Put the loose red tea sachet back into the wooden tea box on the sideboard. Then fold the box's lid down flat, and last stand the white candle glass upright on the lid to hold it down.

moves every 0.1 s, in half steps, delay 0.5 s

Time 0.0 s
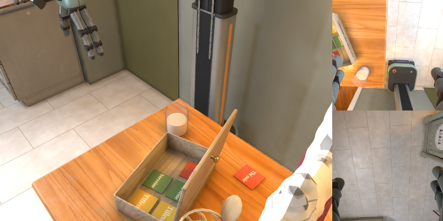C540 R367587511500600500565500424126t500425646i512574647m488574647e425556560 L444587420500600500436500576126t500575645i512426647m488426647e501556469

R502498502 L502498502
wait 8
L504500500t500499500i500501500m500501500
L514508484497500504500t500491500i500509500m500509500
L528520466495500509500t500488500i500512500m500512500
L545532452494500513500t500489500i500511500m500511500
L560536444492502515500t500492500i500511500m500511500
L578538442492502515500t500494500i500511500m500511500
L588532447494502513500t500494500i500511500m500511500
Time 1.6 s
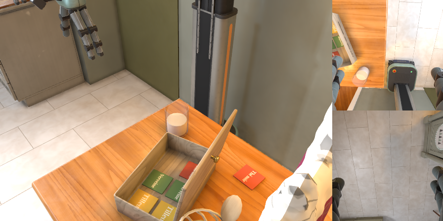C540 R367587511500600500565500424126t500425646i512574647m488574647e425556560 L444588420500600500436500576126t500575645i512426647m488426647e501556469

L599524454493502511500t500494500i500511500m500511500
L606514459495502507500t500493500i500504500m500504500
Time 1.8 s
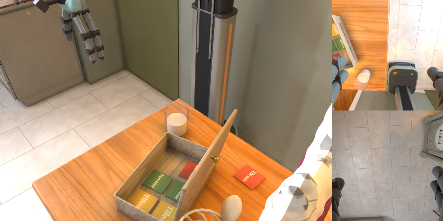C540 R367587511500600500565500424126t500425646i512574647m488574647e425556560 L445589418498600499436500577120t500569646i512432647m488432647e504558468

L606506463496502502500t500492500i500504500m500504500
L609500467498500498500t500492500i500503500m500503500
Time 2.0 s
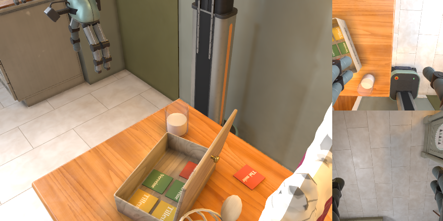C540 R367587511500600500565500424126t500425646i512574647m488574647e424556560 L452594410492600496436498577104t500561646i512441647m488441647e511563465

L607496471500500496500t500499500i500505500m500505500
L609494473501500494500t500501500i500502500m500502500
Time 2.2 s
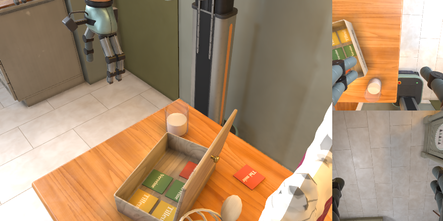C540 R367587511500600500565500424126t500425646i512574647m488574647e425556560 L458597406488599494437497577095t500558646i512446647m488446647e520568462

L611494472501502492500t500498500
L612494474503502490500t500495500i500504500m500504500
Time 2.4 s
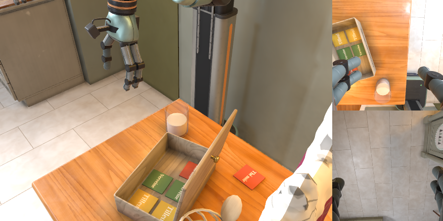C540 R367587511500600500565500424126t500425646i512574647m488574647e424556560 L472600399484598491437497578084t500554646i512453647m488453647e532571459

L610498478505500489500t500487499i500510499m500510499
L609506483505500491500t500499500i500501500m500501500
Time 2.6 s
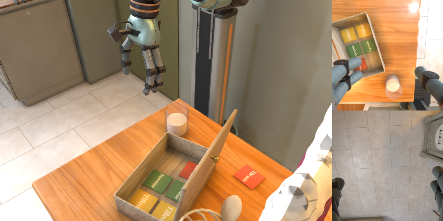C540 R367587511500600500565500424126t500425646i512574647m488574647e424556560 L483600395484598490438498578077t500549646i512454647m488454647e542572456

L607520487505502491500i500496500m500496500
L605532489505504493500
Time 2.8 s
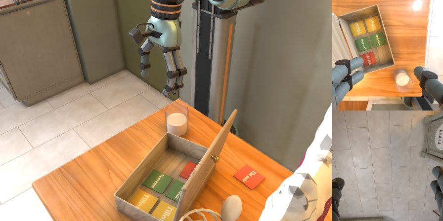C540 R367587511500600500565500424126t500425646i512574647m488574647e424556560 L494600392486599490438499578076t500549646i512456647m488456647e552570454

L596552492506504497500
L584568494506504501500
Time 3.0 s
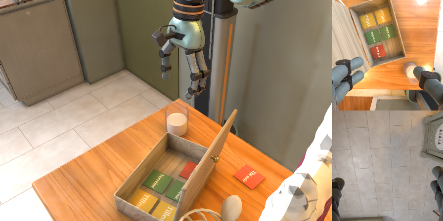C540 R367587511500600500565500424126t500425646i512574647m488574647e424556560 L504599390489599491438500579074t500548646i512456647m488456647e562567451

L572584493
L557592489500500504500t500500499
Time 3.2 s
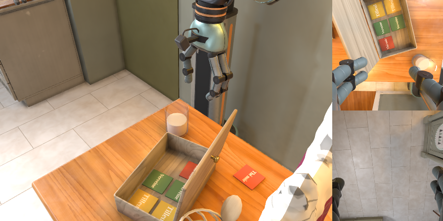C540 R367587511500600500565500424126t500425646i512574647m488574647e424556560 L518600387493600493438501579061t500541646i512462646m488462646e571564450

L542594485497498506500
L532590482
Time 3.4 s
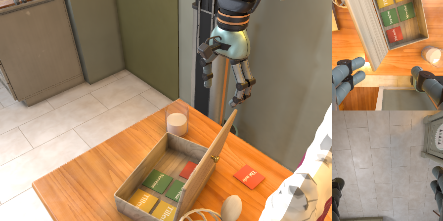C540 R367587511500600500565500424126t500425646i512574647m488574647e424556560 L530604385496600495440501580070t500545646i512458647m488458647e580560450

L520580481496498502500
L506564485496498500500
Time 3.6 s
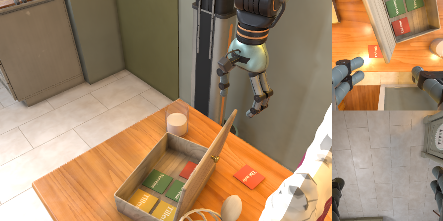C540 R367587511500600500565500424126t500425646i512574647m488574647e424555560 L539611384495600498441499581071t500545646i512457647m488457647e586558452

L499534494
L498508500
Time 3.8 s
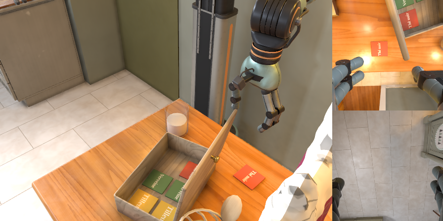C540 R367587511500600500565500424126t500425646i512574647m488574647e424555560 L545621382494600499441497581072t500545646i512457647m488457647e587559453

hold
L502496504
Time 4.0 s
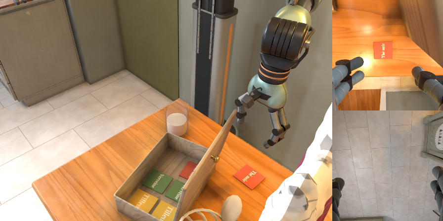C540 R367587511500600500565500424126t500425646i512574647m488574647e424555560 L549632380492600498440497580072t500545645i512457647m488457647e585562454

L502498504
R500508504e500506498 L500506504e494510499
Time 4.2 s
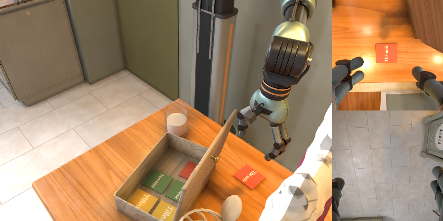C540 R367587511500600500565500424126t500425646i512574647m488574647e424555560 L550638378491600497440497580072t500545645i512457647m488457647e580565454

R500524504e500522498 L499522504e494526499
R500540504e500536498 L500538502e492540499
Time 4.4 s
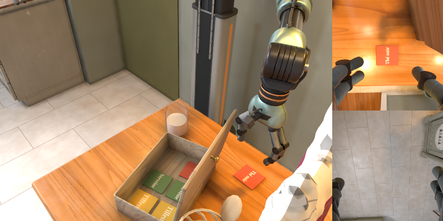C540 R367587511500600500565500424126t500425646i512574647m488574647e424555560 L549641377491600496440498580072t500545645i512457647m488457647e579566454

R500548502e500542500 L500548502e490546497
R500550502e500544500 L500548502e490546499
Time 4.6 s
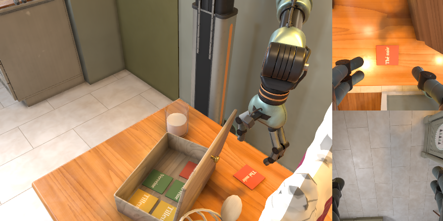C540 R367587511500600500565500424126t500425646i512574647m488574647e424556560 L550641377492600496440498580072t500545645i512457647m488457647e579566454

R502544504e500542498 L500542504e494544499
R502540504e500540498 L500538504e496544499
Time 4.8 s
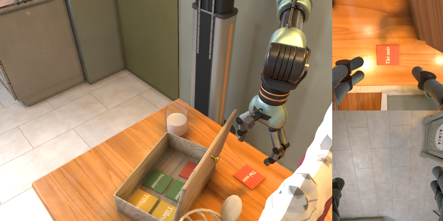C540 R367588511500600500565500424126t500425646i512574647m488574647e424556560 L550642377492600496440498580072t500545645i512457647m488457647e579566454

R500534504e498536498 L500532504e498542498
R500522504e496528497 L500520504e502534498
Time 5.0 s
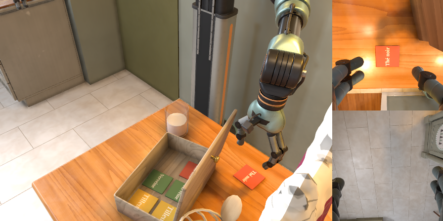C540 R367591511500600500565500424126t500425646i512574647m488574647e424560560 L550645378492600496440498580072t500545645i512457647m488457647e578571454

hold
hold
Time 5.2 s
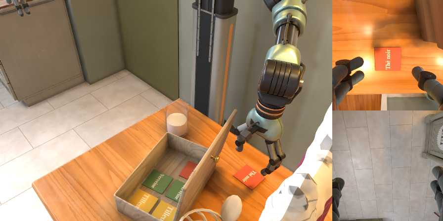C540 R367598511500600500565500424126t500425646i512574647m488574647e425565560 L550652377492600496440498580072t500545645i512457647m488457647e578576454

hold
hold
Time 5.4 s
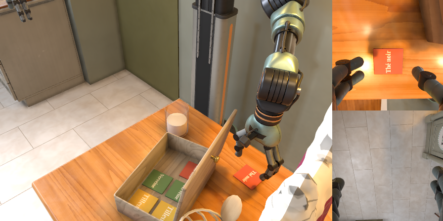C540 R367603511500600500565500424126t500425646i512574647m488574647e425570560 L550657377492600496440498580072t500545645i512457647m488457647e578580454

hold
L500510504
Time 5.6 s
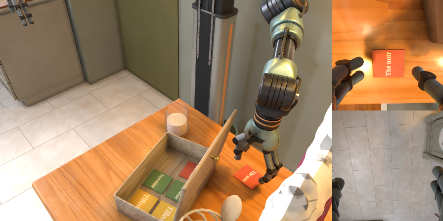C540 R367606511500600500565500424126t500425646i512574647m488574647e424574560 L550660377492600496440498580072t500545645i512457647m488457647e579584454

L500522504
L501530506
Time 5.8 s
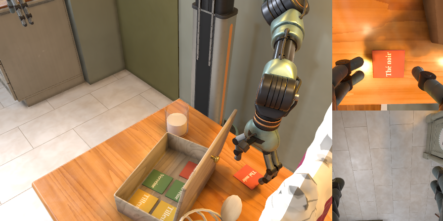C540 R367605511500600500565500424126t500425646i512574647m488574647e424574560 L550659377492600496440498580072t500545645i512457647m488457647e579584454

L501530506
L501526506
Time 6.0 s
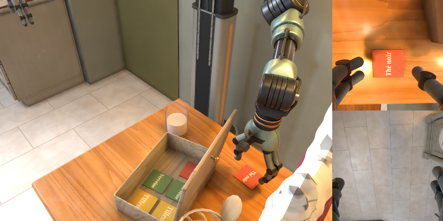C540 R367606511500600500565500424126t500425646i512574647m488574647e424574560 L550659377492600496440498580072t500545645i512457647m488457647e579584454

L500520504
L500510504
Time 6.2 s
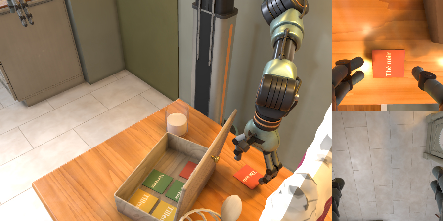C540 R367606511500600500565500424126t500425646i512574647m488574647e424574560 L550660377492600496440498580072t500545645i512457647m488457647e578585454

R500500504
Lm500499500
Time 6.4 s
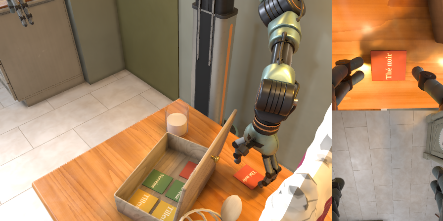C540 R367606511500600500565500424126t500425646i512574647m488574647e424574560 L550664378492600496440498580072t500545645i512457647m488457647e577586454

hold
hold
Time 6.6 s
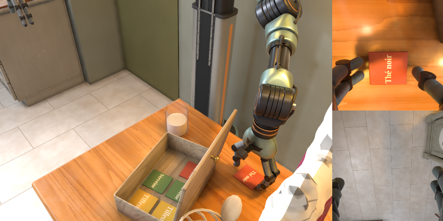C540 R367606511500600500565500424126t500425646i512574647m488574647e424574560 L550667378492600496440498580072t500545645i512457647m488457647e575587454

L500504504
L500508504m500498501
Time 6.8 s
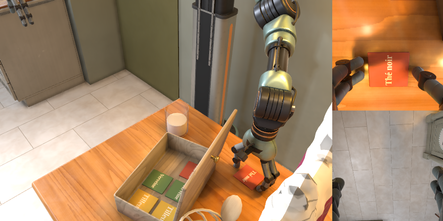C540 R367606511500600500565500424126t500425646i512574647m488574647e424574560 L550668378492600496439498580072t500545645i512457647m488457646e574587454

hold
hold
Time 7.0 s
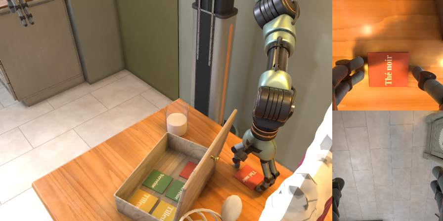C540 R367606511500600500565500424126t500425646i512574647m488574647e424574560 L550668378492600496440499580072t500545645i512457647m488457646e574587454

hold
L500512504t500496496i500504494m500503495
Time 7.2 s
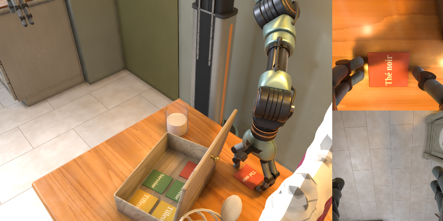C540 R367606511500600500565500424126t500425646i512574647m488574647e424574560 L550668378492600496439499580071t500545645i512457647m488457646e574587454

L500518504t500492491i500510486m500504494
L499520504i500504493m500505493
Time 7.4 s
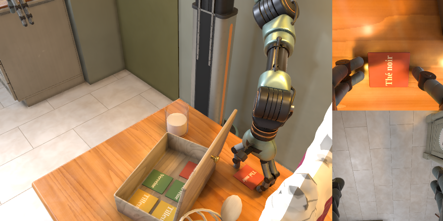C540 R367606511500600500565500424126t500425646i512574647m488574647e424574560 L550668378492600495439499580071t500545645i512457647m488457646e574587454

L497518506t500496494i500503494m500507494
Lt500498496i500501496m500508494
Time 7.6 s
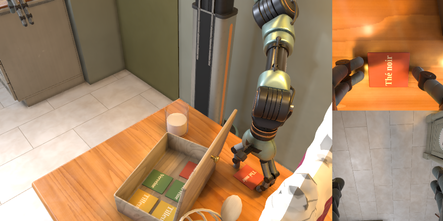C540 R367606511500600500565500424126t500425646i512574647m488574647e424574560 L550669378493600495439500580071t500545645i512457647m488457646e573587454

Lt500499498
Lt500499504i500503501m500504501
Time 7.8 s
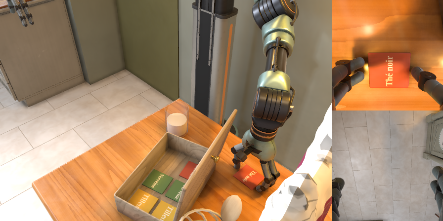C540 R367606511500600500565500424126t500425646i512574647m488574647e424574560 L550669378493600495439500580067t500542643i512460643m488457643e573587454

Li500501503m500502503
Lt500496501i500503499m500504499
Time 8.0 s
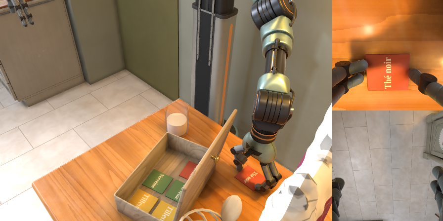C540 R367606511500600500565500424126t500425646i512574647m488574647e424574560 L550670377493600495440500580060t500538638i512465637m488458639e572587454

Lm500505497
L502510504i500503497
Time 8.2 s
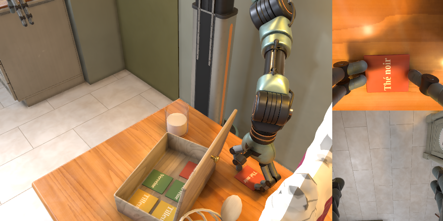C540 R367606511500600500565500424126t500425646i512574647m488574647e424574560 L550671378492600495440499580055t500536634i512466633m488464634e571587454

Lt500496498i500502497m500505497
L502506504i500502498m500506498
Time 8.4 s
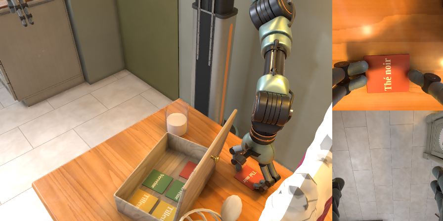C540 R367606511500600500565500424126t500425646i512574647m488574647e424574560 L549671378492600496440498580055t500537636i512466634m488464635e571587454

L502498504t500494497i500503498m500508496
L502490504t500495498i500502500m500507497
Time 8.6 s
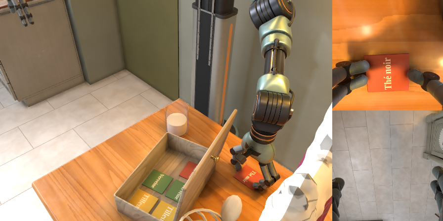C540 R367606511500600500565500424126t500425646i512574647m488574647e424574560 L549671378491600496440498580054t500537637i512467634m488465635e571587454

L502482504t500496498i500501500m500506497
L500476504i500499500m500505498
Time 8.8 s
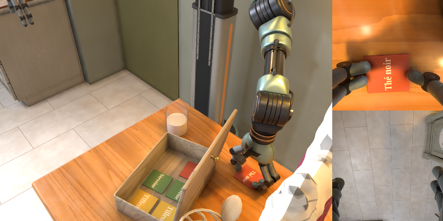C540 R367606511500600500565500424126t500425646i512574647m488574647e424574560 L549671378491600496440498580052t500536635i512470632m488465633e571587454

L500474504t500497499i500498500
L500474504
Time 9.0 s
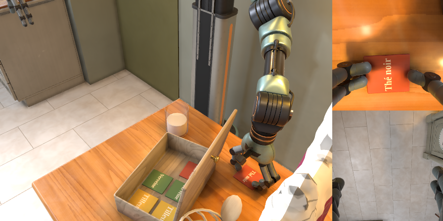C540 R367606511500600500565500424126t500425646i512574647m488574647e424574560 L549671378491600496440498580051t500536634i512471630m488465633e571587454

L500480502t500498500m500504499
L500486502
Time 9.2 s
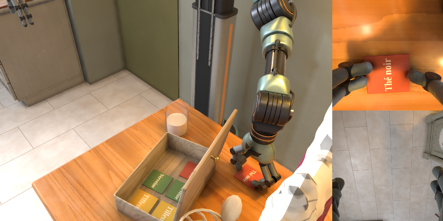C540 R367606511500600500565500424126t500425646i512574647m488574647e424574560 L550671378492600496440498580051t500537634i512473630m488465632e572587454

hold
hold
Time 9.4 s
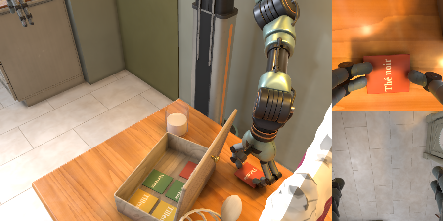C540 R367606511500600500565500424126t500425646i512574647m488574647e424574560 L550668378492600496440498580051t500537634i512472630m488465632e574587455

L500496504i500499500
hold
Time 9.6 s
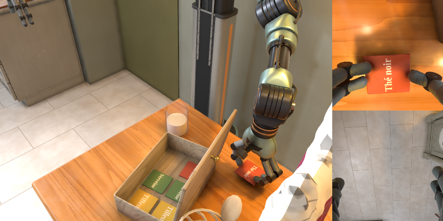C540 R367606511500600500565500424126t500425646i512574647m488574647e424574560 L549666378492600496440498580052t500537634i512471630m488465631e575587455

L503496506
L510490517498500502500t500498499
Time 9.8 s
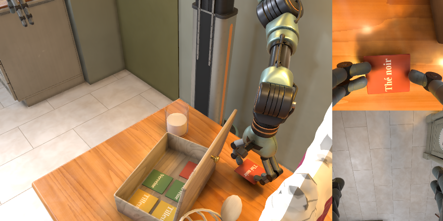C540 R367606511500600500565500424126t500425646i512574647m488574647e424574560 L549665378492600496440498580052t500537634i512471630m488465631e576586455

L520484530499502506500
L530482547499504506500
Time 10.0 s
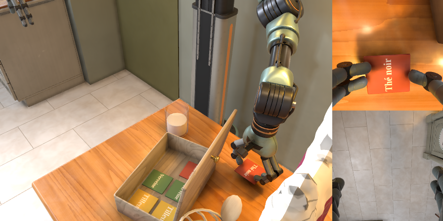C540 R367606511500600500565500424126t500425646i512574647m488574647e424574560 L549665378492600496440498580052t500537634i512471630m488465631e576586455

L530482561499506504500
L520482578496510500500
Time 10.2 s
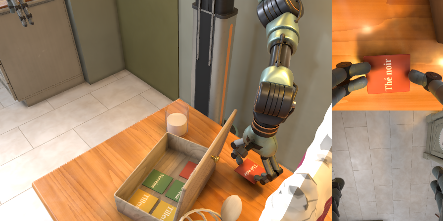C540 R367606511500600500565500424126t500425646i512574647m488574647e424574560 L549665378492600496440498580053t500537634i512470630m488465631e576586455

L499482589496514497500
L465480591501516494500
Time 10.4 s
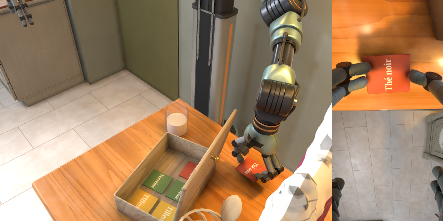C540 R367606511500600500565500424126t500425646i512574647m488574647e424574560 L551664380491599495440498580053t500537634i512470630m488465631e579586456

L432476587505518493500
L413466567503518496500
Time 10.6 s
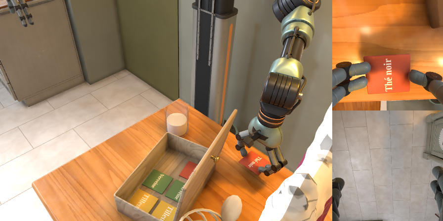C540 R367606511500600500565500424126t500425646i512574647m488574647e424574560 L554663385489599495441497581053t500537634i512470630m488465631e588584458

L405456550502516498500
L405448528500514498500
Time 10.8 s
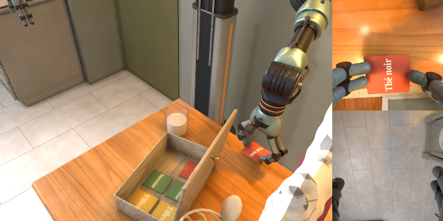C540 R368606511500600500565500424126t500425646i512574647m488574647e424574560 L556661391489599494443499582053t500537634i512470630m488465631e599578461

L404444506498512500500
L403446482497510504500
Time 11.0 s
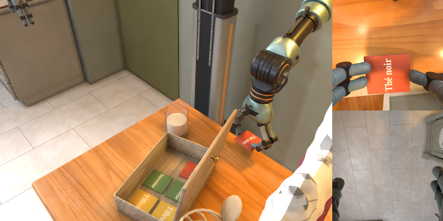C540 R367606511500600500565500424126t500425646i512574647m488574647e424574560 L551659403492600495450500587053t500537634i512470630m488465631e605572462

L407452461495508507500
L412464440493508507500
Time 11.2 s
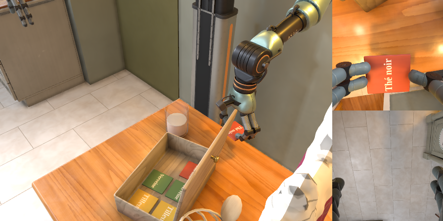C540 R367606511500600500565500424126t500425646i512574647m488574647e424574560 L541655409493600496456500590053t500537634i512470630m488465631e604575463

L421480427493508507500
L430502420495510507500
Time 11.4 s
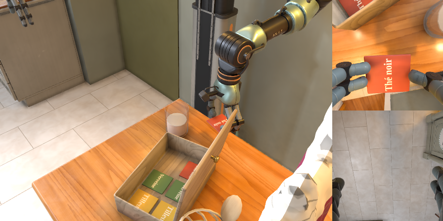C540 R367606511500600500565500424126t500425646i512574647m488574647e424574560 L533651411493600496459501591053t500537634i512470630m488465631e599581463

L442522420497510504500
L460538434500510500500
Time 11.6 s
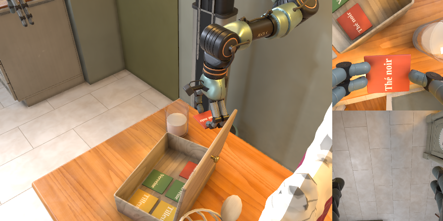C540 R367606511500600500565500424126t500425646i512574647m488574647e424574560 L521645408491599495463501593053t500537634i512470630m488465631e590589463

L476550455502510498500
L491560477502508498500
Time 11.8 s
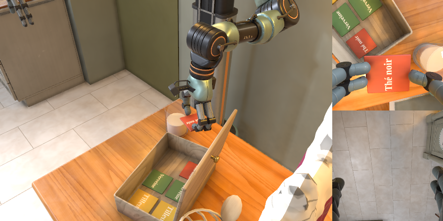C540 R367606511500600500565500424126t500425646i512574647m488574647e424574560 L513642403489599494465502594053t500537634i512470630m488465631e577593462

L501566494502504498500
L506568501
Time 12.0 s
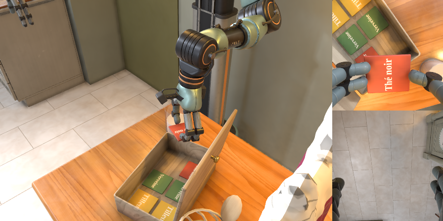C540 R367606511500600500565500424126t500425646i512574647m488574647e424574560 L504642392486599493470502595053t500537634i512470630m488465631e565594459

L504564503
L502554504
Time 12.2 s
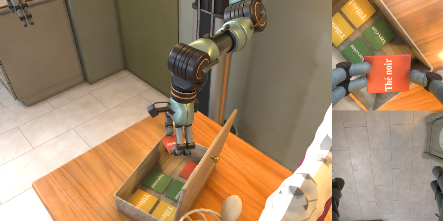C540 R367606511500600500565500424126t500425646i512574647m488574647e424574560 L499647386486599495473501596053t500537634i512470630m488465631e554592456

L502536502
L502518504
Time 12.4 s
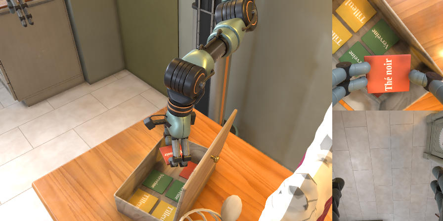C540 R367606511500600500565500424126t500425646i512574647m488574647e425574560 L498652384486599496476500597053t500537634i512470630m488465631e547590455

hold
hold
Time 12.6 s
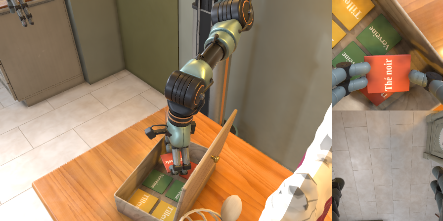C540 R367606511500600500565500424126t500425646i512574647m488574647e425575560 L498659384487599497476499597053t500537634i512470630m488465631e544589455

hold
hold
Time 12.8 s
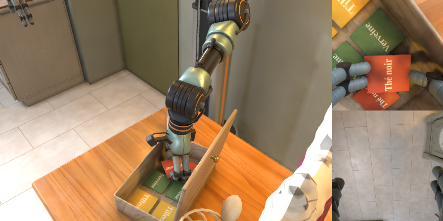C540 R367606511500600500565500424126t500425646i512574647m488574647e425574560 L499667384487599497476500597053t500537634i512470630m488465631e542589455

hold
L500494504
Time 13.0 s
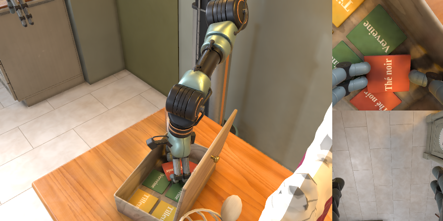C540 R367606511500600500565500424126t500425646i512574647m488574647e424574560 L499669384487599497476500597053t500537634i512470630m488465631e540588455

L501492506
hold
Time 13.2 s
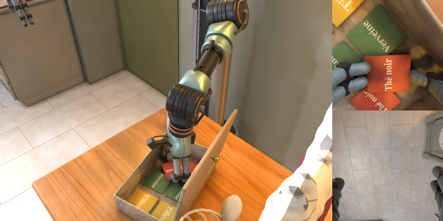C540 R367606511500600500565500424126t500425646i512574647m488574647e424574560 L499669384487599497476500597053t500537634i512470630m488465631e541588455

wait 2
L502494502m500503499
L502492502t500499500m500501500
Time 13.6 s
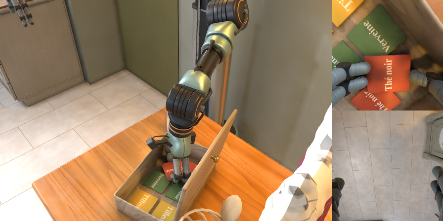C540 R367606511500600500565500424126t500425646i512574647m488574647e424574560 L499668384487599497476500597053t500537634i512470630m488465631e541588455

L500490504t500501501m500500501
L501488506t500502503i500498501m500498503
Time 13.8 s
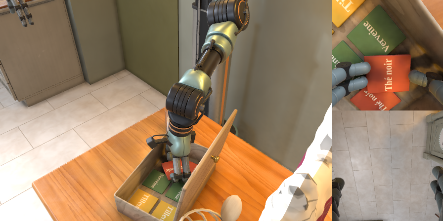C540 R367606511500600500565500424126t500425646i512574647m488574647e424574560 L499668384487599497476500597053t500537634i512470630m488465631e541589455

L502484504t500503504i500496504m500496505
L502478504t500506508i500492511m500495509
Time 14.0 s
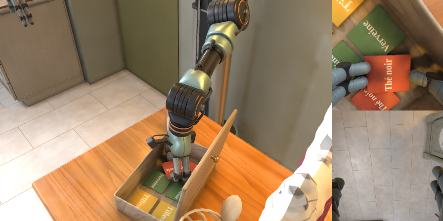C540 R367606511500600500565500424126t500425646i512574647m488574647e424574560 L499668384487599497476500597053t500537634i512470630m488465631e541589455

L500464504t500503506i500494510m500498507
L500452504i500496507m500497506
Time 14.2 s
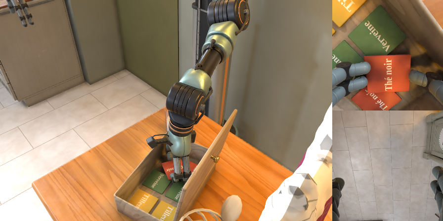C540 R367606511500600500565500424126t500425646i512574647m488574647e424574560 L499667384487599497476500597053t500537634i512470630m488465631e541589455

L502444502i500496504
L502442502m500499502
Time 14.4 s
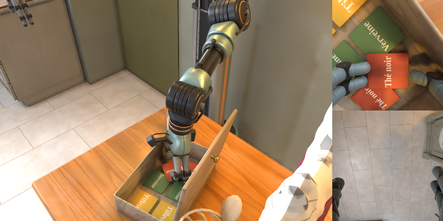C540 R367606511500600500565500424126t500425646i512574647m488574647e424574560 L499667384487599497476500597055t500539636i512469631m488464633e542589455

L500450504t500499499
L500460504
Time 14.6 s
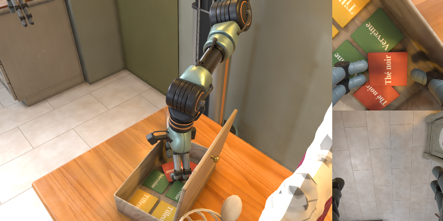C540 R367606511500600500565500424126t500425646i512574647m488574647e424574560 L499665384487599497476500597061t500541639i512465635m488461637e543590455

L500476504t500500499
Lt500501500
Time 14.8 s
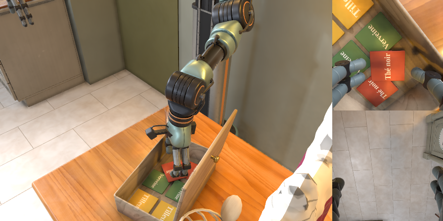C540 R367606511500600500565500424126t500425646i512574647m488574647e424574560 L499660384487599496476500597066t500543642i512461641m488459642e545590456

L500496502
hold
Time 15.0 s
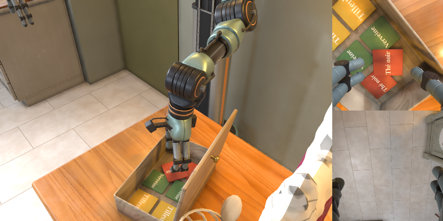C540 R367606511500600500565500424126t500425646i512574647m488574647e424574560 L499654384487599496476500597067t500543643i512459643m488458643e547590455

L502494502t500497497i500505494m500504494
L504474501500496500500t500492492i500512487m500512487
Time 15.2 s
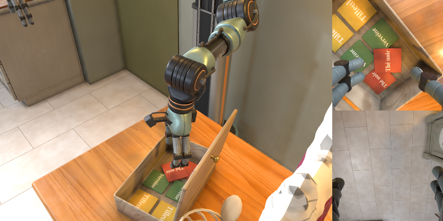C540 R367606511500600500565500424126t500425646i512574647m488574647e424574560 L499650384487599496476500597067t500542642i512458643m488458643e548590455

L508450499500492500500t500488488i500512488m500512488
L512428497502490502500i500510493m500510493
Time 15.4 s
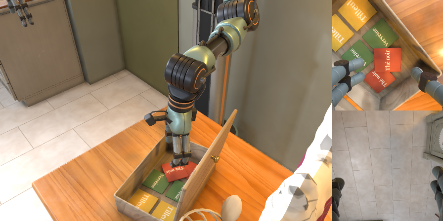C540 R367606511500600500565500424126t500425646i512574647m488574647e424574560 L499649384487599497476500597067t500542642i512458643m488458643e548590455

L516416496502488502500t500495495i500509498m500509498
L518404496502486504500t500498499i500505500m500505500
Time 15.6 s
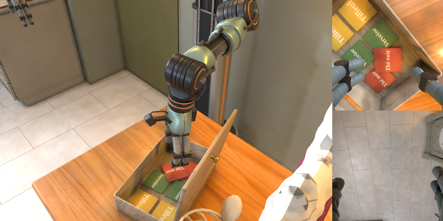C540 R367606511500600500565500424126t500425646i512574647m488574647e424574560 L499649384487599497476500597068t500543642i512458643m488458643e548590455

L522394495502484504500t500497500i500505500m500505500
L527394493505482505500t500494500i500504500m500504500
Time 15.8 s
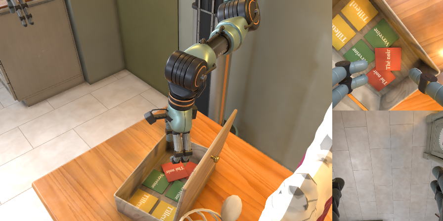C540 R367606511500600500565500424126t500425646i512574647m488574647e424574560 L499646384487599496474500597052t500537637i512468634m488467635e548590454

L535394488507480507500t500496500i500500499m500500499
L548404480507476511500t500496499i500501499m500501499
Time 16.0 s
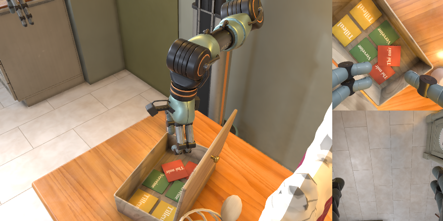C540 R367606511500600500565500424126t500425646i512574647m488574647e424574560 L500640383486599497472499596042t500531631i512472631m488472631e550588453

L561418474510472515500t500499500i500500501m500500501
L581444468514468518500t500499499i500502500m500502500
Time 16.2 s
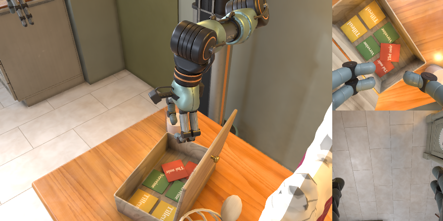C540 R367606511500600500565500424126t500425646i512574647m488574647e424574560 L502628382485599496465498594036t500529629i512477631m488477631e553586451

L589474467517466522500t500497500i500501500m500501500
L577510474519468526500t500498500
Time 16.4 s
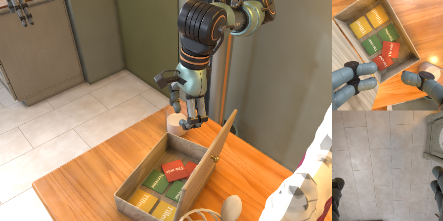C540 R367606511500600500565500424126t500425646i512574647m488574647e424574560 L505617381483599497459496591030t500526630i512479630m488479631e556582448

L557534485517472526500
L530542494515478522500t500499500i500501500m500502500
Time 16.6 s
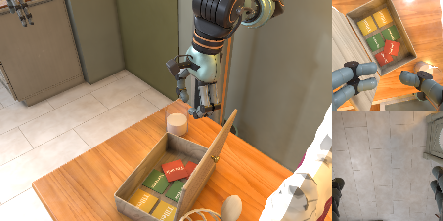C540 R367606511500600500565500424126t500425646i512574647m488574647e424574560 L511607378479598498451491587028t500524629i512479630m488479630e560577445

L510536503512484519500t500501500i500500501m500500501
L501520506t500499500
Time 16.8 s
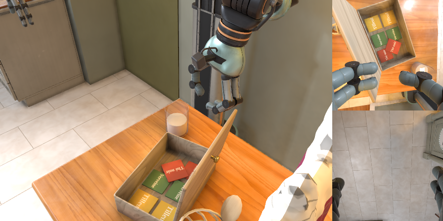C540 R367606511500600500565500424126t500425646i512574647m488574647e424574560 L519602374472596501442482579027t500523629i512480630m488479631e566572443

L501506506500496502500
L500496504
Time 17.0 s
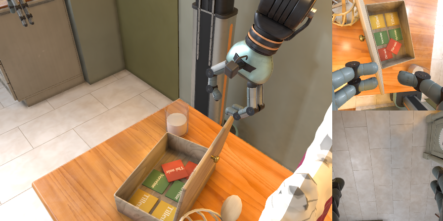C540 R368606511500600500565500424126t500425646i512574647m488574647e424574560 L527604371463593504435471570025t500522629i512480630m488480630e573568443

L502496504500500500500m500500499
hold
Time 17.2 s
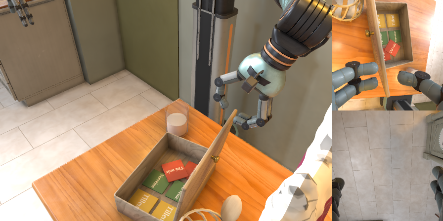C540 R367606511500600500565500424126t500425646i512574647m488574647e424574560 L529609371455589506433462564024t500521629i512480630m488480630e577568444

hold
hold
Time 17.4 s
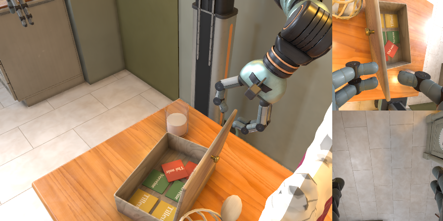C540 R367606511500600500565500424126t500425646i512574647m488574647e424574560 L529611371453588507433459561025t500521629i512480631m488480631e577568444

hold
L499496506
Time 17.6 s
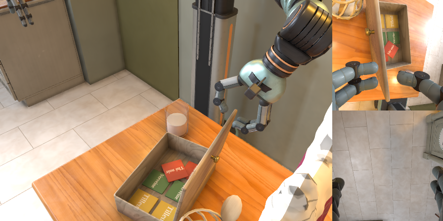C540 R367606511500600500565500424126t500425646i512574647m488574647e424574560 L529611371453588506432459561024t500521629i512480631m488480631e578568444

L497496508
L499498506
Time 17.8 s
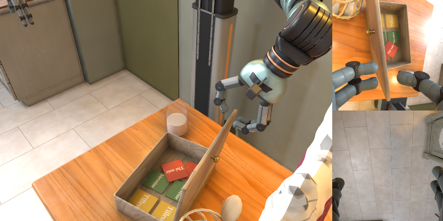C540 R367606511500600500565500424126t500425646i512574647m488574647e424574560 L529611371452588507432459561024t500521629i512480631m488480630e577568444

hold
hold
hold
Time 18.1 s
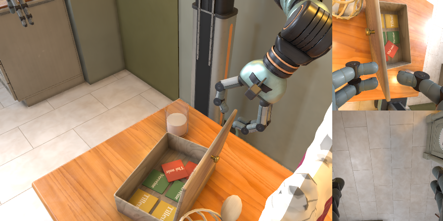C540 R367606511500600500565500424126t500425646i512574647m488574647e424574560 L529611371453588507432459561024t500521629i512480631m488480630e577568444

L499514506
L497532508
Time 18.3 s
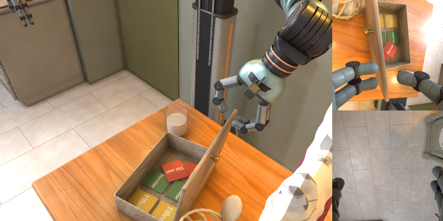C540 R367606511500600500565500424126t500425646i512574647m488574647e424574560 L529611371452588507432459561024t500521629i512480631m488480630e578568444

L495538509
L495534509
L493524509498500498500
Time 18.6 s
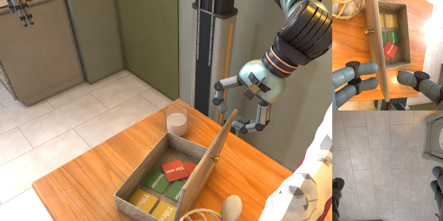C540 R367606511500600500565500424126t500425646i512574647m488574647e424574560 L529611371453588507432459561024t500521629i512480631m488480630e578568444

L489516511498500496500
L486508514495500493500
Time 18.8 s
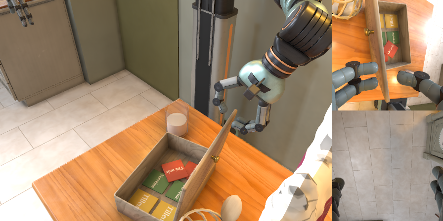C540 R367606511500600500565500424126t500425646i512574647m488574647e424574560 L529612371452588507432459561024t500521629i512480631m488480630e578569444

L482502516493500489500
L480498517492500487500
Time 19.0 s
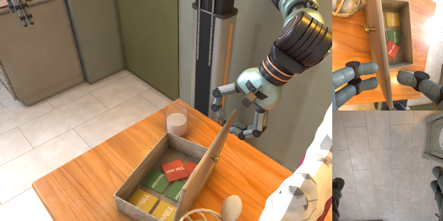C540 R367606511500600500565500424126t500425646i512574647m488574647e424574560 L528617372453588507432459561024t500521629i512480631m488480630e577571445

L476496517492500485500i500500499
L470498522492498481500
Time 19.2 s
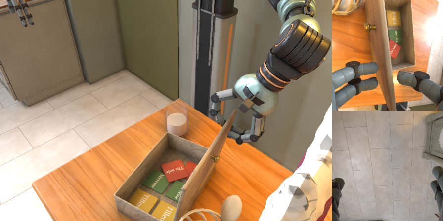C540 R367606511500600500565500424126t500425646i512574647m488574647e424574560 L527620372453588506432459561024t500521629i512480631m488480630e577572446

L465502526489498477500
L459504529487500475500
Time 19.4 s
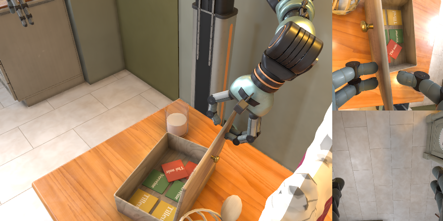C540 R367606511500600500565500424126t500425646i512574647m488574647e424574560 L526621373455589505431462562024t500521629i512480631m488480630e577573446

L459508529487500475500
L457512529487498475500
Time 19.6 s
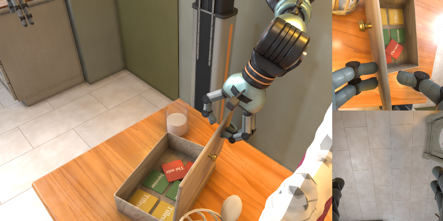C540 R367606511500600500565500424126t500425646i512574647m488574647e424574560 L524622374458591503430466563024t500521629i512480631m488480630e577575447

L459516529487498475500
L461520527487498475500
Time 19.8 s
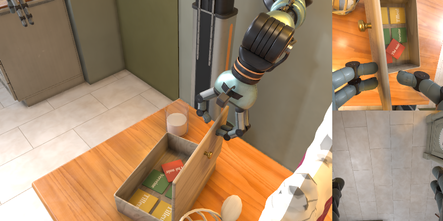C540 R367606511500600500565500424126t500425646i512574647m488574647e424574560 L522622376464593500428472564024t500521629i512480631m488480630e576576448

L463524525487498475500
L465526524487498473500
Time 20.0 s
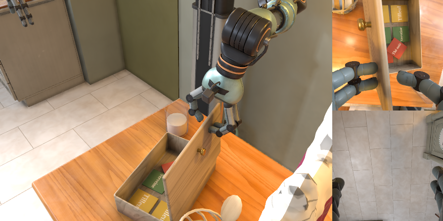C540 R367606511500600500565500424126t500425646i512574647m488574647e424574560 L517623379475597495425484564024t500521629i512480630m488480630e573580449

L467528524487498473500
L469532524485496474500
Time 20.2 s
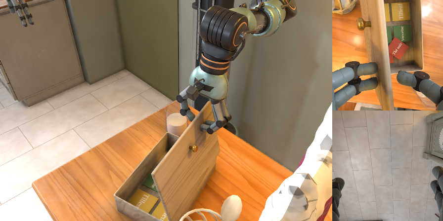C540 R367606511500600500565500424126t500425646i512574647m488574647e424574560 L514624381481598491424491565024t500521629i512480630m488480630e568584451

L470534522485496476500
L472536520485498476500
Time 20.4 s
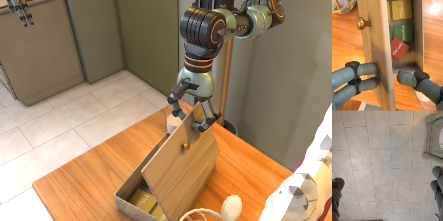C540 R367606511500600500565500424126t500425646i512574647m488574647e424574560 L509627384492599485423503564024t500521629i512480630m488480630e562588453

L474538519485498476500
L476540519485496476500
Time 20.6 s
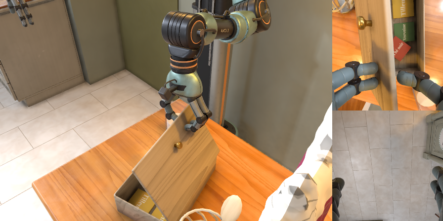C540 R367606511500600500565500424126t500425646i512574647m488574647e424574560 L505630386502598480423514563024t500521629i512480630m488480630e554592456

L478538517487496475500
L482536514487498479500
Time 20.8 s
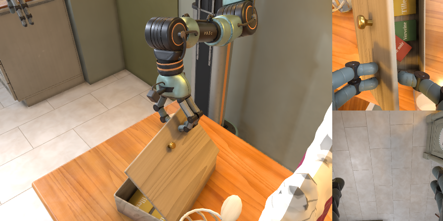C540 R367606511500600500565500424126t500425646i512574647m488574647e424574560 L502633388511596476424524561024t500521629i512480630m488480630e547596461

L487530512488500483500
L493524507490498487500
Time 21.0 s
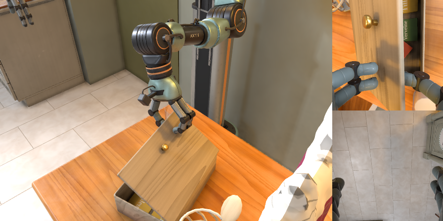C540 R367606511500600500565500424126t500425646i512574647m488574647e424574560 L499636390517594472426531559024t500521629i512480630m488480630e540598465

L495518505495498491500
L495514507495498493500
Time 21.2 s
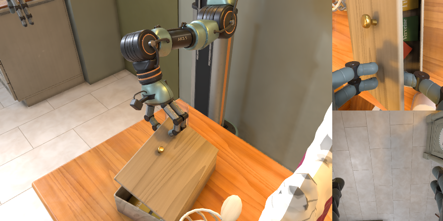C540 R367606511500600500565500424126t500425646i512574647m488574647e424574560 L496642392528590466429543556024t500521629i512480630m488480630e534600469

L495512507495500495500
L493506507498500496500
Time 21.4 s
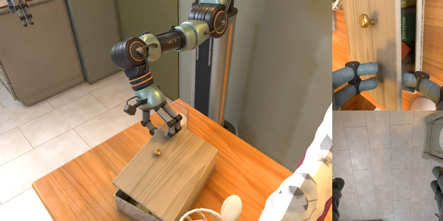C540 R367606511500600500565500424126t500425646i512574647m488574647e424574560 L494646393536586463433551553024t500521629i512480630m488480630e529600472

L491502509
L491504509
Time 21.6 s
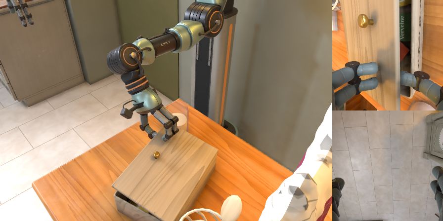C540 R367606511500600500565500424126t500425646i512574647m488574647e424574560 L493649394541582460435557551024t500521629i512480630m488480630e526600474

L493508509
L491506509
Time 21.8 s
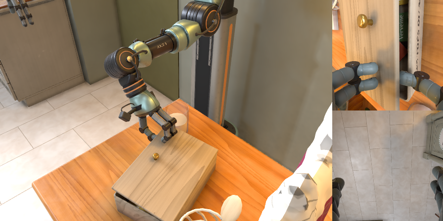C540 R367606511500600500565500424126t500425646i512574647m488574647e425574560 L492651394543580459436559549024t500521629i512480630m488480630e524599474

L491500507
L495498507
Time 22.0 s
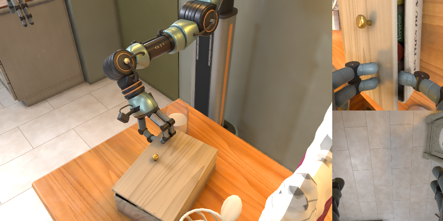C540 R367606511500600500565500424126t500425646i512574647m488574647e425574560 L492652394545579458437561549024t500521629i512480630m488480630e523599475

hold
hold
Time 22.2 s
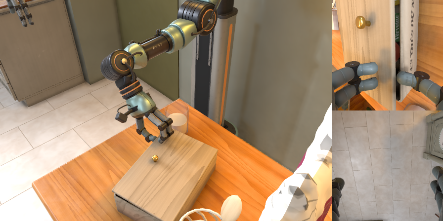C540 R367606511500600500565500424126t500425646i512574647m488574647e424574560 L490652395545579458438561549024t500521629i512480630m488480630e522598475

hold
hold
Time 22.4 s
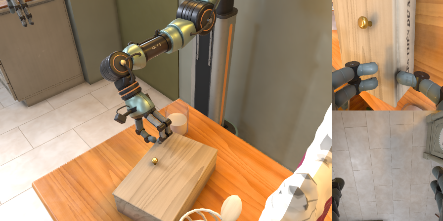C540 R367606511500600500565500424126t500425646i512574647m488574647e424574560 L489653396545579458438561549024t500521629i512480630m488480630e521598476

hold
L504498500
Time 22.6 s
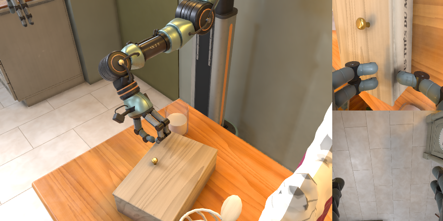C540 R367606511500600500565500424126t500425646i512574647m488574647e424574560 L488653396545579458437561549024t500521629i512480630m488480630e520598476

hold
L504498500
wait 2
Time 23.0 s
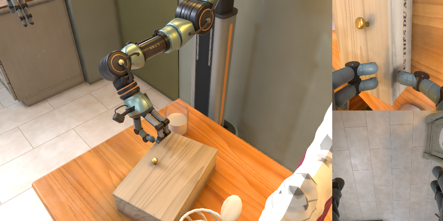C540 R367606511500600500565500424126t500425646i512574647m488574647e424574560 L488653397545579458437561549024t500521629i512480630m488480630e520598476

L489484509500500502500t500503500i500498500m500497500
L478474517501500506500t500512500i500489500m500489500
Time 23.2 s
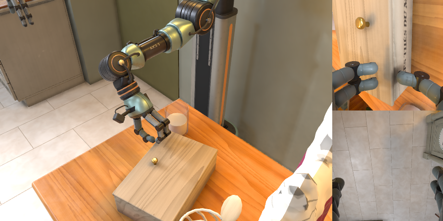C540 R367606511500600500565500424126t500425646i512574647m488574647e424574560 L489653396545579458438561549024t500521629i512480630m488480630e520598476

L482474520501498512500t500515506i500481511m500481511
L498482518504494516500t500519514i500475516m500475516
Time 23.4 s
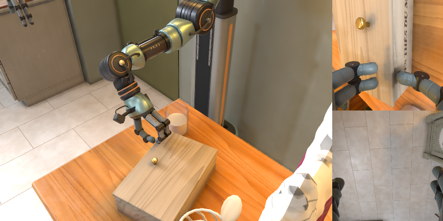C540 R367606511500600500565500424126t500425646i512574647m488574647e424574560 L489654396545579458437561549024t500521629i512480630m488480630e520598476

L510486517506494515500t500526514i500474513m500474513
L514486518506494515500t500522509i500483506m500483506
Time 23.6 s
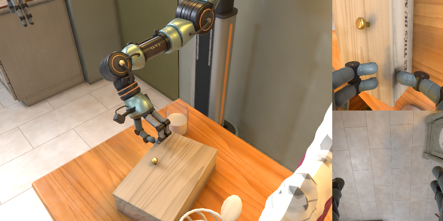C540 R367606511500600500565500424126t500425646i512574647m488574647e424574560 L489654396545579458437561549024t500521629i512480630m488480630e520598476

L515486520504496516500t500513503m500491501
L515484522504496514500i500497500
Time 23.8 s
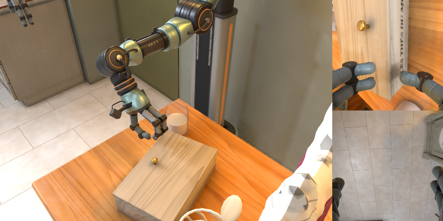C540 R367606511500600500565500424126t500425646i512574647m488574647e424574560 L486650398542581459436559549037t500528630i512474631m488474631e520598476

L515484524506496513500
L515482526504496516500
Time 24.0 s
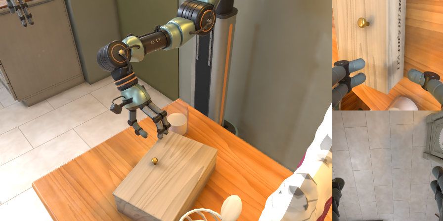C540 R367606511500600500565500424126t500425646i512574647m488574647e424574560 L486649400538584461431554548067t500540640i512456644m488456644e521599477

L517482526504496518500
L517482524504496518500
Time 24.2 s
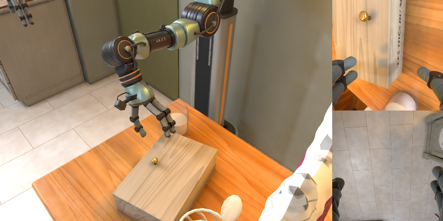C540 R367606511500600500565500424126t500425646i512574647m488574647e424574560 L487648402534587463427549548094t500556645i512445647m488445647e525601478

L515482524504496518500
L517482526504496518500
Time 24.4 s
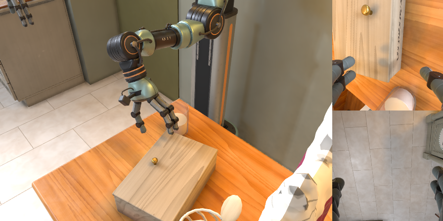C540 R367606511500600500565500424126t500425646i512574647m488574647e424574560 L488646404530589465424545548097t500558646i512444647m488443646e528604479

L517484526504496518500
L517484526504496518500
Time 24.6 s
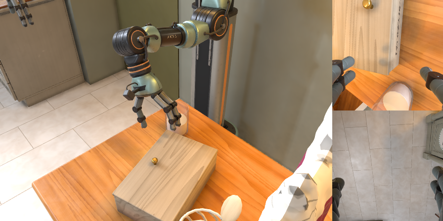C540 R367606511500600500565500424126t500425646i512574647m488574647e424574560 L490645407525591467421539547098t500558645i512443647m488443646e532605479

L520486528506496517500
L522490532506496517500
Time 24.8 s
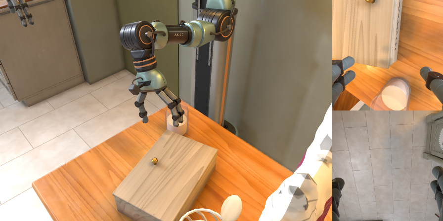C540 R367606511500600500565500424126t500425646i512574647m488574647e424574560 L491643409519593468418533547098t500558645i512443646m488443646e537607480

L524494533506494515500
L526496535506494513500
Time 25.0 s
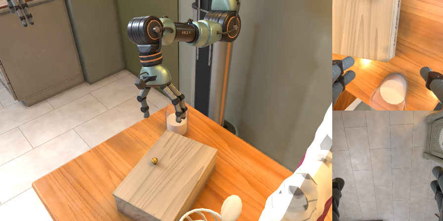C540 R367606511500600500565500424126t500425646i512574647m488574647e424574560 L492642411515594469416528546098t500558645i512443646m488443646e542608480

L529502537507496511500
L529506539507496511500
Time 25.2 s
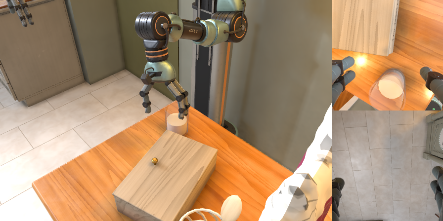C540 R367606511500600500565500424126t500425646i512574647m488574647e424574560 L494640415507596471413520545098t500558645i512443646m488443646e547609480

L524512529507494511500
L514512516505496509500
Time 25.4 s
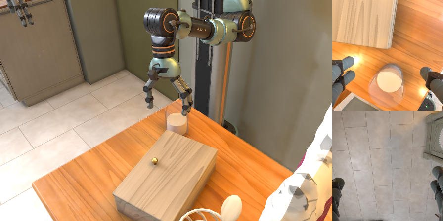C540 R367606511500600500565500424126t500425646i512574647m488574647e424574560 L497639418502596474411514544098t500558645i512443646m488443646e554609479

L507508507505498505500
hold
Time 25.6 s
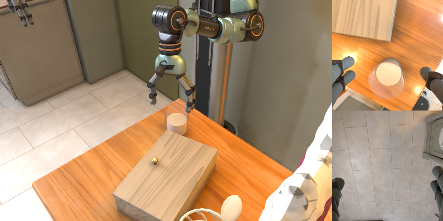C540 R367606511500600500565500424126t500425646i512574647m488574647e424574560 L499639421499597475410510543098t500558645i512443646m488443646e560609479

hold
hold
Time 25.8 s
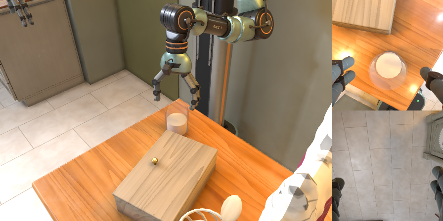C540 R367606511500600500565500424126t500425646i512574647m488574647e424574560 L502640426495597478409504541098t500558645i512443646m488443646e568609480

L500498504
hold
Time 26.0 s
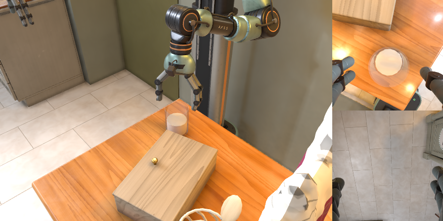C540 R367606511500600500565500424126t500425646i512574647m488574647e424574560 L503641427492598479408501540098t500558645i512443646m488443646e572607479

L502508504t500493500i500505500m500506500
L502526504
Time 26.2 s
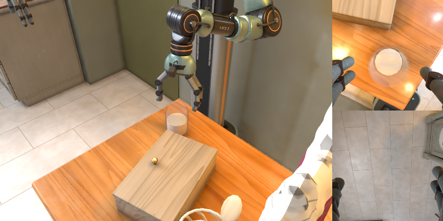C540 R367606511500600500565500424126t500425646i512574647m488574647e424574560 L503642427492598481408500540098t500558645i512443646m488443646e573607479

L502542504t500495500i500505500m500506500
L502548502i500505500m500506500
L500546502i500505500m500506500
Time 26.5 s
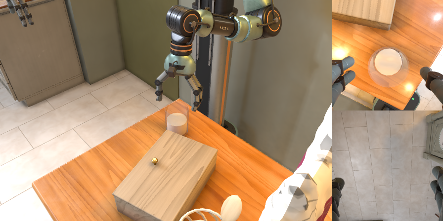C540 R367606511500600500565500424126t500425646i512574647m488574647e424574560 L503642427492598481408500540098t500558645i512443646m488443646e573607479

L502538502t500499500i500506500m500506500
L502528502t500497500i500505500m500506498
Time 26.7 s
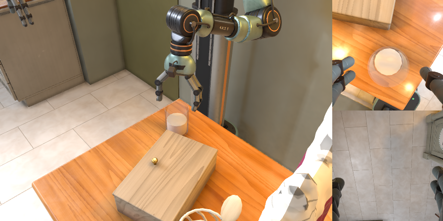C540 R367606511500600500565500424126t500425646i512574647m488574647e424574560 L503643427492598481408500540095t500556645i512444646m488444646e573607479

Lt500496500i500505498m500506496
L500500502t500496500i500505496m500506493
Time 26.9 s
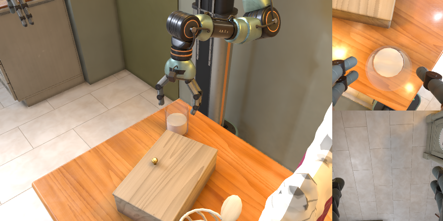C540 R367606511500600500565500424126t500425646i512574647m488574647e424574560 L503646427492598481408500540087t500552645i512447646m488448646e573608482

Lt500496500i500506493m500505493
Lt500496499i500505493m500504493
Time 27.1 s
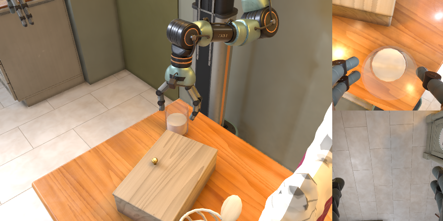C540 R367606511500600500565500424126t500425646i512574647m488574647e424574560 L503653427492598481408500540083t500552645i512451646m488452646e573610484

Lt500501500i500504493m500499501
Lt500496500i500501502m500502501
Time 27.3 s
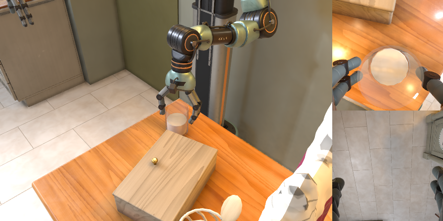C540 R367606511500600500565500424126t500425646i512574647m488574647e424574560 L504656427492598481408500540079t500551645i512454646m488456646e572610485

Lt500490500i500504503m500506501
Lt500485499i500507503m500509499
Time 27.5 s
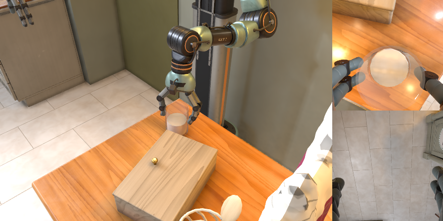C540 R367606511500600500565500424126t500425646i512574647m488574647e424574560 L504656427492598481408500540072t500548645i512458644m488460642e572610485

Li500509500
Lm500509498
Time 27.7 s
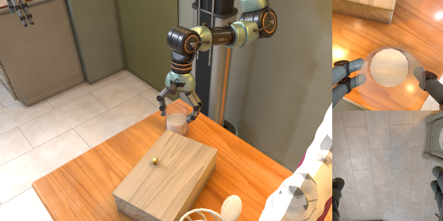C540 R367606511500600500565500424126t500425646i512574647m488574647e424574560 L503656427492598481408500540068t500547645i512461640m488462638e572610485

hold
hold
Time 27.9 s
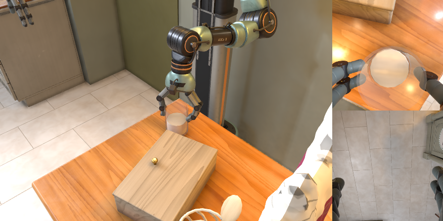C540 R367606511500600500565500424126t500425646i512574647m488574647e424574560 L503657427492598481408500540069t500547645i512461638m488461639e572610485

L502478502
L504458500
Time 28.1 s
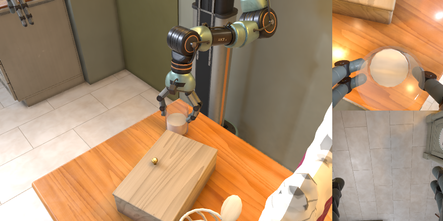C540 R367606511500600500565500424126t500425646i512574647m488574647e424574560 L503656427492598481408500540066t500545645i512461641m488463639e572610485

L505436491
L506424481
L510416465
L512416448
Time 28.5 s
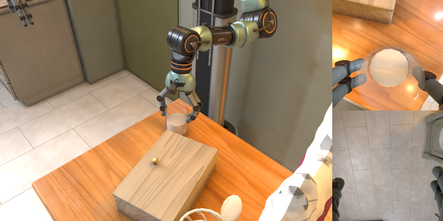C540 R367606511500600500565500424126t500425646i512574647m488574647e424574560 L504656427492598481408500540066t500545645i512462641m488463639e572610485

L513430428
L514450414
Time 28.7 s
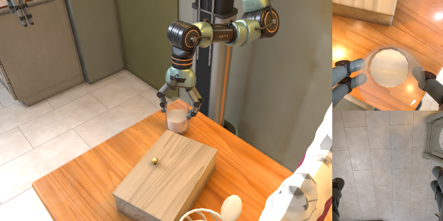C540 R367606511500600500565500424126t500425646i512574647m488574647e424574560 L504651427492598481408500540066t500545645i512462641m488463639e573609484

L510468404500498500500
L506482403
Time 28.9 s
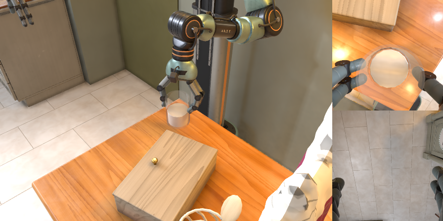C540 R367606511500600500565500424126t500425646i512574647m488574647e424574560 L504643424492598481408500540066t500545645i512462641m488463639e574607479

L502490399498496500500
L496498400
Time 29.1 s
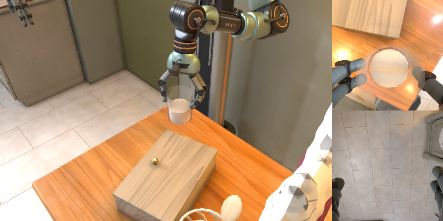C540 R367606511500600500565500424126t500425646i512574647m488574647e424574560 L505636420492598480408500540066t500545645i512462641m488463639e576602471

L488502405
L484504405496498500500
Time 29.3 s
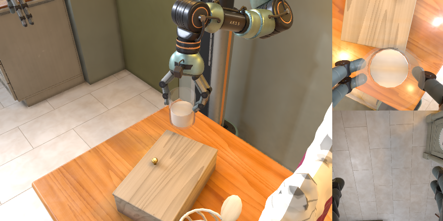C540 R367606511500600500565500424126t500425646i512574647m488574647e424574560 L507631410492598481408500540066t500545645i512462641m488463639e575597464

L478506416
L476508436
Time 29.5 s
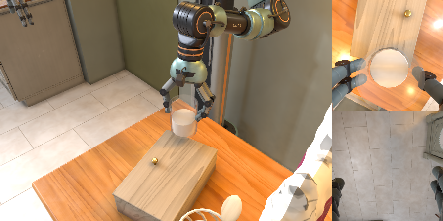C540 R367606511500600500565500424126t500425646i512574647m488574647e424574560 L507629399492598481408500539066t500545645i512462641m488463639e571594460

L481514462
L488522485498500498500
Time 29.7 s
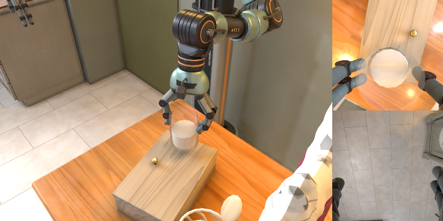C540 R367606511500600500565500424126t500425646i512574647m488574647e424574560 L507630385492598481407499537066t500545645i512462641m488463639e564592456

L496524499
L498520502
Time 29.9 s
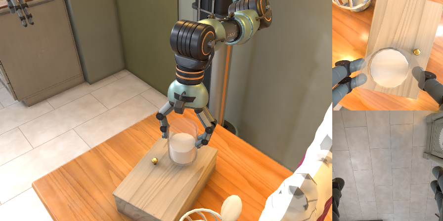C540 R367606511500600500565500424126t500425646i512574647m488574647e424574560 L505631375492598481407499537066t500545645i512462641m488463639e556588453

L502510504
hold
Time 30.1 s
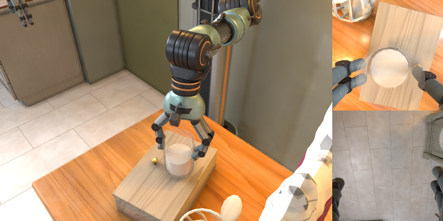C540 R367606511500600500565500424126t500425646i512574647m488574647e425574560 L502632368492598481407499537066t500545645i512462641m488463639e548584450

hold
L500498504t500490500i500506500m500506499
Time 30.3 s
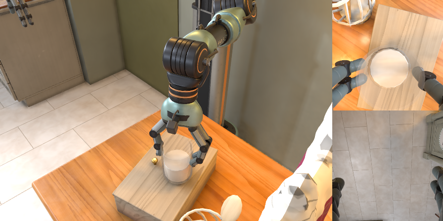C540 R367606511500600500565500424126t500425646i512574647m488574647e425575560 L501635367492598481407500537066t500545645i512462641m488463639e544582449

L500496504t500497500i500502500m500502500
Lt500501500i500499501m500499501
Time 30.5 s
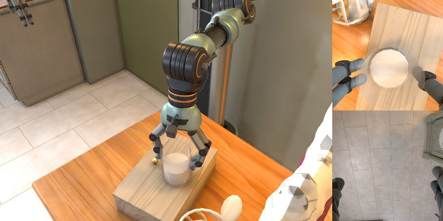C540 R367606511500600500565500424126t500425646i512574647m488574647e425575560 L501637367492598480407500537066t500545645i512462641m488463639e543582449

L500496504t500502500i500498503m500498503
L500494504t500503500i500498505m500498505
L500490504t500504500i500496504m500497506
L500476504t500509500i500488502m500488504
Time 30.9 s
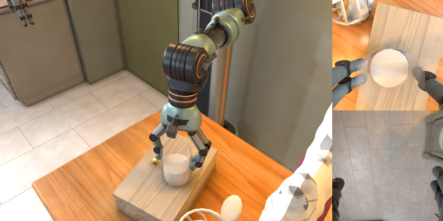C540 R367606511500600500565500424126t500425646i512574647m488574647e424574560 L501637367492598480407500537066t500545645i512462641m488463639e543582449

L502462504t500506500i500489501m500488502
L502444504
L500434504
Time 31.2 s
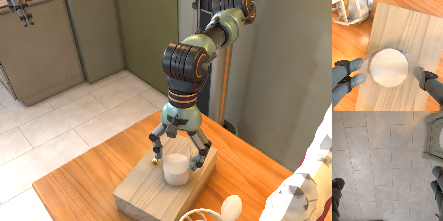C540 R367606511500600500565500424126t500425646i512574647m488574647e424574560 L501637367492598480407500537071t500547645i512459643m488460641e543582449

L501422512i500498500m500498500
L503416526
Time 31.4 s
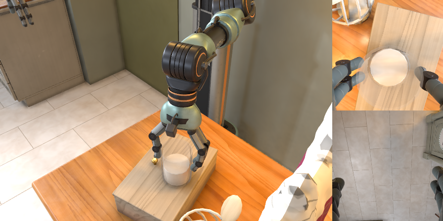C540 R367606511500600500565500424126t500425646i512574647m488574647e424574560 L501636367492598480407500537076t500550645i512457646m488458645e543582449

L508428551
L511446571
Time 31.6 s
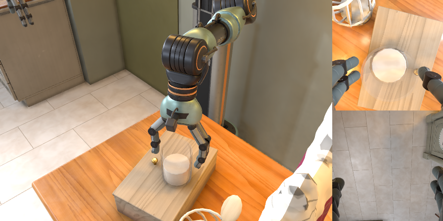C540 R367606511500600500565500424126t500425646i512574647m488574647e424574560 L501632367492598480407500536089t500555646i512448647m488449646e544582449

L512464579
L512478579
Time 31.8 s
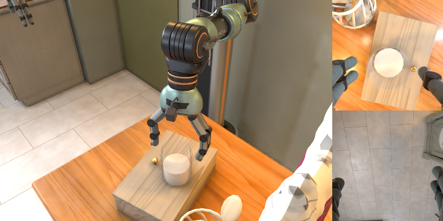C540 R367606511500600500565500424126t500425646i512574647m488574647e424574560 L501624367492598480407500537091t500555646i512447647m488447646e545580448

L511490571
L509496557
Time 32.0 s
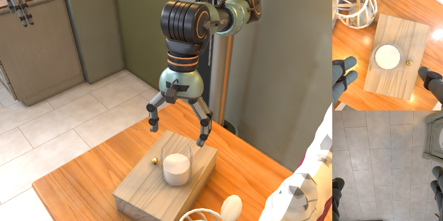C540 R367606511500600500565500424126t500425646i512574647m488574647e424574560 L501618369492598479407500536091t500555646i512446647m488447646e546580447

L504498534
L502498514
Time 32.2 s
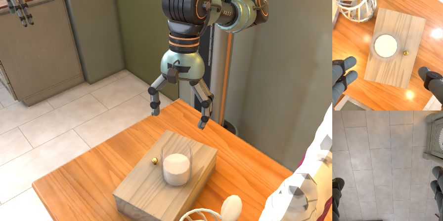C540 R367606511500600500565500424126t500425646i512574647m488574647e424574560 L503611378492597479407501537092t500555646i512446647m488447646e552583449

hold
hold
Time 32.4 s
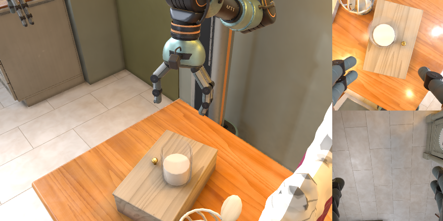C540 R367606511500600500565500424126t500425646i512574647m488574647e424574560 L504609386492597479407501537092t500555646i512446647m488447646e557585450

hold
hold
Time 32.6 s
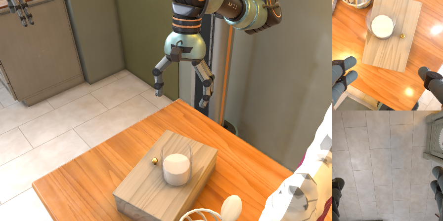C540 R367606511500600500565500424126t500425646i512574647m488574647e424574560 L505609391492597479407501537092t500555646i512446647m488447646e561587452

hold
hold
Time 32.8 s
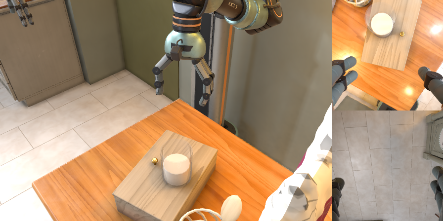C540 R367606511500600500565500424126t500425646i512574647m488574647e424574560 L505609392492598480407500536092t500555646i512446647m488447646e562587452

hold
hold
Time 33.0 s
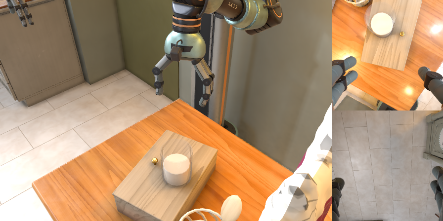C540 R367606511500600500565500424126t500425646i512574647m488574647e424574560 L505609392492598480407500537092t500555646i512446647m488447646e562587452

hold
hold
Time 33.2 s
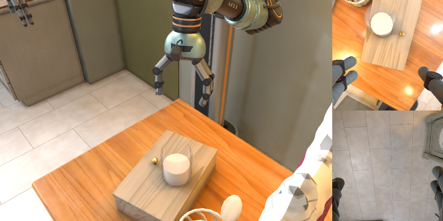C540 R367606511500600500565500424126t500425646i512574647m488574647e424574560 L505609392492598480407500537092t500555646i512446647m488447646e562587452

hold
hold
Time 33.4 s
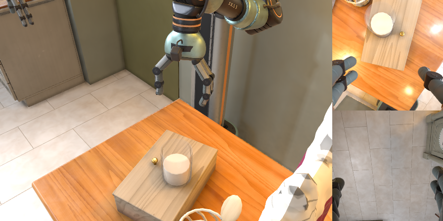C540 R367606511500600500565500424126t500425646i512574647m488574647e424574560 L505609392492598480407500537092t500555646i512446647m488447646e562587452

hold
hold
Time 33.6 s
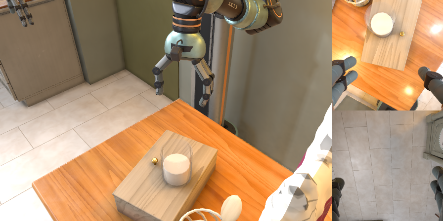C540 R367606511500600500565500424126t500425646i512574647m488574647e424574560 L505609392492598480407500537092t500555646i512446647m488447646e562587452

done
